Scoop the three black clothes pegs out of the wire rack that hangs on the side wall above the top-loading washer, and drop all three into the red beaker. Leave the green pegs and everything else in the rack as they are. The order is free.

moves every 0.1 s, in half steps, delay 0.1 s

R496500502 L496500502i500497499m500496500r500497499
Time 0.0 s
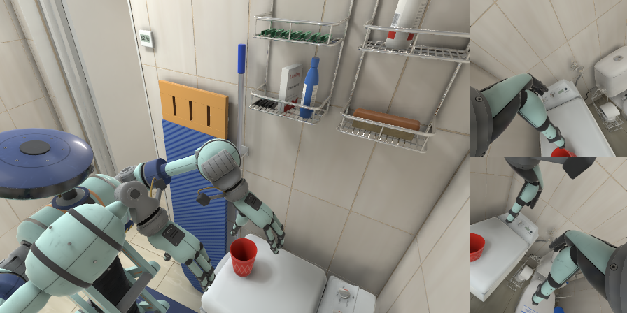C534 R473633337501600500591499458096t515488623i521606624m504606625r487607622e398612289 L513634355501600501409500541096t515512623i521394624m504394625r487393622e476624439

Li502490496m500483495r498482492
R498498502 L496498502i502492496m500481494r497482492
Li502492496m500482493r497483491
Li501493496m500483491r498484489
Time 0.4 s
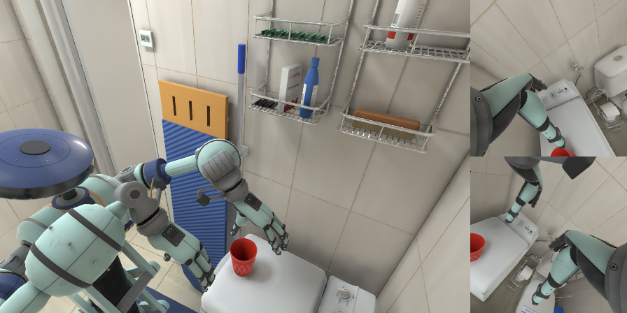C534 R473633337501600500591499458096t515488623i521606624m504606625r487607622e398613289 L513634355500600501409500541096t515512623i523388622m504376621r485376614e476624439

Lm500486493r499487490
Li501493496m500490494r499491493
Li501493496m500493496
Li501493496m501494496
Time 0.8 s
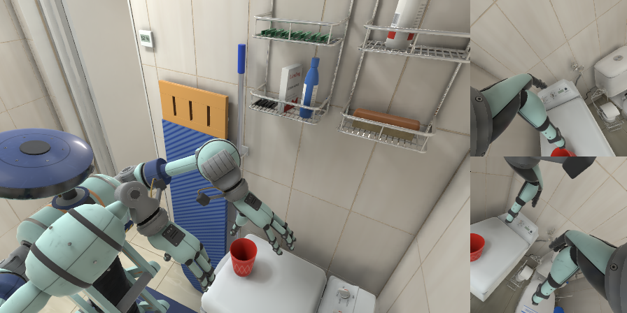C534 R473633337501600500591499458096t515488623i521606624m504606625r487607622e398613289 L513634355500600501409500541096t515512623i523385620m504360613r484362604e476624439

Li500493496m501495497
Li500493495m500495497
Li500493495m500496497
Li501493495
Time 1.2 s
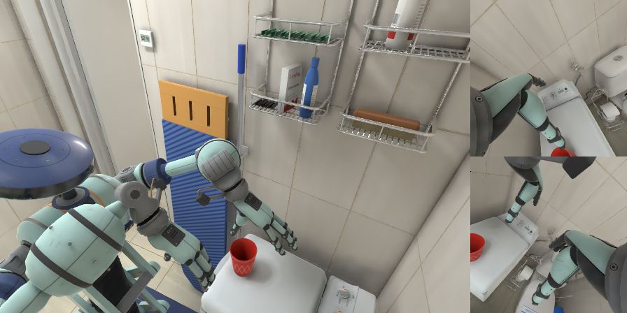C534 R473633337501600500591499458096t515488623i521606624m504606625r487607622e398613289 L513633356500600501409500541096t515513623i524377616m504352607r483360603e476624439

hold
Li501493495
Li500493495
L494498503i500495496
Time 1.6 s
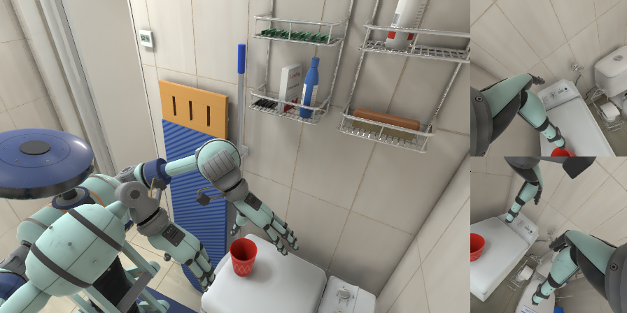C534 R473633337501600500591499458096t515488623i521606624m504606625r487607622e398613289 L513633356500600501409500541096t515512623i525371611m504351606r483360603e476624439

hold
hold
hold
L500490500498492498500
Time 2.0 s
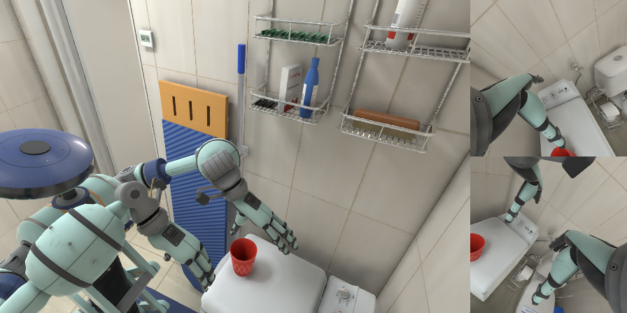C534 R473633337501600500591499458096t515488623i521606624m504606625r487607622e398613289 L512633356500600501409500541096t515512623i524367608m504351606r483360603e476624439

L506482501498484496500
L510474499498476496500
L512472499499470494500
L510470503497466494500
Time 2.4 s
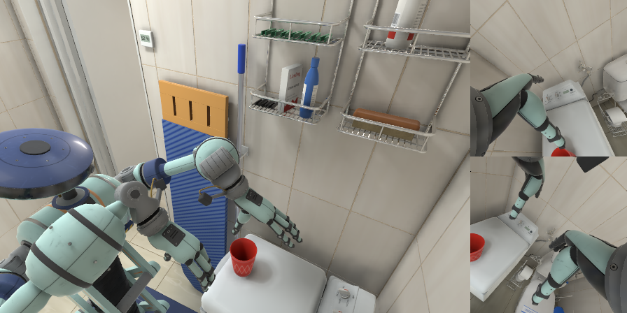C534 R473633337501600500591499458096t515488623i521606624m504606625r487607622e398613289 L515629355503600500404503528096t515512623i524367608m504351606r483360603e474621436

L507470511497466494500
L499472522497464494500
L490476529497464492500
L481480538497464492500e488480499
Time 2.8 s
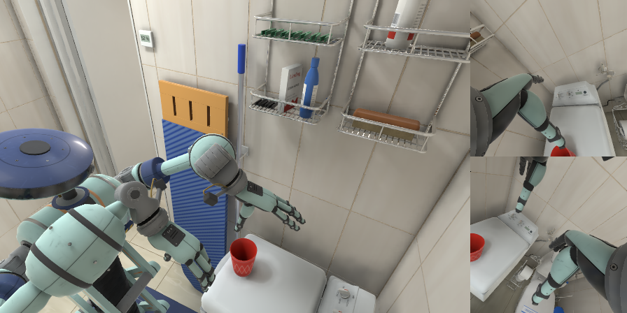C534 R473633337501600500591499458096t515488623i521606624m504606625r487607622e398613289 L516623358508600500400508502096t515512623i524367608m504351606r483360603e471617432

L474482547499464494500e484472512
L469482553499464494500e479468520
L467486554497466494500e479468520
L467486554497464494500e475466519
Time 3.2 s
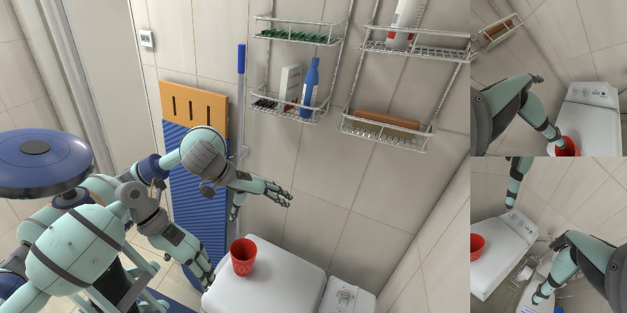C534 R473633337501600500591499458096t515488623i521606624m504606625r487607622e398612289 L512620368514599501404514476096t515512623i524367608m504351606r483360603e467610437

L467486554497464494500e474466515
L467486554498464496500e470464512
L467488554498464496500e462460512
L467486554497464494500e456456511
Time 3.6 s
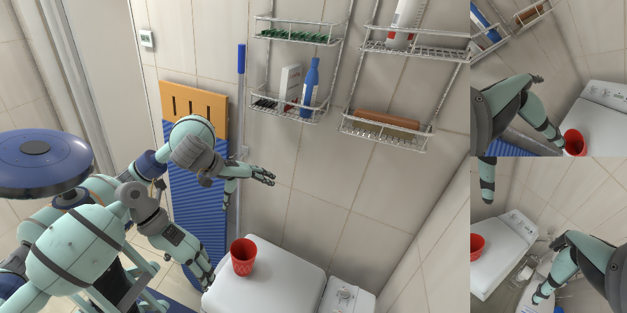C534 R473633337501600500591499458096t515488623i521606624m504606625r487607622e398613289 L506618380518598503414517451096t515512623i524367608m504351606r483360603e460601445

L465486556497464494500e453460506
L467484556499464494500e452462500
L467486552499466494500e454466496
L470486549499468494500e459472493
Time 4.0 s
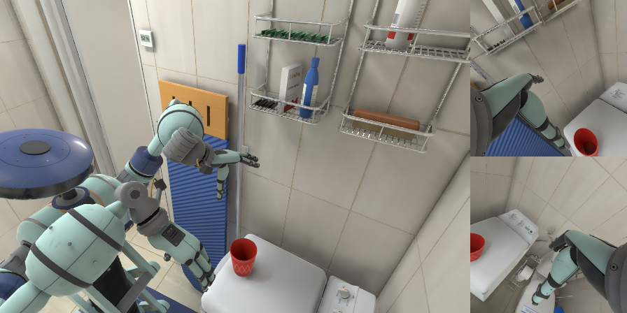C534 R473633337501600500591499458096t515488623i521606624m504606625r487607622e398613289 L500615392522597506431520430096t515512623i524367608m504351606r483360603e448590450

L472488545498470496500e465478490
L480490536498478498500e476486485
L485494524498484498500e488492482
L490498513
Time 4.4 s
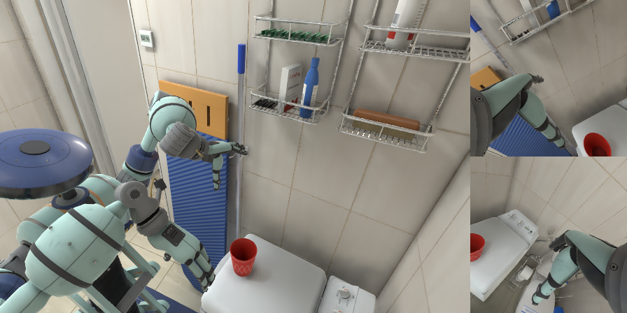C534 R473633337501600500591499458096t515488623i521606624m504606625r487607622e398613289 L495613400524597509447521418096t515512623i524367608m504351606r483360603e438583452

hold
hold
hold
hold
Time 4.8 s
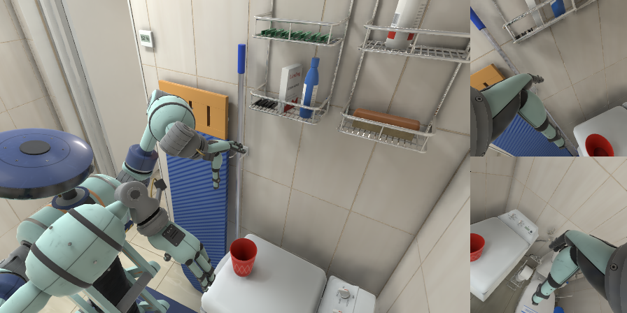C534 R473633337501600500591499458096t515488623i521606624m504606625r487607622e398613289 L495613401524597509449521417096t515512623i524367608m504351606r483360603e436583453

L496498502
R496492502 L496492502
R496482502e512494501 L498482502e517492478
R498472502e512480501 L498472502e517478478
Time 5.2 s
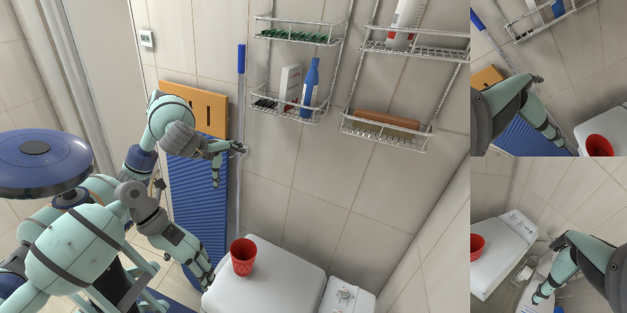C534 R473632337501600500591499458096t515488623i521606624m504606625r487607622e398612289 L495612401524597509449521417096t515512623i524367608m504351606r483360603e436583453

R498460502e512470501 L496462502e517468480
R496454502e512468503 L496454502e517466478
R496446503e511464505 L496446502e517464476
R496452503e512464503 L496452502e517464478
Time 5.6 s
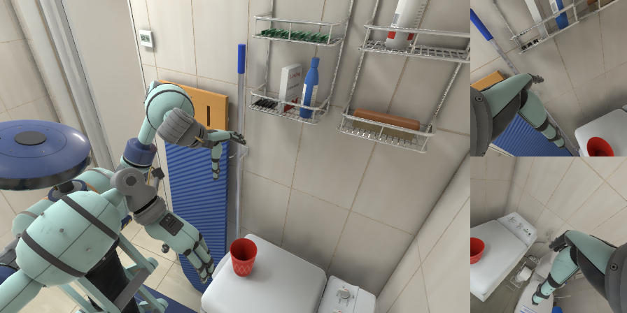C534 R473623337501600500591499458096t515488623i521606624m504606625r487607622e398605289 L495603401524597509449521417096t515512623i524367608m504351606r483360603e435575452

R498458502e512468501 L496458502e519466480
R498458502e512470501 L498460502e519466480
R498456502e512468501 L498458502500498500500e519466478
R496456502e512466501 L498456502e519464478
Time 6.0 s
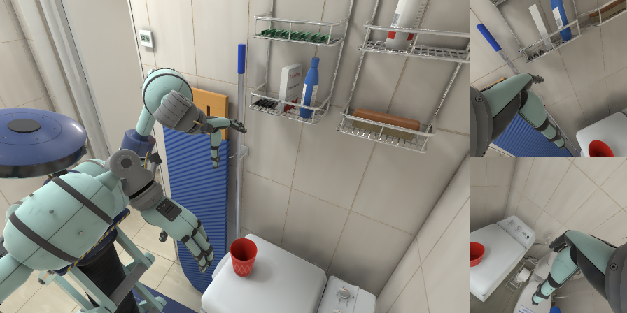C534 R473614337501600500591499458096t515488623i521606624m504606625r487607622e398596289 L495593401524597509449521417096t515512623i524367608m504351606r483360603e435566452

R496456502e512466501 L496456502e519464480
R496454502e514466502 L496454502e519464480
R498454502e514466504 L496454502e519464480
R498454502e514466504 L496456502e519464480
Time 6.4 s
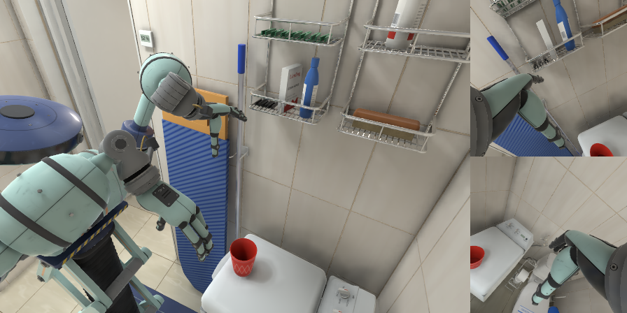C534 R473606337501600500591499458096t515488623i521606624m504606625r487607622e398586289 L495585401524597509449521416096t515512623i524367608m504351606r483360603e435557452

R498456502e512466501 L496458502e519464480
R496456502e512466501 L498456502e519464480
R496456502e512466501 L498454502e517464480
R496456503e514468502 L496456502e519464480
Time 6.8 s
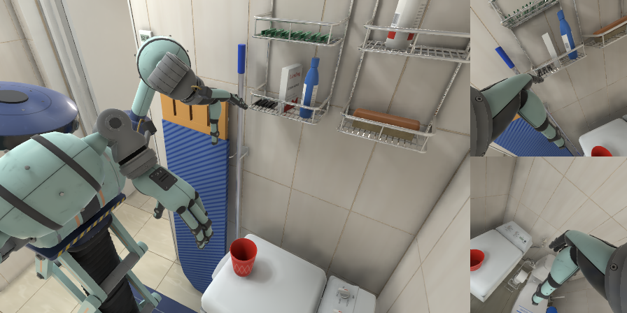C534 R473595337501600500591499458096t515488623i521606624m504606625r487607622e398577289 L495574401524597509449521416096t515512623i524367608m504351606r483360603e435547452

R496454503e514466504 L496456502e519464480
R498456502e514466502 L496458502e519464480
R498464502e512470499 L498464504e520466482
R496476502e514480498 L496476502e520474482
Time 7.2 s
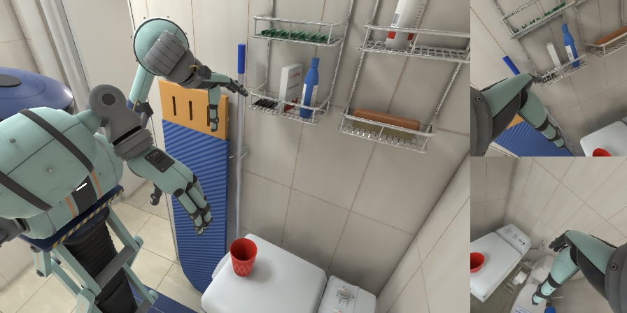C534 R473586337501600500591499458096t515488623i521606624m504606625r487607622e398567289 L495565401524597509449521416096t515512623i524367608m504351606r483360603e435538452

R496488502e514494500 L496488502e521490480
hold
hold
hold
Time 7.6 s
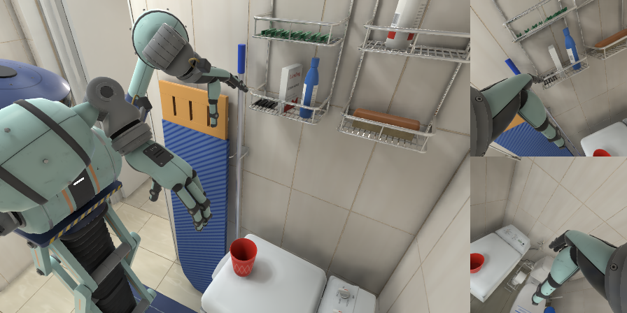C534 R473584337501600500591499458096t515488623i521606624m504606625r487607622e398563288 L495563401524597509449521416096t515512623i524367608m504351606r483360603e436533453

hold
L500496504i500499499
L512494516496502503500i500498499
L531494530491502509500
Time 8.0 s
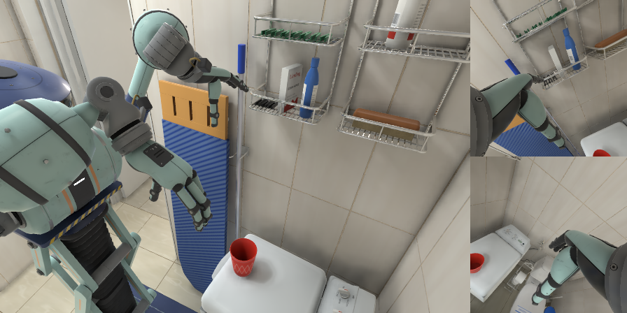C534 R473584337501600500591499458096t515488623i521606624m504606625r487607622e398563289 L495563401524597509449521416096t515512623i524367608m504351606r483360603e436533453

L551492546486502512500
L567490559482502516500i500501501
L574490568480504518500e551534512
L572496569480504518500e549534508
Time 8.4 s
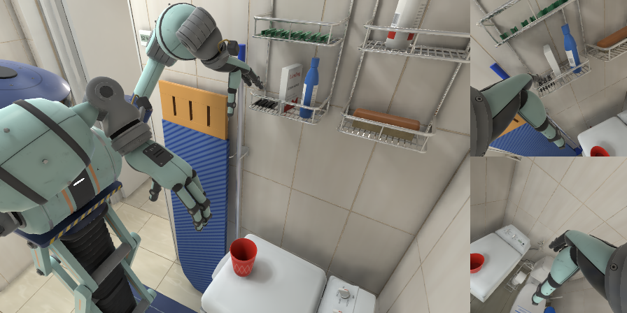C534 R473584337501600500591499458096t515488623i521606624m504606625r487607622e398563289 L507562411514599498446506416096t515512623i524366608m504351606r483360603e441537460

L557516561484502514500i500500499e549536510
L538532551487502510500i500499499e545534514
L520536533491502505500i501500500
L508532519496500502500i500501501
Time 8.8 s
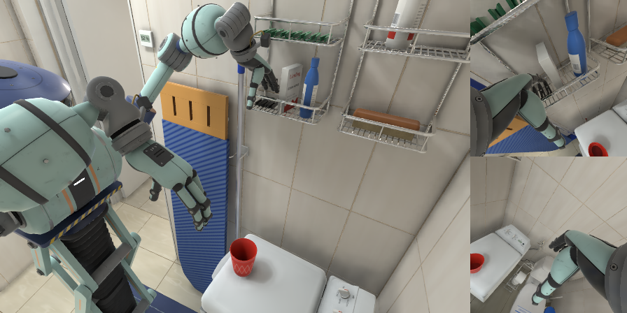C534 R473584337501600500591499458096t515488623i521606624m504606625r487607622e398563289 L518566422503599486444490417096t515512623i525366607m504351606r483360603e447543468

L499518506i500501501
hold
hold
hold
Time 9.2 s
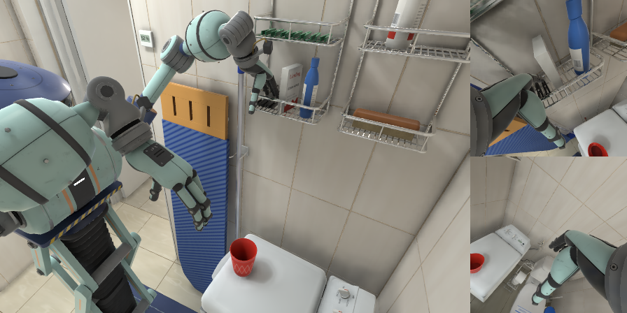C534 R473584337501600500591499458096t515488623i521606624m504606625r487607622e398563289 L519569423503599485444490418096t515512623i525367608m504351606r483360603e449545471

L494498501
L492498499
L492498497
hold
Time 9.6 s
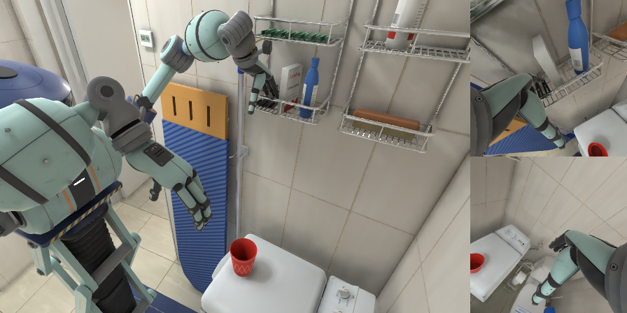C534 R473584337501600500591499458096t515488623i521606624m504606625r487607622e398563289 L519569423503599485444490417096t515512623i525367608m504351606r483360603e449545471

hold
hold
Li499503502m500504504r501504504
Li499502502
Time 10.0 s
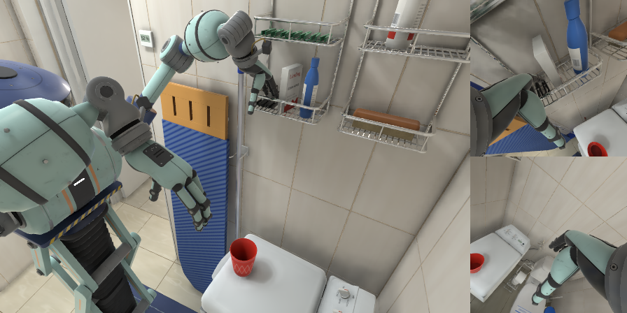C534 R473584337501600500591499458096t515488623i521606624m504606625r487607622e398563289 L519569422503599485444490417096t515512623i525367609m504351606r483360603e449545471

Lm500504504r501504504
Li499502501m500504503r501504503
Li499504503m500504504r501504503
Lm500504503r501504503
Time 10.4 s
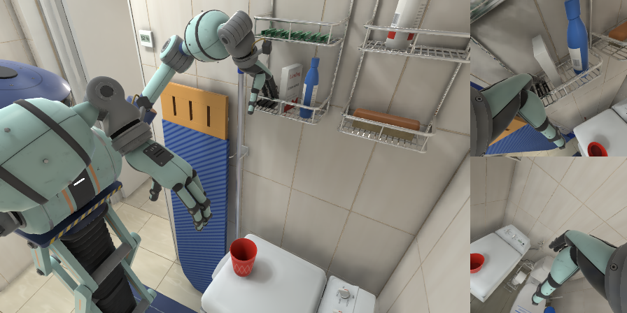C534 R473584337501600500591499458096t515488623i521606624m504606625r487607622e398563289 L519569422503599485444490417096t515512623i523371611m504357611r485366609e449545471

Lr500504503
Li500502502r500503502
Li500503502m500502501
Li500504503r500502501
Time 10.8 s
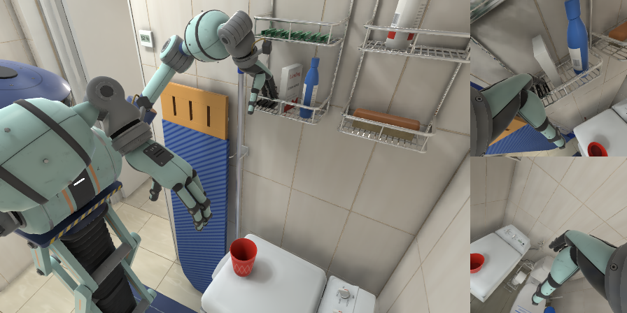C534 R473584337501600500591499458096t515488623i521606624m504606625r487607622e398563289 L519569422503599485444490417096t515512623i523374613m504360614r485371612e449545471

Li500503502m500502501
Lm499503502r500502501
Li500502501m499504503
Li500501501m499505503
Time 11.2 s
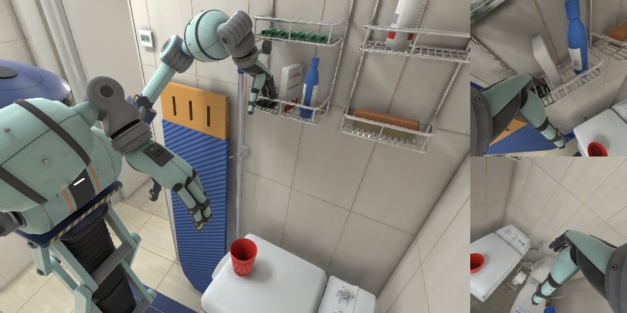C534 R473584337501600500591499458096t515488623i521606624m504606625r487607622e398563289 L519569422503599486444490417096t515512623i523378616m504362615r485373613e449545471

Li500501501
hold
hold
Lm500501501
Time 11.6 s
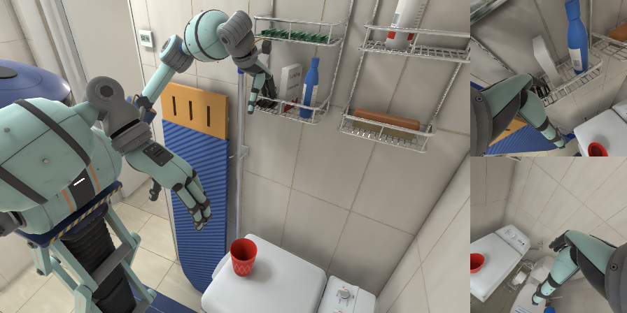C534 R473584337501600500591499458096t515488623i521606624m504606625r487607622e398563289 L519569422504599486444490417096t515512623i523380617m504365616r485373613e449545471

hold
L496502500m501500500
L495502493m501499500
L493500489498500502500m501499499
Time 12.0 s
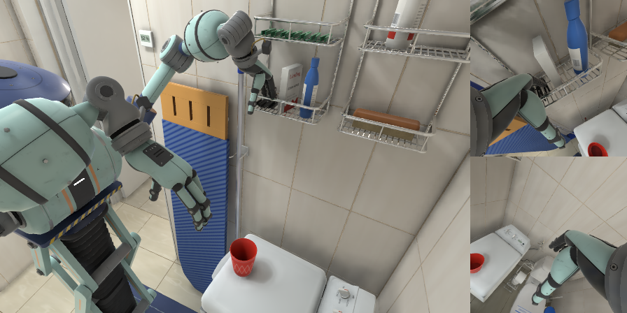C534 R473584337501600500591499458096t515488623i521606624m504606625r487607622e398563289 L518569422504599486444490417096t515512623i523380617m504363616r485373613e449545471

L494498485
R498498502 L490498483496500502500
L486498482496500503500m500503502
L482498484496502503500m499504503
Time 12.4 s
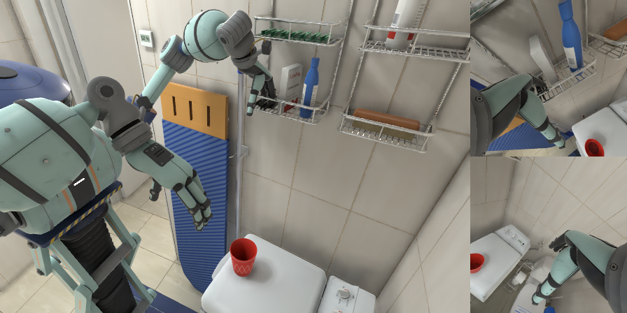C534 R473584337501600500591499458096t515488623i521606624m504606625r487607622e398563289 L517569418503599484445488418096t515512623i523380617m505362614r485373613e449544469

L482496484496502502500m498504503
L484496486496500502500m498504503
L487498488496500503500m498504503
L491494495
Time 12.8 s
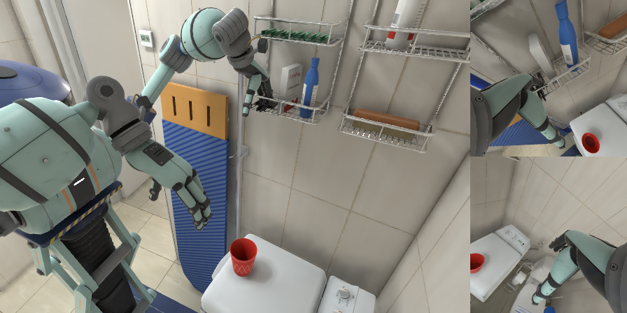C534 R473584337501600500591499458096t515488623i521606624m504606625r487607622e398563289 L515568415501598482444486418096t515512623i523379617m503363616r485373613e449544467

L494486499i500503502m500503502
L496478502m500502501
L496472502i500502501m500501500
L494470501502500496500i500501501e506494454
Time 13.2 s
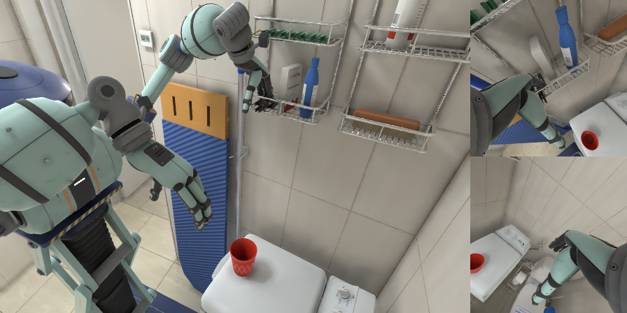C534 R473584337501600500591499458096t515488623i521606624m504606625r487607622e398563289 L515565415500598481444484418096t515512623i523380618m503366618r485373613e449543466

L492474497509498493500
L479480487513498490500
L464486478518498486500
L444496465520498482500
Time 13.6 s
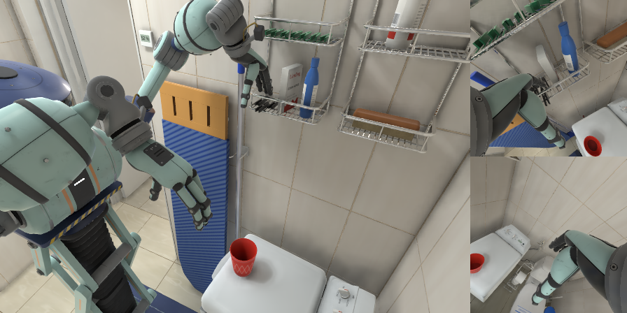C534 R473584337501600500591499458096t515488623i521606624m504606625r487607622e398563289 L513560413506599488444493417096t515512623i523381618m503367618r485373613e446541462

L427508455521500480500
L423512454519500480500e481482457
L430512461516500484500e483484454
L445508471512500487500e491490457
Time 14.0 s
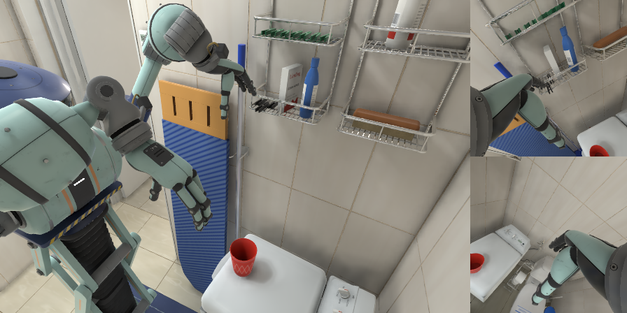C534 R473584337501600500591499458096t515488623i521606624m504606625r487607622e398563289 L500562404520598503446514417096t515512623i523381618m503367618r485373613e439536458

L460508479507500493500e501498460
L477506487504500497500
L490502497
hold
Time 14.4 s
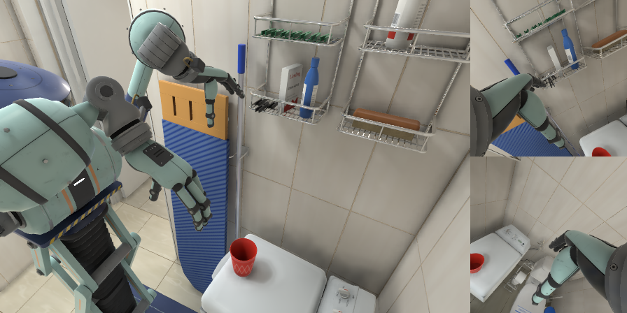C534 R473584337501600500591499458096t515488623i521606624m504606625r487607622e398563289 L493563400525596508446521418096t515512623i523381618m503367618r485373613e435533454

hold
Li500497498m500498499r500497498
Li501498499m501495497r499496497
Li501498499r499496497
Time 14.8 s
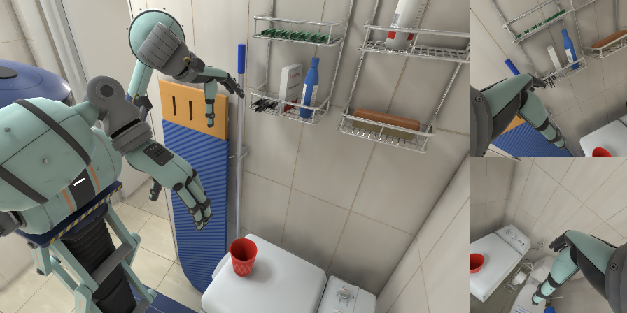C534 R473584337501600500591499458096t515488623i521606624m504606625r487607622e398563289 L493563400525596508446521418096t515512623i523380617m503365617r485372612e435533454

Li501498499m501495497r499496497
Lm501495497r499496497
Li500498499m501496497r500496497
Li500498499m500496496r500496497
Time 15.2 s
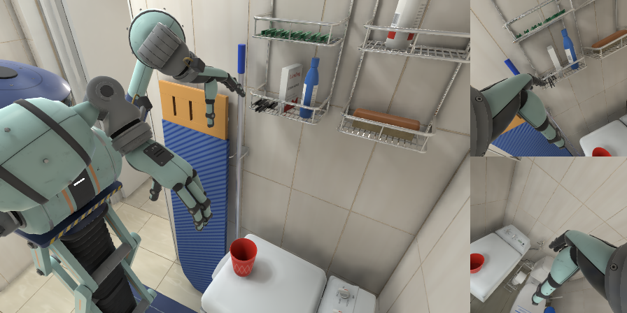C534 R473584337501600500591499458096t515488623i521606624m504606625r487607622e398563289 L493563400525596508446521418096t515512623i524377616m504359613r484366608e435533454

Lm500496496r500496497
Li500498499m500496497
Li500498499
Li500498499m500498499
Lm500498498
L500498504i500498499m500498498
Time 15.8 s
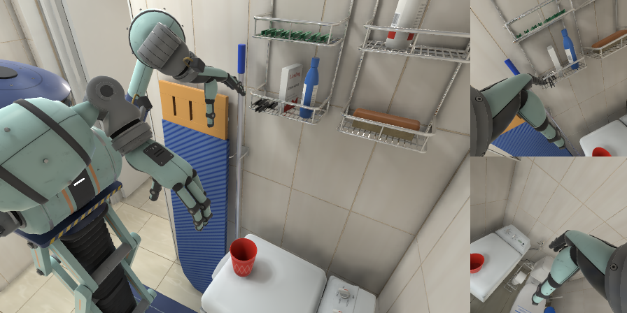C534 R473584337501600500591499458096t515488623i521606624m504606625r487607622e398563289 L493563400525596508446521418096t515513623i524374614m504353608r484362605e435533454

L514496516496500503500
L532494532491500509500
L554492551486500512500i500498499
L569492563484500516500
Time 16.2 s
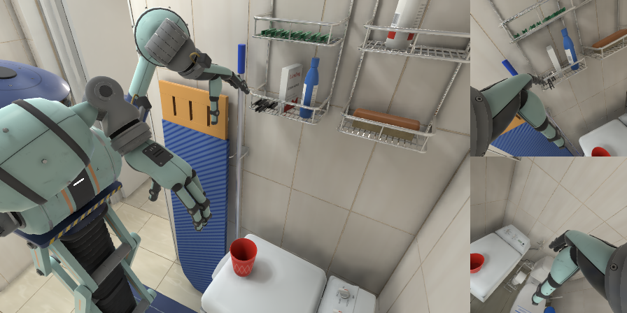C534 R473584337501600500591499458096t515488623i521606624m504606625r487607622e398563289 L496562403522597505446517418096t515512623i524373613m504351606r484362605e437534457

L578494572482500518500i500498499e553534513
L576498572482500518500e552534506
L560514566484500514500e549536510
L542532553487500510500i500498499e545536514
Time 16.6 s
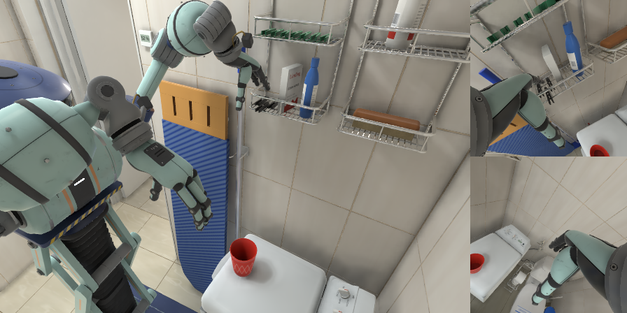C534 R473584337501600500591499458096t515488623i521606624m504606625r487607622e398563289 L512561416509599493445499417096t515512623i524371611m504351606r484362605e444540464

L524538537491500507500e537530509
L508534521496500503500i500498499e529520497
L499520508
hold
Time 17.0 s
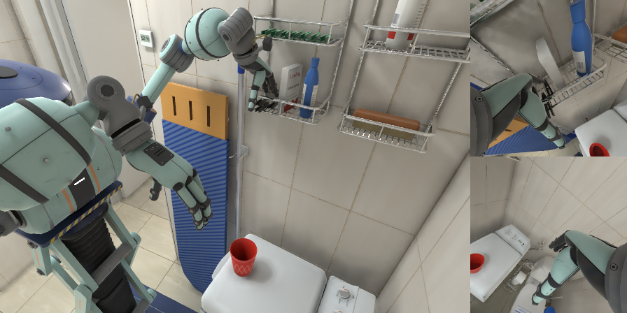C534 R473584337501600500591499458096t515488623i521606624m504606625r487607622e398563289 L519569424503599486445489417096t515512623i524370611m504351606r484362605e448545472

Li500498499
hold
Li500498499
L498500502
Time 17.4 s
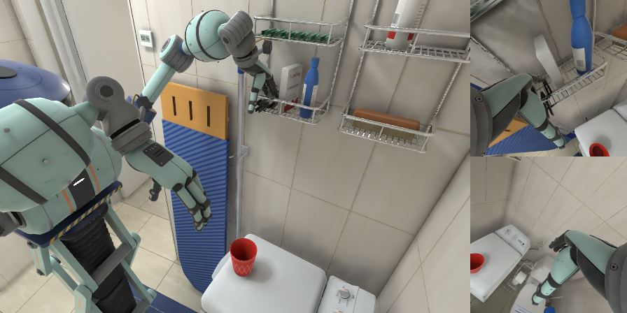C534 R473584337501600500591499458096t515488623i521606624m504606625r487607622e398563289 L519569424503599486445490417096t515512623i524367609m504351606r484362605e448545472

L500502500
Li500501500
Li500501501
hold
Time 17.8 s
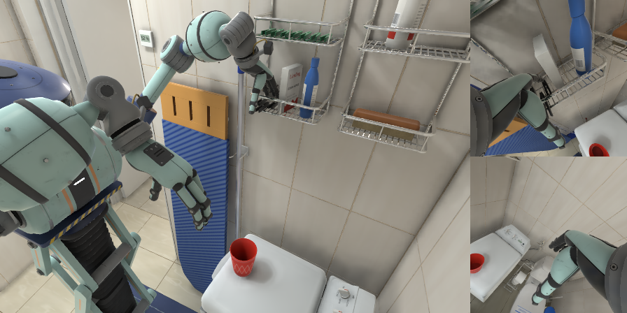C534 R473584337501600500591499458096t515488623i521606624m504606625r487607622e398563289 L519570424503599486445490417096t515512623i524366608m504351606r484362605e449545472

hold
Li500503502r501504504
Li499502501
Li499502501r501504503
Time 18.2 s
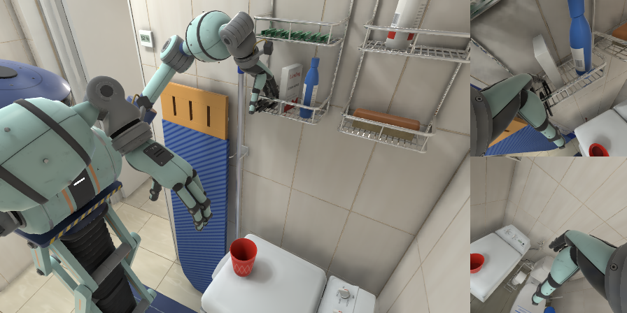C534 R473584337501600500591499458096t515488623i521606624m504606625r487607622e398563289 L519570424503599486445490417096t515512623i524367609m504351606r484362605e449545472

Li499502502r501504503
Lr501504503
Lr501504503
Li500502501r500504503
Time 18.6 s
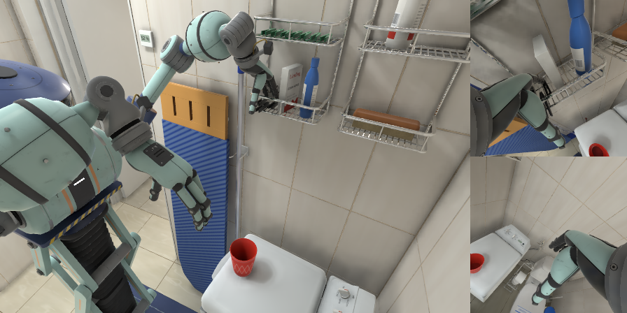C534 R473584337501600500591499458096t515488623i521606624m504606625r487607622e398563289 L519570424503599486445490417096t515512623i523371611m504351606r485368610e449545472

Li500502501r500504503
Li500502501r500505503
Li500502501
hold
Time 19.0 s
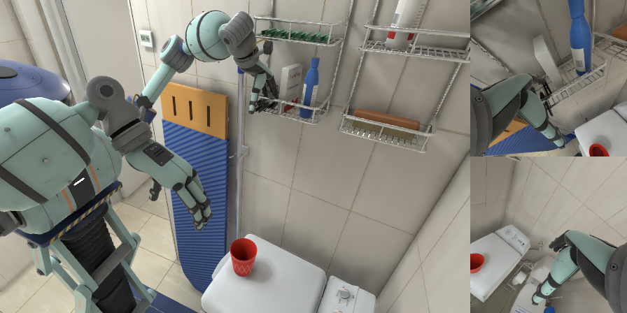C534 R473584337501600500591499458096t515488623i521606624m504606625r487607622e398563289 L519570424503599486445490417096t515512623i523373613m504351606r486372613e449545472

Li500502501r499503502
Li500502501
hold
Li499502501
hold
Li500502501
L496500502498500500500i500502501
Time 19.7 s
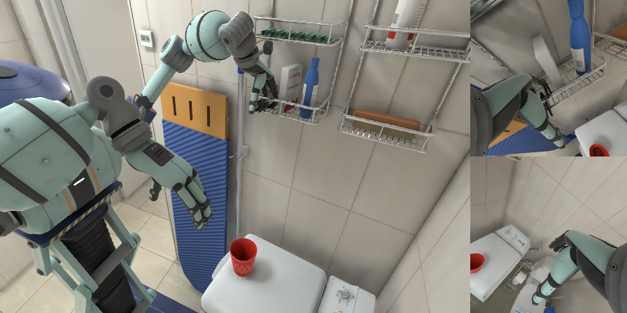C534 R473584337501600500591499458096t515488623i521606624m504606625r487607622e398563289 L519570424503599486445490417096t515512623i522378615m504351606r485373613e449545472

Li500502501
Li500502501
Li500502501
hold
Li499502501
hold
Li500502501
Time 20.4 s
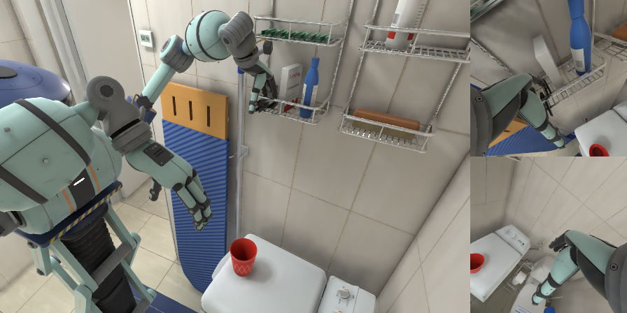C534 R473584337501600500591499458096t515488623i521606624m504606625r487607622e398563289 L519570424503599486445490417096t515512623i522381617m504351606r485373613e448545472

Li500502501
Li500502501
Li500502501
Li500502501
hold
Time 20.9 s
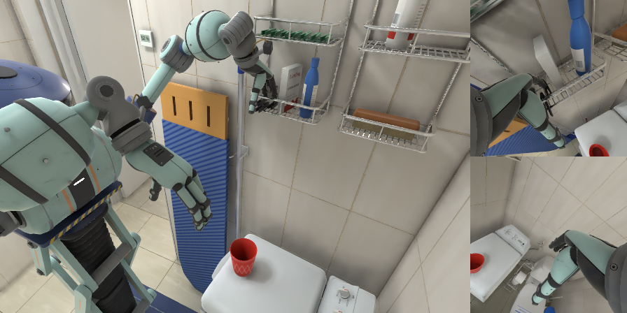C534 R473584337501600500591499458096t515488623i521606624m504606625r487607622e398563289 L519569424504599486445490417096t515512623i522384618m504351606r485373614e448545472

Li500501501
hold
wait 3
L497502496
L497502492
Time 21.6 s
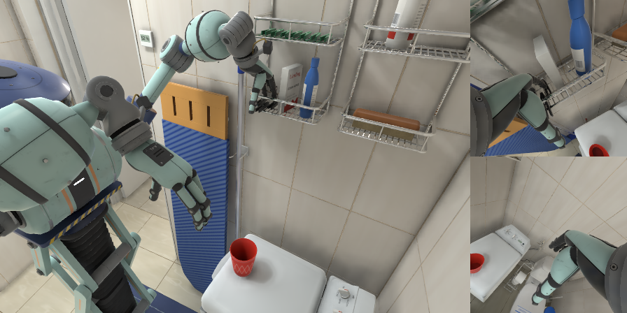C534 R473584337501600500591499458096t515488623i521606624m504606625r487607622e398563289 L519569424504599486445490417096t515512623i522384618m504351606r485374614e448545472

L496502485498500502500
L492502481496500502500r501502502
L488500480496502503500
L484500480496502503500i500501500r501503502
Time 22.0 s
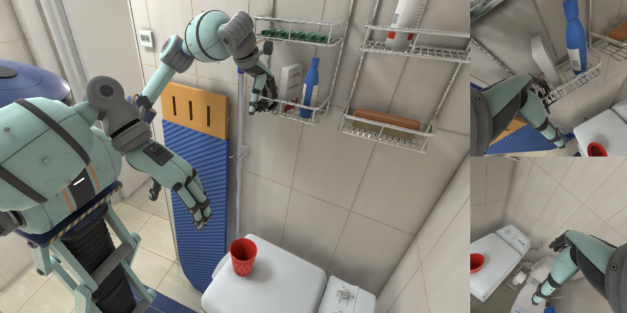C534 R473584337501600500591499458096t515488623i521606624m504606625r487607622e398563289 L519569421503599485445490417096t515512623i522384618m504351606r485373614e449545470

L482500480494500503500i500501500r500504502
L482498482494500503500i499500500
L484498486i500499500
L487498490496500503500i500501501r499502501
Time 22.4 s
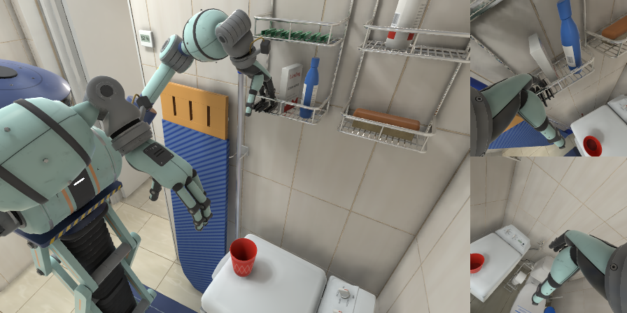C534 R473584337501600500591499458096t515488623i521606624m504606625r487607622e398563289 L516569417502598483444487418096t515512623i522384618m504351606r486374614e449544468

L492492497
L498484502
L499476506500500498500
L499472508502500496500
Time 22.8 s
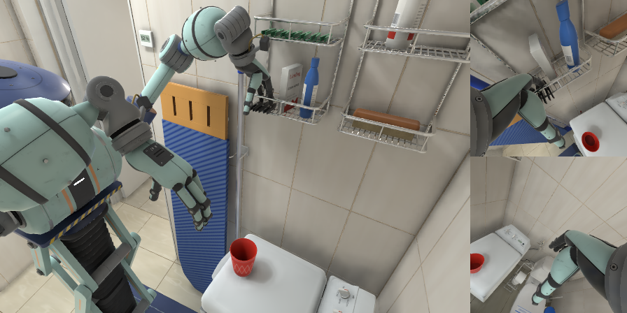C534 R473584337501600500591499458096t515488623i521606624m504606625r487607622e398563289 L515567416500598481445484418096t515512623i522385619m504351606r485375615e449544467

L495468505509498495500
L490468497513498492500
L474472485518498486500e492484447
L455478474520498482500e482480451
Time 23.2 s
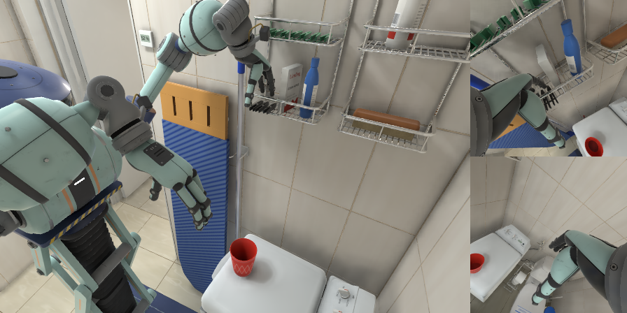C534 R473584337501600500591499458096t515488623i521606624m504606625r487607622e398563289 L516562417503599485445489417096t515512623i522385619m504351606r485375615e447542463

L430492461518500482500e479480459
L413506453516500482500e480482463
L413512455514500484500e483484462
L426512461512500487500e487488458
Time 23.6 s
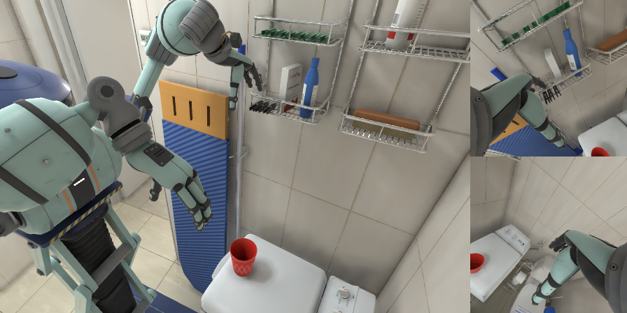C534 R473584337501600500591499458096t515488623i521606624m504606625r487607622e398563289 L504559409517599501445510417096t515512623i522385619m504351606r485375615e439536460

L443510471509500491500
L460508479507502495500
L479504489
L490500499500500500500
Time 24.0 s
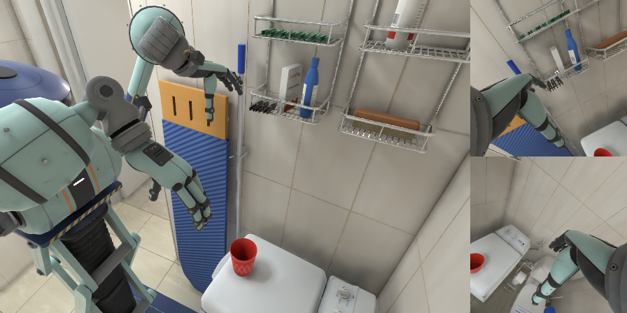C534 R473584337501600500591499458096t515488623i521606624m504606625r487607622e398563289 L492561403525596508446521418096t515512623i522385619m504351606r485375615e434533456

L496500503
hold
hold
Ri499500500m500493500r500499500
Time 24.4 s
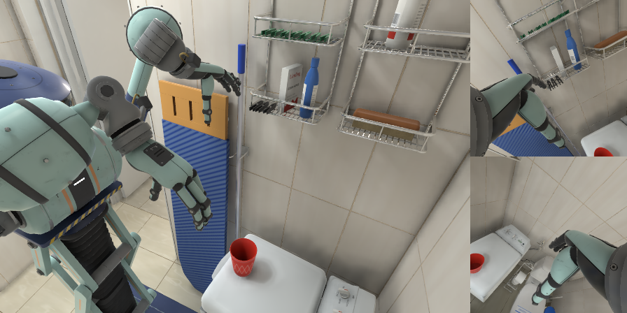C534 R473584337501600500591499458096t515488623i521606624m504606625r487607622e398563289 L491562402525596508446521418096t515512623i522385619m504351606r485375615e434532456

Ri497500500m500467494r500480501
Ri495500500m501445473r501448487
Ri495500500m502450457r502438457
Rm502473461r502460447
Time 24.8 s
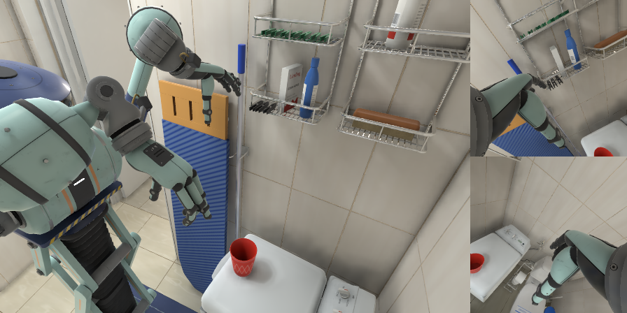C534 R473584337501600500591499458079t515488623i517605624m505559608r488566616e398563289 L491562402525596508446521418096t515512623i522385619m504351606r485375615e434532456

hold
Rm500498493r501498488
Rm500500495r501500495
Rr500500497
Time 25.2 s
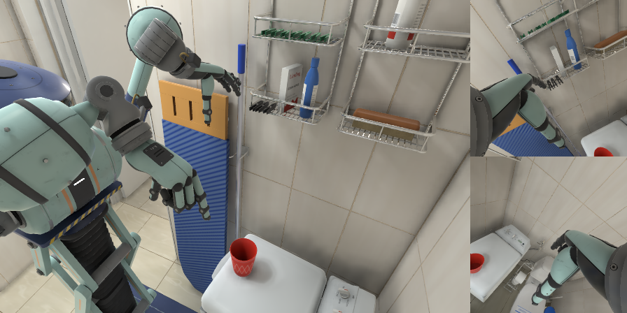C534 R473584337501600500591499458071t515488623i515605624m506543578r490540570e398563289 L491562402525596508446521418096t515512623i522385619m504351606r485375615e434532456

Ri500497501
R497498510500496496500t500504501i500491502 L500492500504502497500
R500498518501492490500t500507501i500488501 L506482497509504493500
R505498529504488482500t500509501i500488501 L513474495513508492500
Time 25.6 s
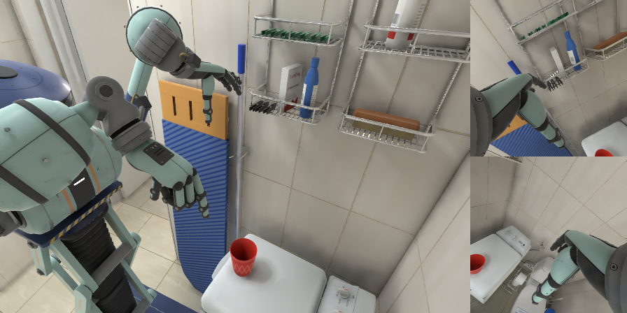C534 R473584338503600500592498460066t515490624i515599625m506544575r490540566e398563289 L492561402527596510446523419096t515512623i522385619m504351606r485375615e433532456

R507498539505482476500t500510501i500489500 L517470494517510490500
R507498545505478472500t500510500i500490500 L519468492518510488500
R508496549506478470500t500511500i500489500 L521466492518510486500
R510496550508478471500t500510500i500489500 L521466494518510486500
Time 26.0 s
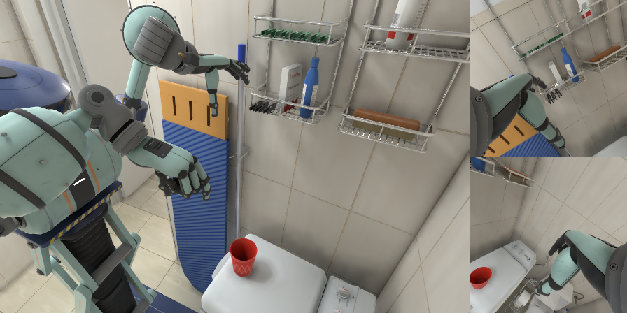C534 R476583346519598505594483472046t515503625i515584625m506544575r490540566e398566286 L497554401534592519443537427096t515512623i522385619m504351606r485376615e432532452

R510498552508476471500t500510500i500489500 L519466496518510486500
R508498549508476469500t500511500i500490500 L519468494520510486500
R508498549506478470500t500510500i500494500 L519468494520512486500e524510469
R510498548506478470500t500509500i500496500 L521468494518512486500e529514473
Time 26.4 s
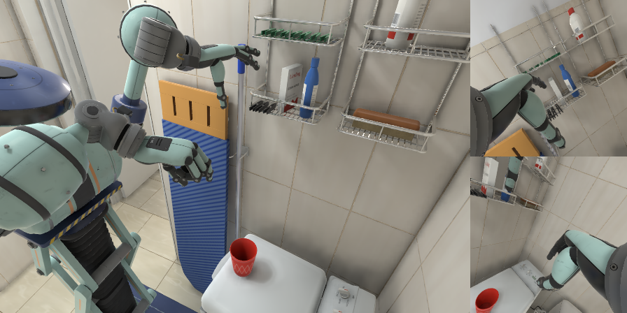C534 R479583356536592513593466485029t515514625i515572626m506544574r490540566e399570284 L501548400543586528442550436096t515512623i522385619m504351606r485376615e431531448

R512500550508476471500t500499500i500497500 L521468496518510488500e529514473
R512500550508476471500t501510498i502486497m500500498r500500498 L521468496518510488500e533516474
R510498550506478468500t500501500i500499500m501500500r500500499 L521466494518510486500e531516476
R510500550506478468500t500504500i499503500m500500501 L521468494518510486500
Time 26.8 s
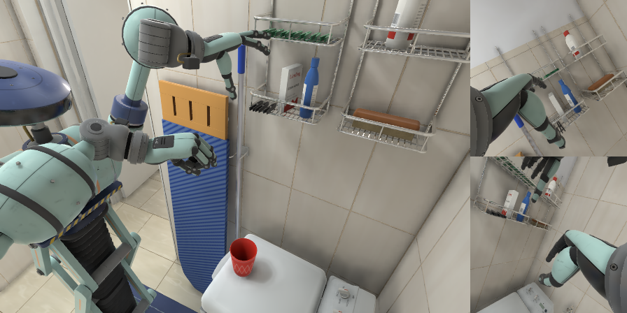C534 R483583368553580526583445500014t516524624i516562624m506544573r490540565e402577282 L507540398554576536442565450096t515512623i522385619m504351606r485376615e433532447

R512500548508476471500m500500501r500500501 L519468496518510486500
R514498550508476471500 L514472498516510488500
R517498557506478470500 L510478497513508492500
R521496563506478470500 L506486499507504495500e528514481
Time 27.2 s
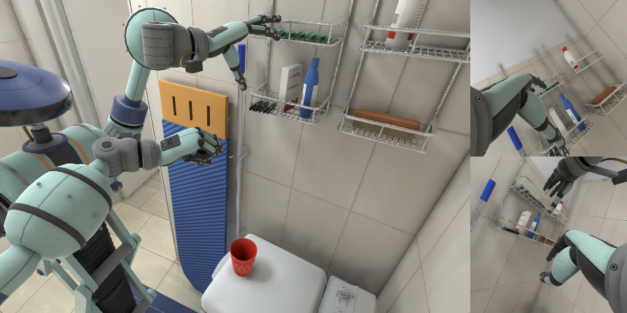C534 R486582379564566540569428510016t515525624i515568625m506544574r490540566e407586283 L512533397563566541445575463096t515512623i522385619m504351606r485376615e434532447

R526492566508478471500 L502494502502502496500
R532490570508476471500
R535488573506476470500e556598551
R537484579506476468500e565628580
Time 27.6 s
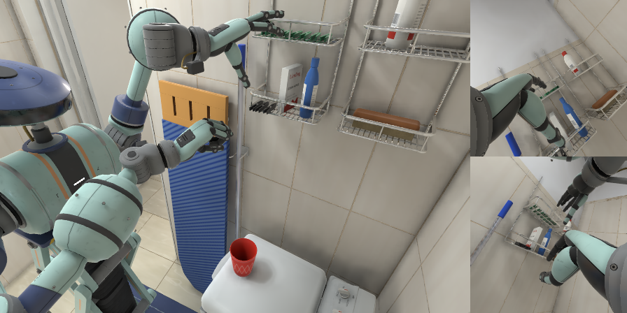C534 R493580393568550554550415517016t515525624i515568625m506544574r490540566e417598289 L513532397565564541446577465096t515512623i522385619m504351606r485376615e435533447

R540484582508478471500e562636602
R543484580507480473500e548608605
R539484577507480473500e535568595
R530484564505484476500e523534573
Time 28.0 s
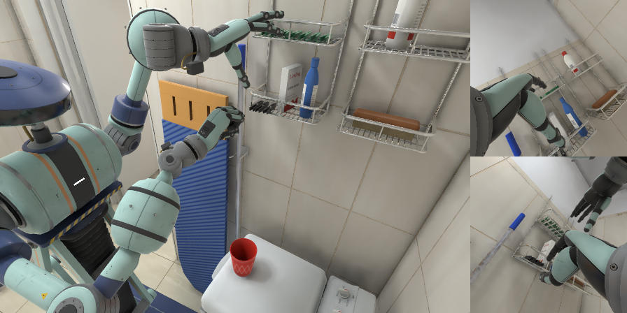C534 R501575410566533567528406519016t515525624i515568625m506544574r490540566e429621308 L513532397565564541446577465096t515512623i522385619m504351606r485376615e435533447

R520488549504488482500
R509492527503492490500
R501496510
hold
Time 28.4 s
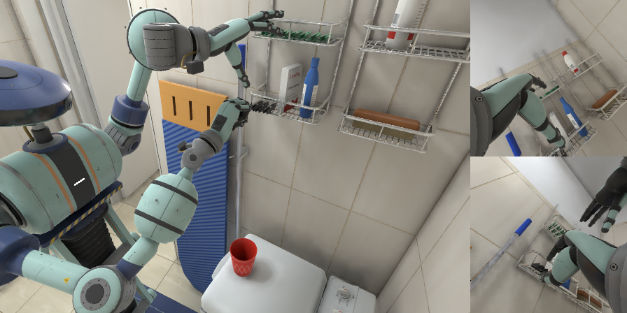C534 R506573419564524573516403519016t515525624i515568625m506544574r490540566e433625320 L513532397565564541446577465096t515512623i522385619m504351606r485376615e435533447

hold
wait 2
R496498503
R493498505
R493498505
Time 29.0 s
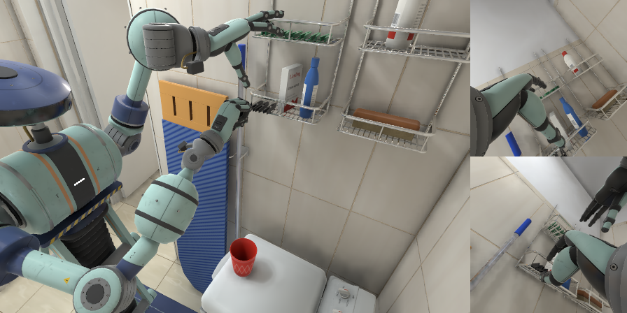C534 R506573419564524573516403518016t515525624i515568625m506544574r490540566e433625320 L513532397565564541446577465096t515512623i522385619m504351606r485376615e435533447

hold
R496498503
hold
hold
R503500512
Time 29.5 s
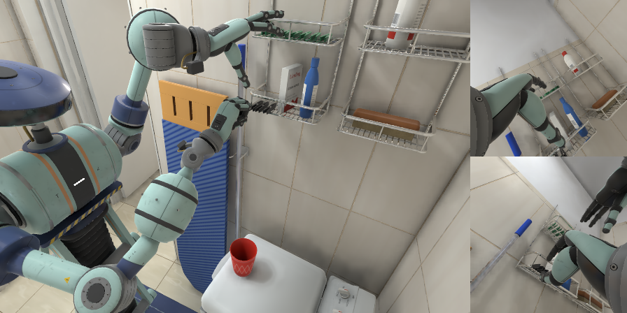C534 R505572420564524573516403518016t515525624i515568625m506544574r490540566e433625321 L513532397565564541446577465096t515512623i522385619m504351606r485376615e435533447

R511498526
R519498539
R523498545
R519498541
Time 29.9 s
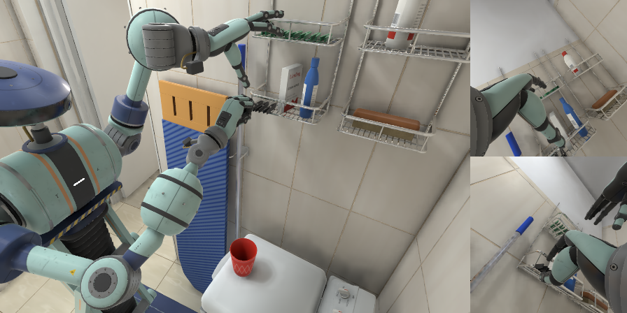C534 R509572425563524573516403518016t515525624i515568625m506544574r490540566e434624325 L513532397565564541446577465096t515512623i522385619m504351606r485376615e435533447

R512498530
R504498517
hold
Ri500505501
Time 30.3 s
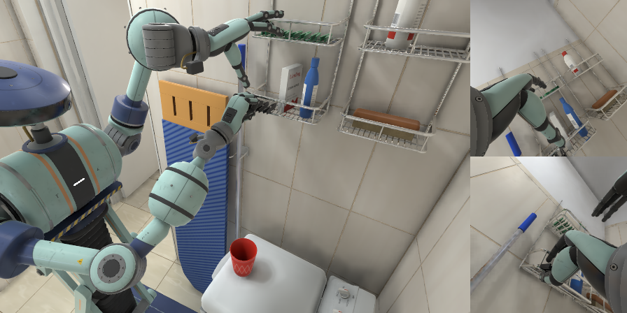C534 R512572429564524573516403518014t515525624i515564624m506543574r490540566e435623332 L513532397565564541446577465096t515512623i522385619m504351606r485376615e435533447

hold
Ri499507501
R499500506
R502498504i499508502
Ri499509502
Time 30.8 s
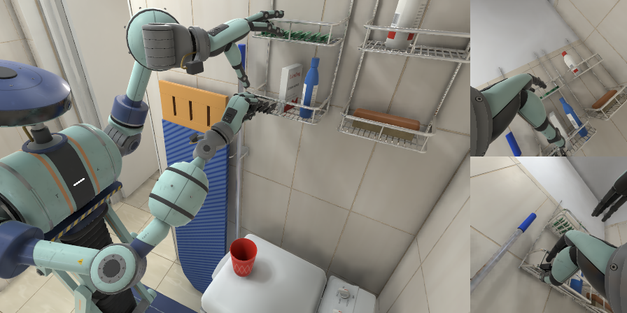C534 R512572429564524573516403518014t515525624i516565625m506543574r490540566e435623333 L513532397565564541446577465096t515512623i522385619m504351606r485376615e435533447

R502500504
Ri498510501
Ri498511501
Rt499501500i498505501
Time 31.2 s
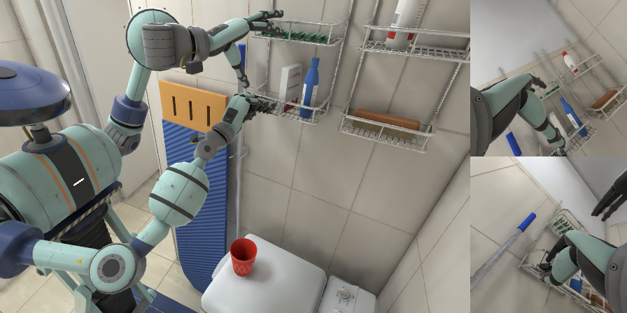C534 R512572429564523573515403518014t515525624i516565625m506543574r490540566e435623332 L513532397565564541447577465096t515512623i522385619m504351606r485376615e435533447

Rt500505500i500497500
Rt500505500i500496500
Rt500505500i500495500
Rt499500500i501495500
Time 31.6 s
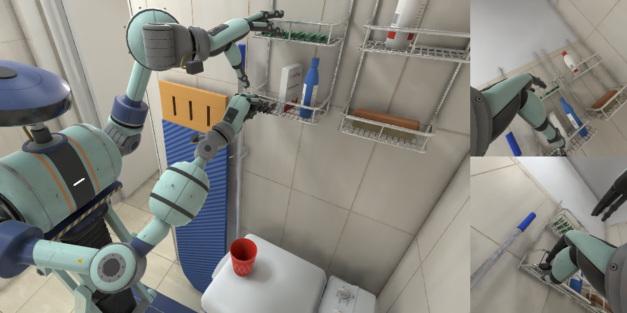C534 R513572429564524573515403518009t515528625i515562625m506543574r490540566e435623332 L513532397565564541446577465096t515512623i522385619m504351606r485376615e435533447

Ri501495500
Ri501495500
Ri500495500
Ri500495500
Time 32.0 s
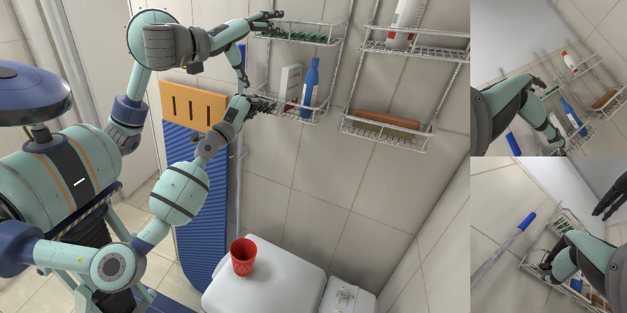C534 R513572429564524573516403518007t514527625i516556626m506543574r490540566e435622332 L513532397565564541446577465096t515512623i522385619m504351606r485376615e435533447

Rt501504499i500497499
Rt501510498i501493497m500500498r500500498
Rt502515496i502488494m500500497r500500497
Rt502516496i503486494m500500497
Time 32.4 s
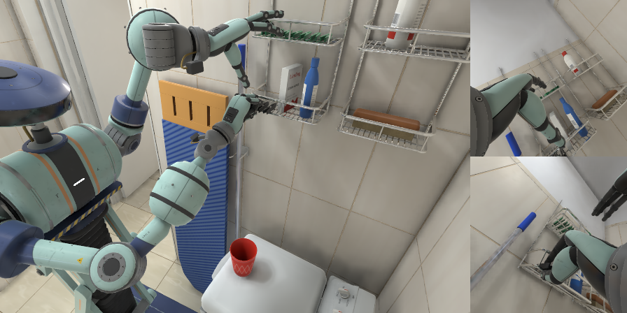C534 R513572429564524573516403518005t515529624i516555625m506544573r490540565e435622332 L513532397565564541446577465096t515512623i522385619m504351606r485376615e435533447

Rt501512497i502490496m500500497r500500497
Rt501505499i501494498m500500497r500500497
Rt501505499i500493498m500500497
R497500506t501507498i501492497m500500497r500501498
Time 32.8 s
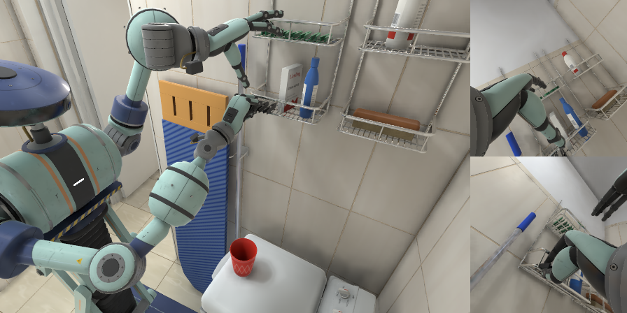C534 R513571429564524573516403518001t514532624i517554625m506544569r490540561e435622332 L513532397565564541446577465096t515512623i522385619m504351606r485376615e435533447

R489496491t502509498i502489496m500500497r500501498
R477492473t502511497i502488495r500501498
R464490447m500501498r500501498
R452492430t501507499i501493498m500501498r500501498
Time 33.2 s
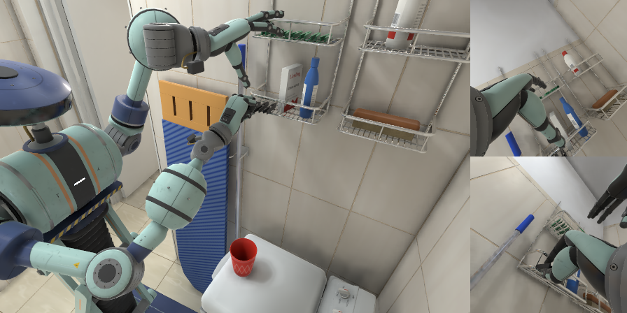C534 R510571425564524573516403518001t515532624i517553625m506544566r490541559e435622329 L513532397565564541446577465096t515512623i522385619m504351606r485376615e435533447

R451512421498502504500t501508498i501492497m500501498r500501498e472516414
R459536426491504509500t502509498i502490497m500500498e469522422
R476564449486506516500t502511497i502488496r500501499e472518436
R491584471483508522500t502512496i502487495e476502447
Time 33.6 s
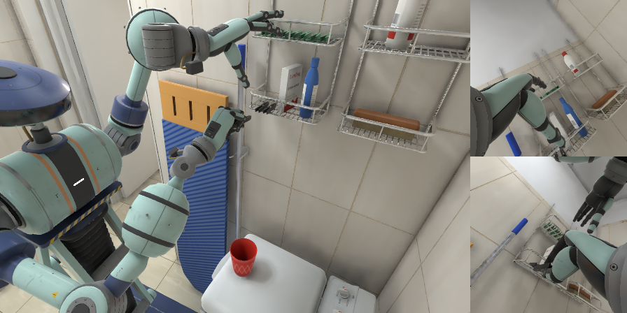C534 R502574410564528571519404520001t514533624i516553625m507545564r490543557e430627313 L513532397565564541446577465096t515512623i522385619m504351606r485376615e435533447

R502596482481508526500t502511497i502488495e481494457
R504598480479508526500t502512496i502487494e483492462
R502596480479508526500t502511497i502489495
R502596480479510526500t502509497i502490496
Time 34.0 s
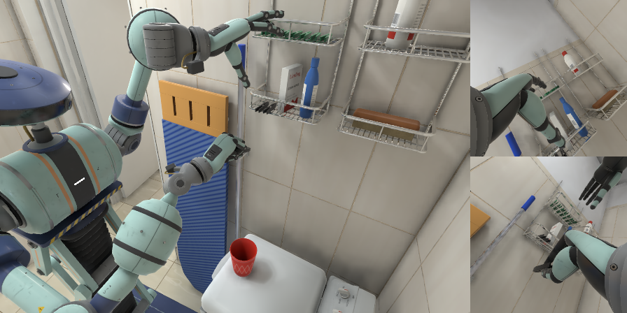C534 R503597403562550561539414532001t514533624i516552625m507545563r490543556e425629304 L513532397565564541446577465096t515512623i522385619m504351606r485376615e435533447

R504596480479510526500t502510497i502489496
R504598482479510526500t502509498i501490497e492478479
R504598482479510526500t502507498i501492497
R504596480479510526500t502509498i502490496
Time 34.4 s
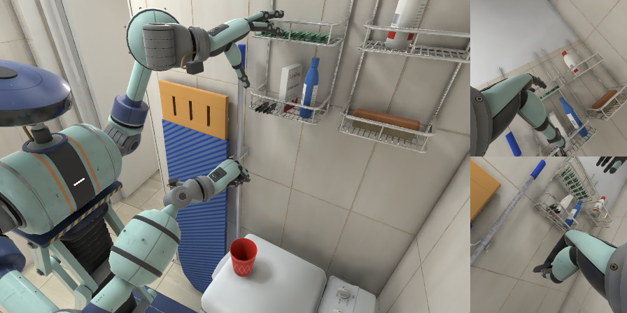C534 R505618398555569547556428540001t514533624i516553626m507545563r490543556e423627299 L513532397565564541446577465096t515512623i522385619m504351606r485376615e435533447

R504596480481508526500t502508498i501491496
R504598480481508526500t502509497i502490496
R504598480479510524500t502505499i501495498
R504596482479510524500i501494498
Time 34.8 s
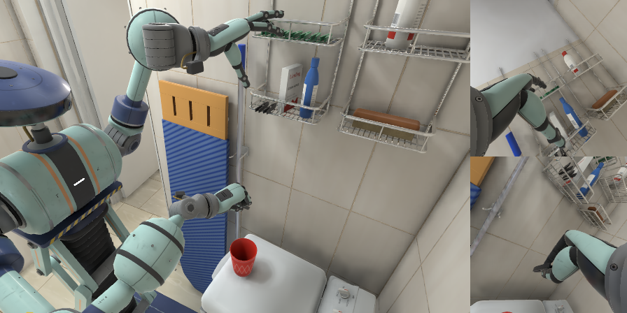C534 R507640392544584533571446545001t514532624i517553625m507545563r490543556e423626298 L513532397565564541446577465096t515512623i522385619m504351606r485376615e435533447

R504598484481508524500t502507498i501492497
R504598486483508522500t502506499i501494498m500500501
R501596488486506516500t501505499i501495498r500499501
R501590492491504511500
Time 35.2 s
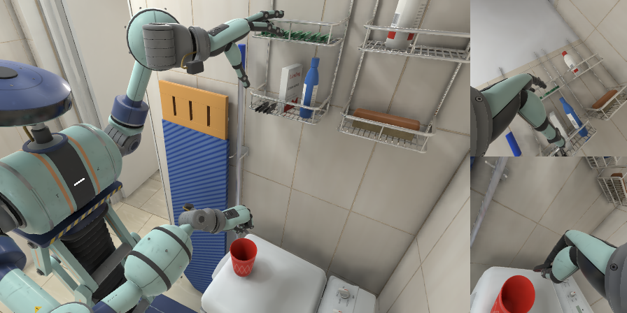C534 R508659388532593520580462546001t515532624i517553625m507545563r490543556e424627301 L513532397565564541446577465096t515512623i522385619m504351606r485376615e435533447

R498572496495504505500m500500501
R496552500498502504500r500500501
R494530503
hold
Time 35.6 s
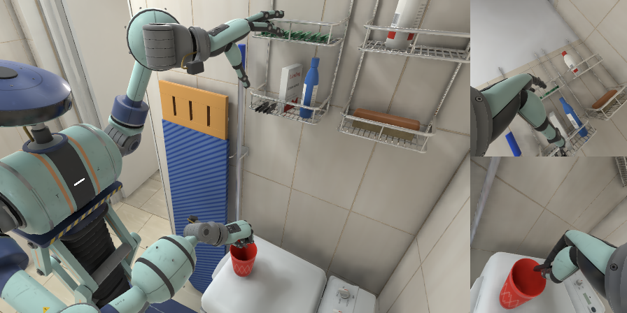C534 R508675386527595515584469545002t515532624i517553625m507545565r490542557e424633303 L513532397565564541446577465096t515512623i522385619m504351606r485376615e435533447

hold
R496500502
R496500502t501504499
R494500501t500502499i500498499
R490500503500498500500t500499500i500501500
R488496503
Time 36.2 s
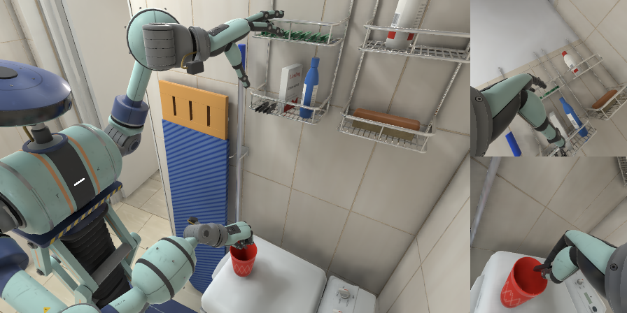C534 R508676387527595515584469545002t514532624i517554625m507545565r490542558e423634303 L513532397565564541446577465096t515512623i522385619m504351606r485376615e435533447

R486492502t500499500i500501500
R490474503t500499500i500501500
R494454503t500497500i499503500
R498428504500500498500t501494500i499509500m500500502r500499503
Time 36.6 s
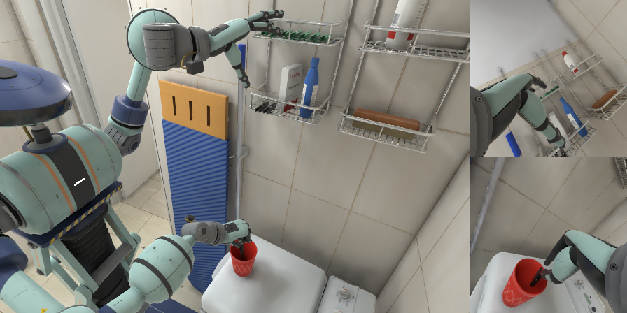C534 R507674387527595515583469546004t514530624i517555625m507545565r490542558e423633302 L513532397565564541446577465096t515512623i522385619m504351606r485376615e435533447

R497410506503498494500t501492500i499512500r500499505
R495398511507496491500t500495500i499510500m500498505r500499505
R494394517512494485500t500499500m500499504r500499505
R495394526517492478500t500502500
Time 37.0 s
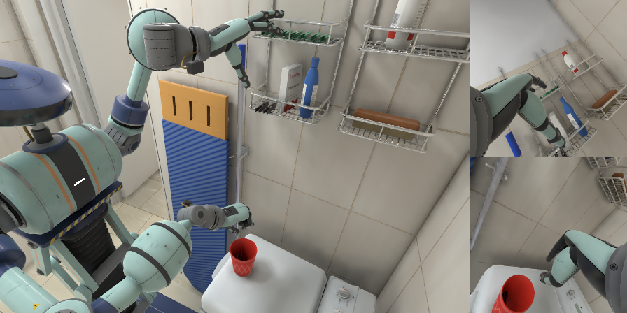C534 R507654388532593519581463546017t515523624i515567625m507543569r490541563e424624301 L513532397565564541446577465096t515512623i522385619m504351606r485376615e435533447

R496396530519490474500i500501500m500500502e498500498
R496398532522488472500m500500502
R496398532523488473500m500500502
R496402532523488473500m500500502
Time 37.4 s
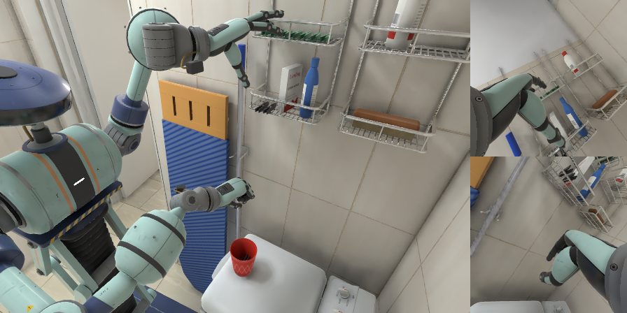C534 R507631395546582535568442545016t515525624i515568625m507543572r490541565e424622299 L513532397565564541446577465096t515512623i522385619m504351606r485376615e435533447

R496400532522488470500m500500502
R496400532522490470500
R498400534524490471500
R498402534523488473500
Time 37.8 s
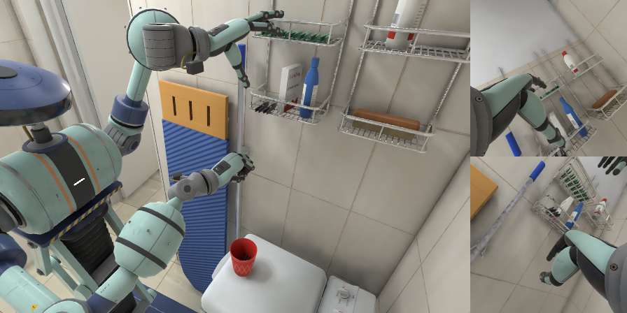C534 R507609402557564552551423539015t515525624i515568625m507543574r490541565e425623302 L513532397565564541446577465096t515512623i522385619m504351606r485376615e435533447

R498404534522488472500
R498402532522490470500
R500404534524490471500
R504416537521490476500
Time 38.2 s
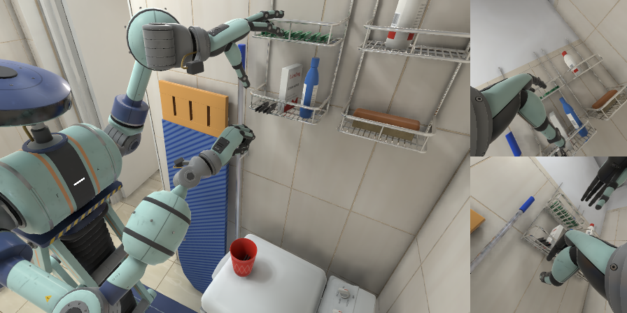C534 R508587409563541566530409528015t515525624i515568625m507543574r490541565e428625309 L513532397565564541446577465096t515512623i522385619m504351606r485376615e435533447

R507434539516492482500
R511454542510496485500
R515472542507498491500
R519484543
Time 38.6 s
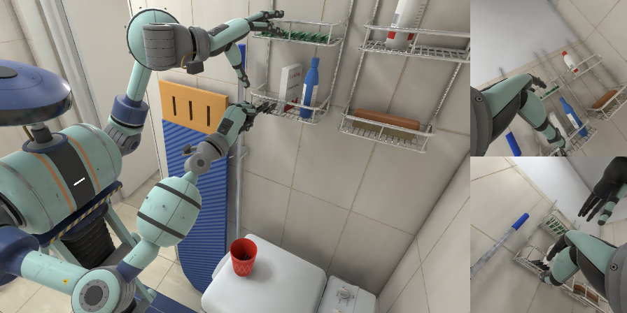C534 R510573417564526572517403520015t515525624i515568625m507543574r490541565e432625320 L513532397565564541446577465096t515512623i522385619m504351606r485376615e435533447

R521492543
R519496541500500498500
R518498536
R509500523
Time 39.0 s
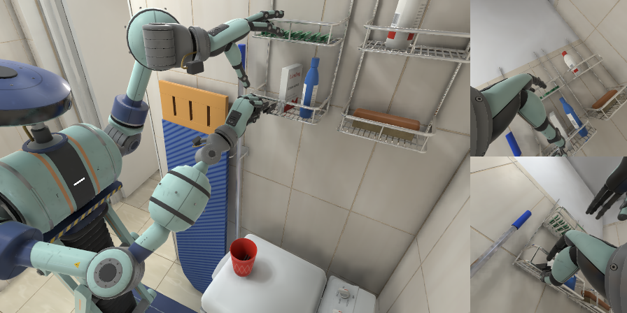C534 R515572425564524573515403518015t515525624i515568625m507543574r490541565e435622330 L513532397565564541446577465096t515512623i522385619m504351606r485376615e435533447

hold
Ri499505501
Ri499506501
Ri499505501
R497500508t500504500i499500501
Rt500505500i500499501
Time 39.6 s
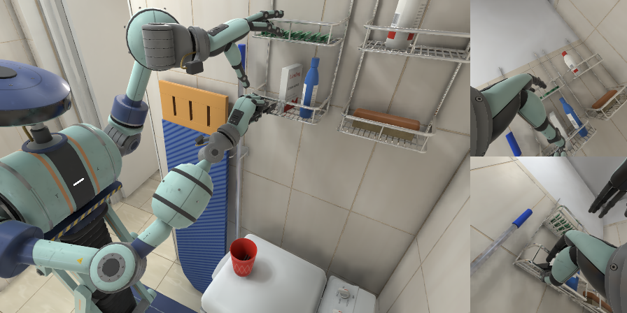C534 R516572427564523573515403518013t515525624i516564624m507543574r490541565e435622333 L513532397565564541446577465096t515512623i522385619m504351606r485376615e435533447

Ri500498501
Rt500501500i500496500
Rt500499500i500495500
Ri501495500
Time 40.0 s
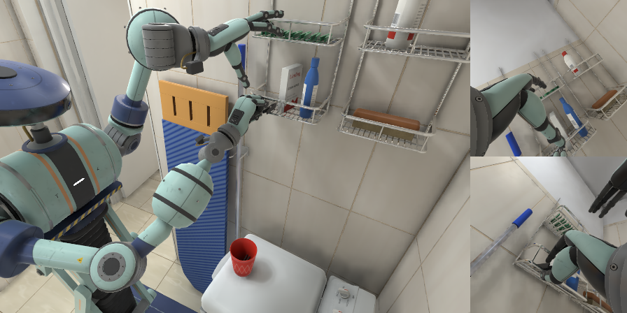C534 R517571427564523573515403518009t515528624i515562625m507543574r490541565e435622333 L513532397565564541446577465096t515512623i522385619m504351606r485376615e435533447

Ri501495500
Ri500495500
Ri500495500
Rt500503499i500498499
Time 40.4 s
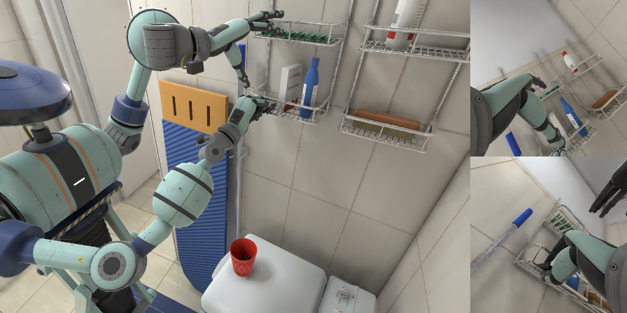C534 R517571427564524573515403518008t515527624i516556626m507543574r490541565e435622333 L513532397565564541446577465096t515512623i522385619m504351606r485376615e435533447

Rt501509498i501493497m500500499r500500499
Rt501514497i502489495m500500497r500500497
Rt501515496i502487494
Rt501515496i502487495m500500497r500500497
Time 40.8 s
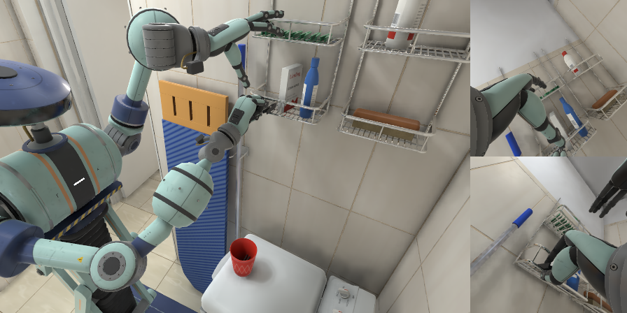C534 R517571427564524573515403518005t515529624i516554625m507543572r490541564e435622333 L513532397565564541446577465096t515512623i522385619m504351606r485376615e435533447

Rt501513497i502488496m500500497r500500497
Rt502508498i502491497m500500497
Rt502508498i502489496m500500497r500501497
R495502505t502510497i502488495m500500497
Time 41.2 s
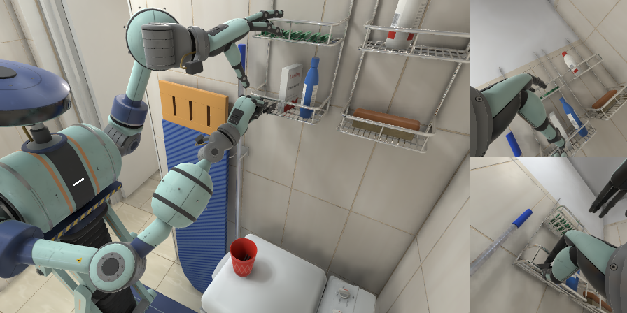C534 R516571427564524573515403518001t514532623i517553625m507543569r490541560e435622332 L513532397565564541447577465096t515512623i522385619m504351606r485376615e435533447

R487498492t502512497i502486495m500500497r500501497
R475492473
R460490445t501510497i502488495m500501498r500501498
R449494423t501509498i502490496m500501498
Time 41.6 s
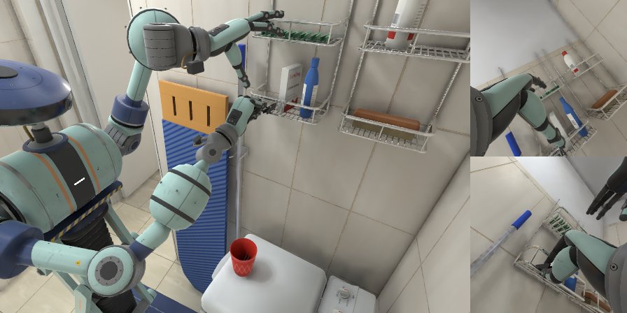C534 R515571425564524573515403518001t515532624i517553625m507544565r490542558e435622329 L513532397565564541446577465096t515512623i522385619m504351606r485376615e435533447

R449518421495502505500t502510497i502489495r500501499
R458546432488504513500t502512497i502488495m500501499
R473574454483506520500
R489592472481508526500
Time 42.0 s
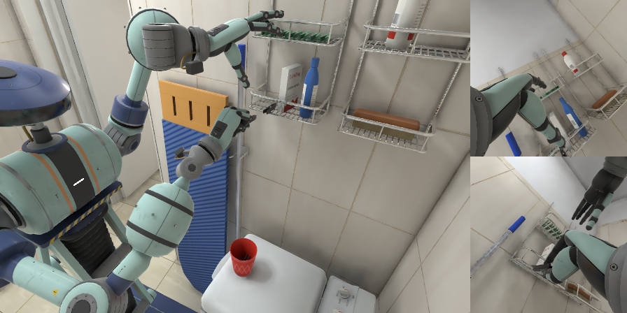C534 R506573410564527571518404520001t514532624i517552625m507545563r490543556e429625311 L513532397565564541446577465096t515512623i522385619m504351606r485376615e435533447

R496602481478510528500
R498602482477510527500i502487495
R496602481476510529500
R496602481477510527500
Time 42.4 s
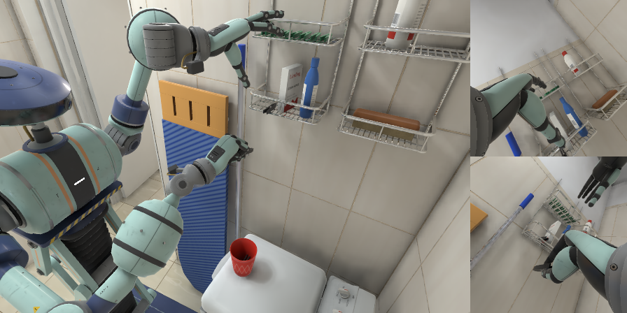C534 R505597401562551560539414533001t514533624i517553625m507545563r490543556e425625301 L513532397565564541446577465096t515512623i522385619m504351606r485376615e435533447

R496602481477510527500
R498602484478510528500
R498604484478510530500
R498606484476510529500t502510497i502489495
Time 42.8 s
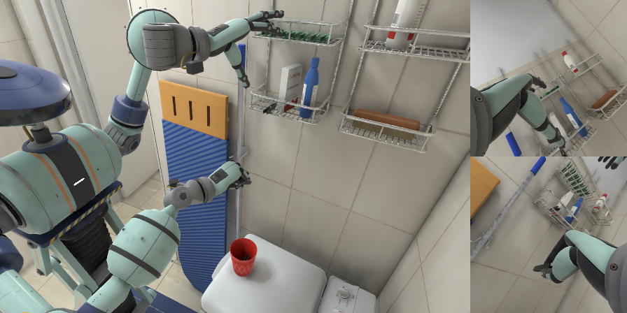C534 R505619396554571545558430541001t514533624i516552625m507545563r490543556e423624297 L513532397565564541446577465096t515512623i522385619m504351606r485376615e435533447

R498602482477510527500t502511497i502488495
R498602482478510528500t503512496i503487494
R498604484479510526500t503510497i502489496e508514517
R498604486481508524500t503511497i502488495
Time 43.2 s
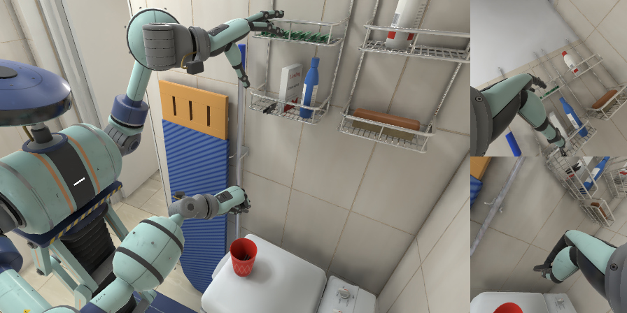C534 R505642391540587529574451546001t514533624i517552625m507545563r490543556e423623298 L513532397565564541446577465096t515512623i522385619m504351606r485376615e435533447

R499604490483506520500t503512497i501487495
R499598492488506515500
R497580496493504507500t502507498i501490496
R494558499t502505499i500493497
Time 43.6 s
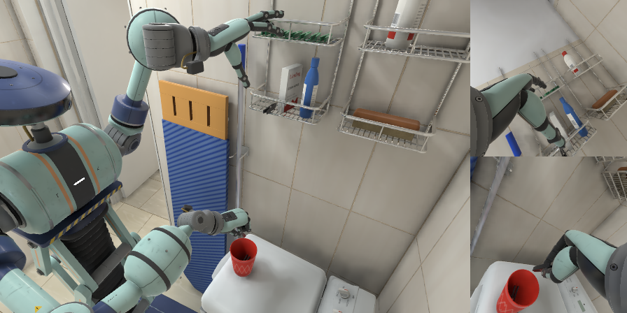C534 R506665387528594517582467546001t514533624i517553625m507545563r490543556e424628301 L513532397565564541446577465096t515512623i522385619m504351606r485376615e435533447

R494532501498500502500 L496498502
Rt502504499i500495498m500499501r500500501
hold
Rm500499502
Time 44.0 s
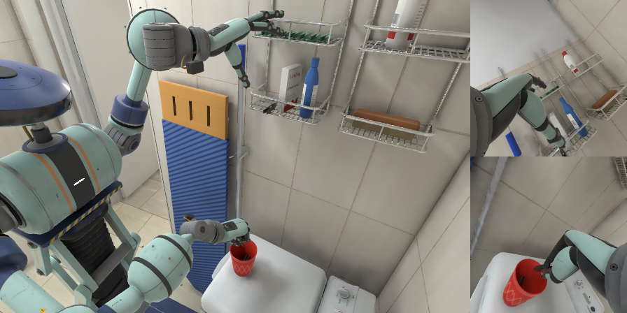C534 R506673387527595515583469546002t515532624i516553625m507545563r490543556e423632302 L513532397565564541446577465096t515512623i522385619m504351606r485376615e435533447

Ri501496499r500499501
R496504502t500502500i500498500m500501500
R494512501t500499500i500500499m500500499r500500499
R494516501i500500499m500500499r500501499
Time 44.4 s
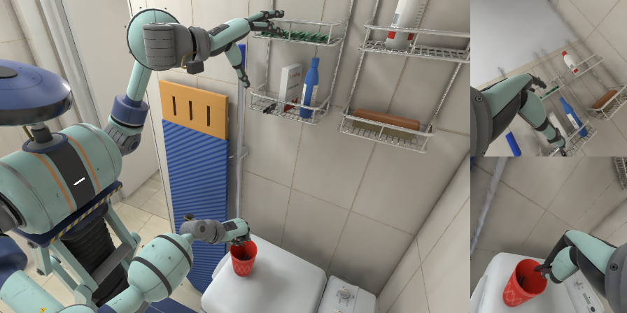C534 R506673387527595515583469546002t515532624i516554626m507544565r490542557e423632302 L513532397565564541446577465096t515512623i522385619m504351606r485376615e435533447

R494510501t500499500i500501500
R494488501t500499500
R496460502t500498500i499503500
R498428504502500498500t500494500i499509500m500500502r500498504
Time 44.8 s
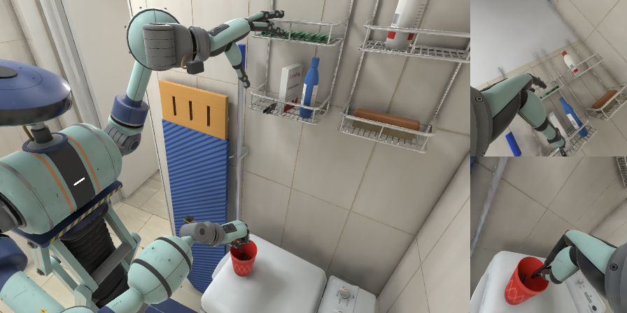C534 R505674387527595515583469546004t515530624i516555625m507544564r490543556e423633302 L513532397565564541446577465096t515512623i522385619m504351606r485376615e435533447

R497408506503498494500t500492500i499513500m500497504r500497506
R499396510507496489500t500495500m499499507r500498507
R500394516512494485500t500499500m499500505r500499505
R502394520517492480500m500500504r500500504
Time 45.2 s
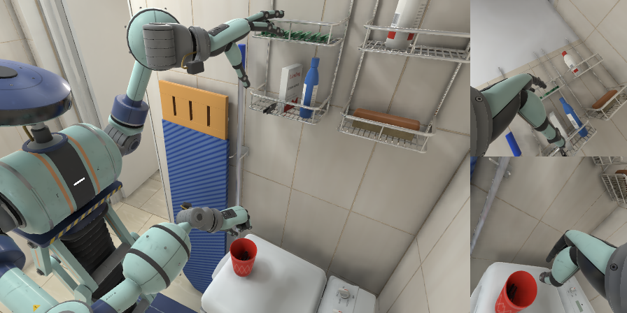C534 R506657388531593518581464546016t515523624i515566625m507542568r490540562e424624300 L513532397565564541446577465096t515512623i522385619m504351606r485376615e435533447

R503396525521490474500t500502500i500501500m500500502
R503398527522488472500m500500502
R503398527522488472500m500501502
R505398527522488470500
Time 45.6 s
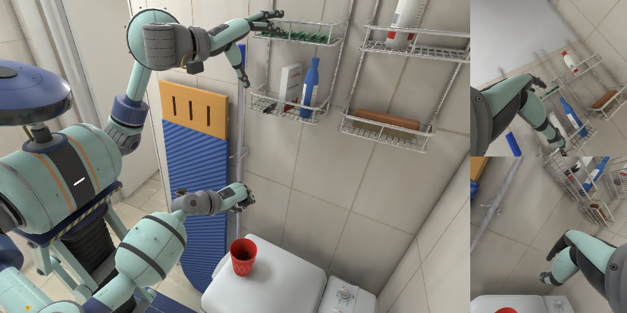C534 R507637392542585531572448545016t515524624i515568625m506543572r490540566e424621299 L513532397565564541446577465096t515512623i522385619m504351606r485376615e435533447

R505400529524490471500m500501502
R505402529523490473500
R504402531523488473500
R507402529522488470500
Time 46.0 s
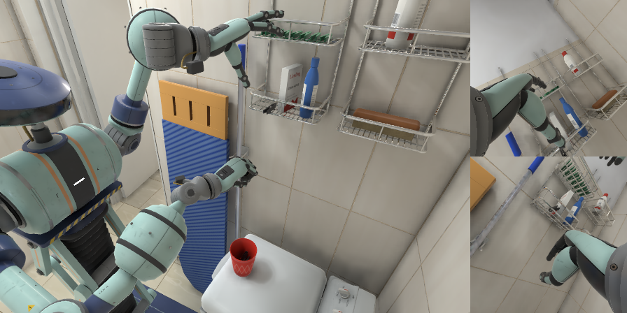C534 R509615398555568548555427540016t515525624i515569625m506544574r490540566e425622301 L513532397565564541446577465096t515512623i522385619m504351606r485376615e435533447

R505400529524488471500
R505402529524490471500
R506404531522490470500
R510416535519490476500
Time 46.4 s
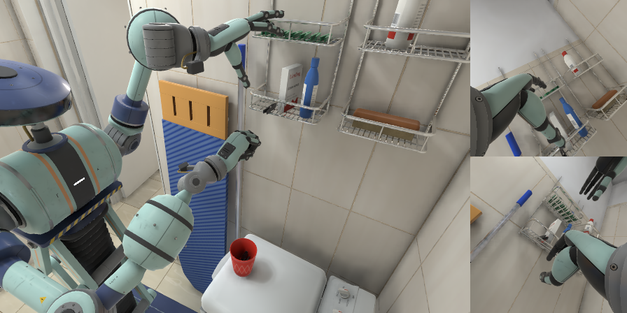C534 R511590405563544564533410529016t515525624i515569625m506544574r490540566e428623307 L513532397565564541446577465096t515512623i522385619m504351606r485376615e435533447

R512432538516492482500
R515454540512496485500
R517472540507498491500
R519486543502498496500
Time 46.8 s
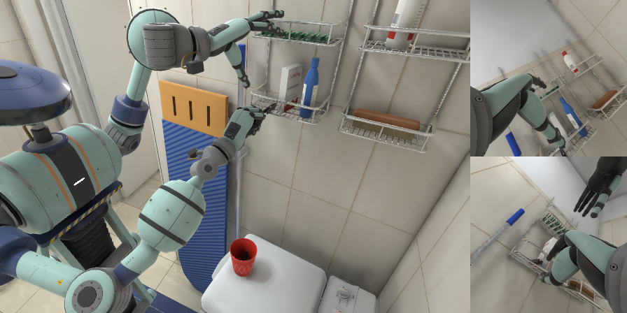C534 R515574413564527572518404520016t515525624i515569625m506544574r490540566e432622318 L513532397565564541446577465096t515512623i522385619m504351606r485376615e435533447

R521492543
R519496541
R516498536
R507500525
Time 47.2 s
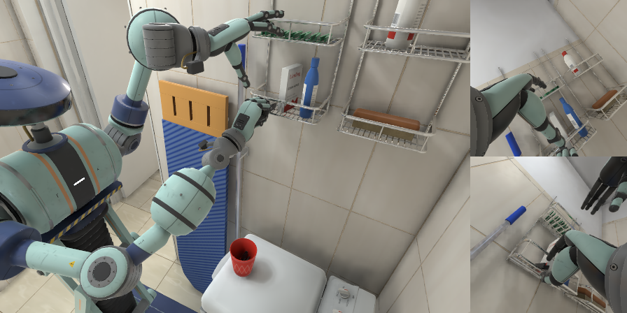C534 R520572421563525573516403519016t515525624i515569625m506544574r490540566e435618328 L513532397565564541446577465096t515512623i522385619m504351606r485376615e435533447

hold
Ri499504501
Ri499505501
Rt500501500i499503501
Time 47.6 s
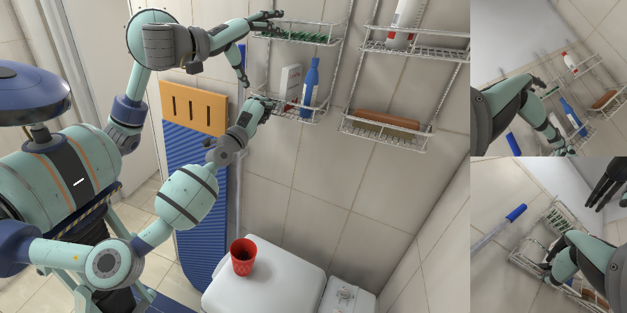C534 R522572423564524573516403518014t515525624i516565625m506544574r490540566e436617331 L513532397565564541446577465096t515512623i522385619m504351606r485376615e435533447

Rt500504500i500499500
Rt500505500i500497500
Rt500505500i500496500
Rt500505500
Rt500499500i500496500
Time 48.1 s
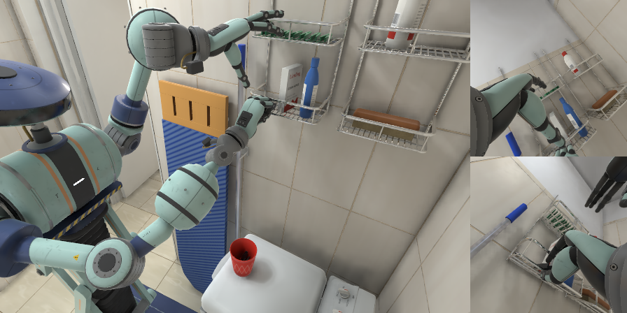C534 R522572424564524573516403518009t515529624i515562625m506544574r490540566e436617331 L513532397565564541446577465096t515512623i522385619m504351606r485376615e435533447

Ri500496500
Ri500496501
Ri500496500
Ri501494500
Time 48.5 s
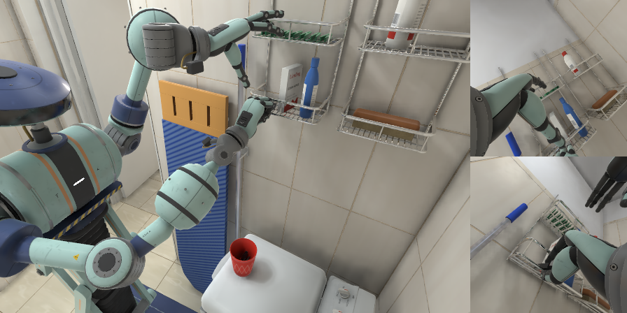C534 R522572424564525573516403519008t515528624i516558626m506544575r490540566e436617331 L513532397565564541446577465096t515512623i522385619m504351606r485376615e435533447

Rt501503500i501496499
Rt501509498i501492497m500500498r500500499
Rt501515496i502487494m500500497r500500497
Rt501516495i502486494m500500497
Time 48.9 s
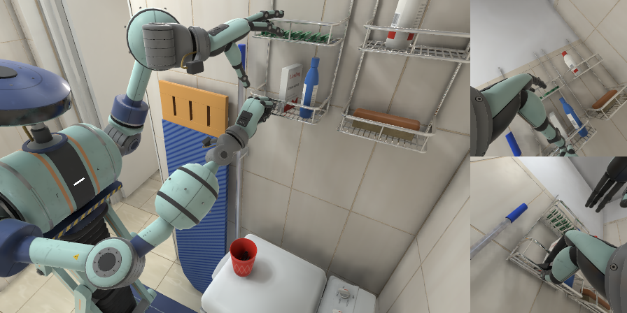C534 R522571424564524573516403519006t515529625i516555626m506544574r490540566e436617331 L513532397565564541446577465096t515512623i522385619m504351606r485376615e435533447

Rt502514496m500500497r500500497
Rt502508498i502490496m500500497r500500497
R495502505t502509498i502489496m500500497
R487498492t501510497i502488495m500500497r500500497
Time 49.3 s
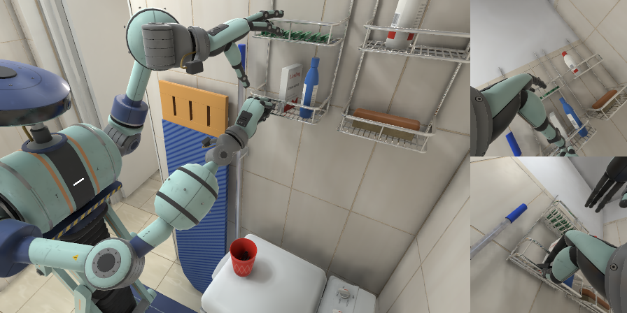C534 R522571423564524573516403519001t514533623i516554625m506544570r490540562e436617331 L513532397565564541446577465096t515512623i522385619m504351606r485376615e435533447

R475494471t501511497i502487495m500500497
R461492443t501510497m500500497r500501497
R449494423t502508498i502490497m500500497
R447518423495502505500t502510497i502489496m500500497r500501498
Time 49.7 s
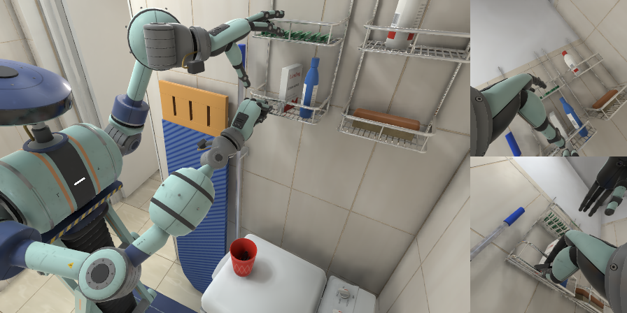C534 R519571419564525573516403519001t514533623i516553625m506544567r490540559e434618323 L514532398565564541446577465096t515512623i522385619m504351606r485376615e435533447

R456548434490504513500t502511497i502487495m500501498r500501498
R469576458483506520500t502512497m500501498r500501499e470508434
R483592478479508526500r500501499e476502451
R487602488478510528500e481496461
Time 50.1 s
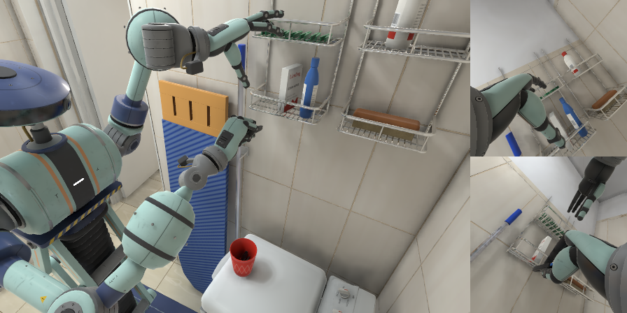C534 R510580402564534569525406524001t514533624i516553625m506545563r490542556e428623306 L513532397565564541446577465096t515512623i522385619m504351606r485376615e435532447

R490604487478510528500e482494466
R490602485477510527500
R490604485477510527500
R490604487477510527500
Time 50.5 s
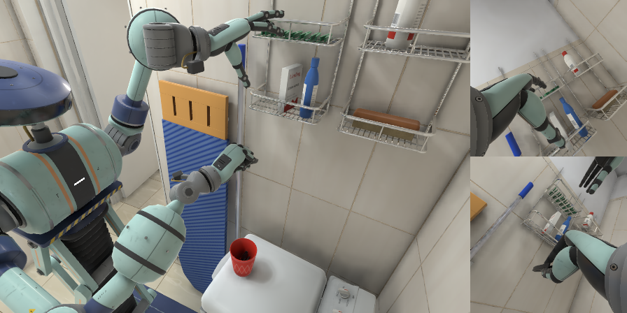C534 R508603398560557557545418535001t514533624i516553625m506545563r490543556e424625300 L513532397565564541446577465096t515512623i522385619m504351606r485376615e435533447

R490604487478510528500
R491602489478510528500
R492604487476510529500t502510497i502489495
R492602485476510529500t502511497i502488495
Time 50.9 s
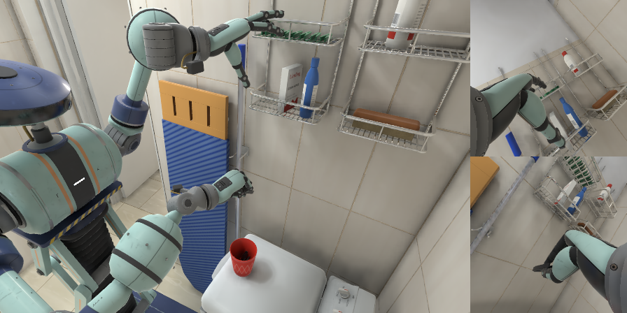C534 R507626393551575542562435543001t514533624i516553625m506545563r490543556e422625297 L513532397565564541446577465096t515512623i522385619m504351606r485376615e435533447

R492602485478510528500i502487495
R491606489479510526500
R491606489481508524500t503508498i502491497
R493602493486506518500t502506498i501493497
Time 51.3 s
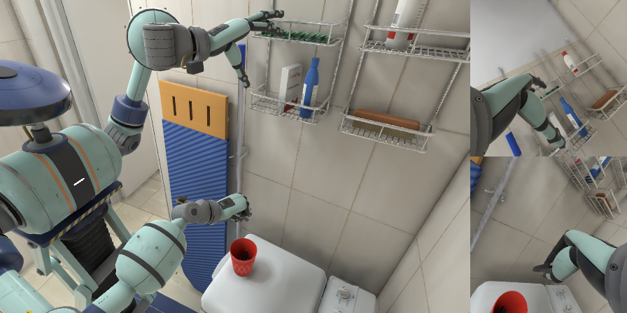C534 R506646389538588527576453546001t514533624i516553625m506545563r490543556e423625298 L513532397565564541446577465096t515512623i522385619m504351606r485376615e435533447

R495596493488506515500t502504499i501495498m500500501r500500501
R494578497
R494558499496502503500m500499502r500500502
R494534501
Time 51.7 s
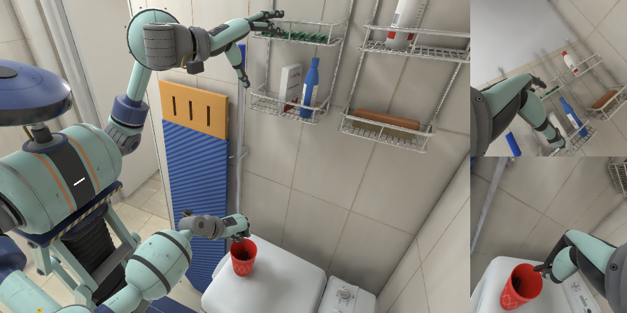C534 R506669387528595516583468546002t515532624i517553625m507545563r490543556e423631301 L513532397565564541446577465096t515512623i522385619m504351606r485376615e435533447

hold
hold
hold
hold
R496502502t501504499i501495498
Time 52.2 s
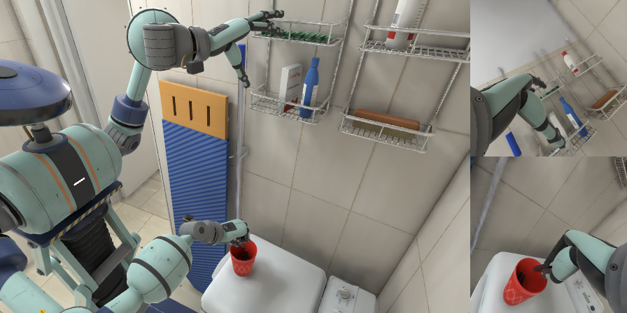C534 R505673387527595515583469546001t515532624i517553625m507544565r490543558e423633302 L513532397565564541446577465096t515512623i522385619m504351606r485376615e435533447

R498508504t500502500i500498500
R498508504t500499500i500501500
R498500504
R496480502t500499500
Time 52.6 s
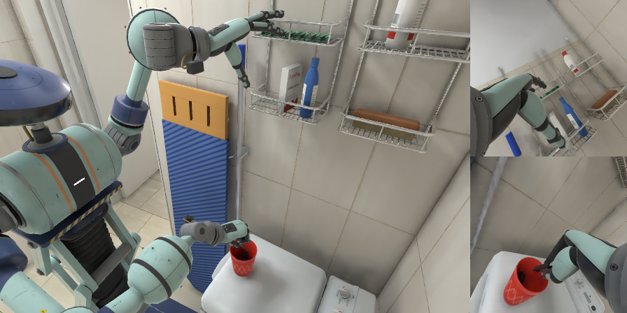C534 R506675387527595515583469546003t514531624i517554626m507544565r490543558e423634302 L513532397565564541446577465096t515512623i522385619m504351606r485376615e435533447

R494458499t500499500i500501500
R488436497t500498500i499503500
R483422494t500494500i499508500m500500502r500499502
R469416488t501491500i499513500m500498504r500498504
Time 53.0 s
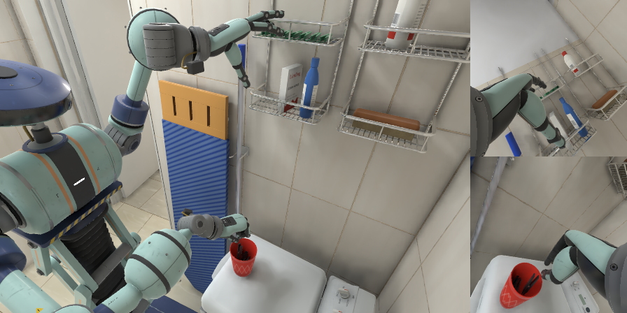C534 R505665386527595515583469546005t514530624i516556625m507544565r490543558e423629301 L513532397565564541446577465096t515512623i522385619m504351606r485376615e435533447

R456418481t501489500i499515500m500498504r500498506
R449426476t500489500i499514500m500498504r500499505
R447436473t500488500i500512500m500500502r500500504
R454448478t500488500i500511500m500501505r500500502
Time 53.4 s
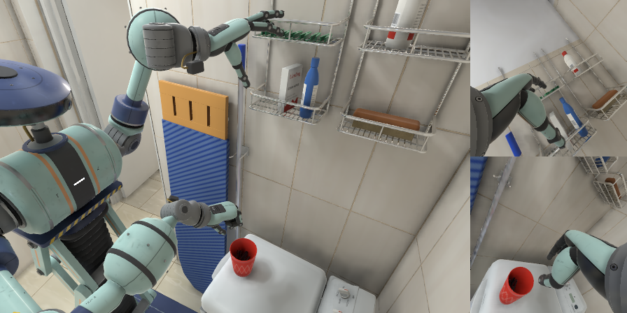C534 R496649381528595515583469546026t515517624i515574625m507542570r490541564e421619294 L513532397565564541446577465096t515512623i522385619m504351606r485376615e435533447

R466462484t500490500i500510500
R481480494
R492492499t500499500
hold
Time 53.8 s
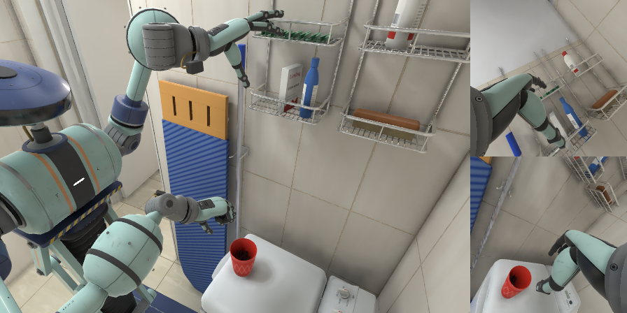C534 R490642378527595514583469546043t515506624i515585625m507543574r490540566e417614288 L513532397565564541446577465096t515512623i522385619m504351606r485376615e435533447

Rt500502500
Rt500502500
hold
hold
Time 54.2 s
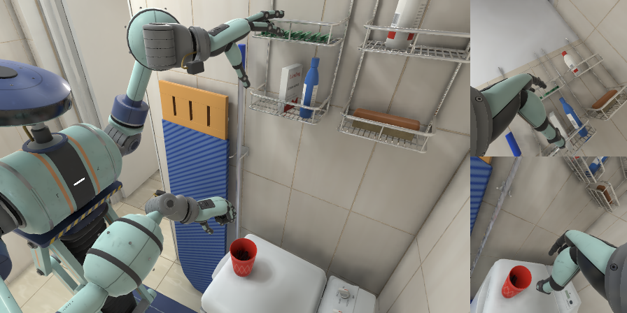C534 R490642378527595514583469546041t515508624i515585625m507543574r490540566e417614288 L513532397565564541446577465096t515512623i522385619m504351606r485376615e435533447

hold
hold
hold
hold
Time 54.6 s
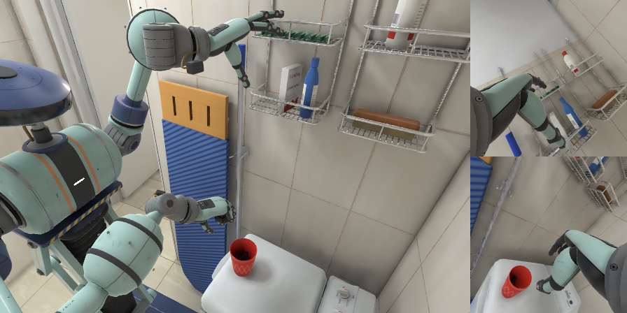C534 R490642378527595514583469546041t515508624i515585625m507543574r490540566e417614288 L513532397565564541446577465096t515512623i522385619m504351606r485376615e435533447

done
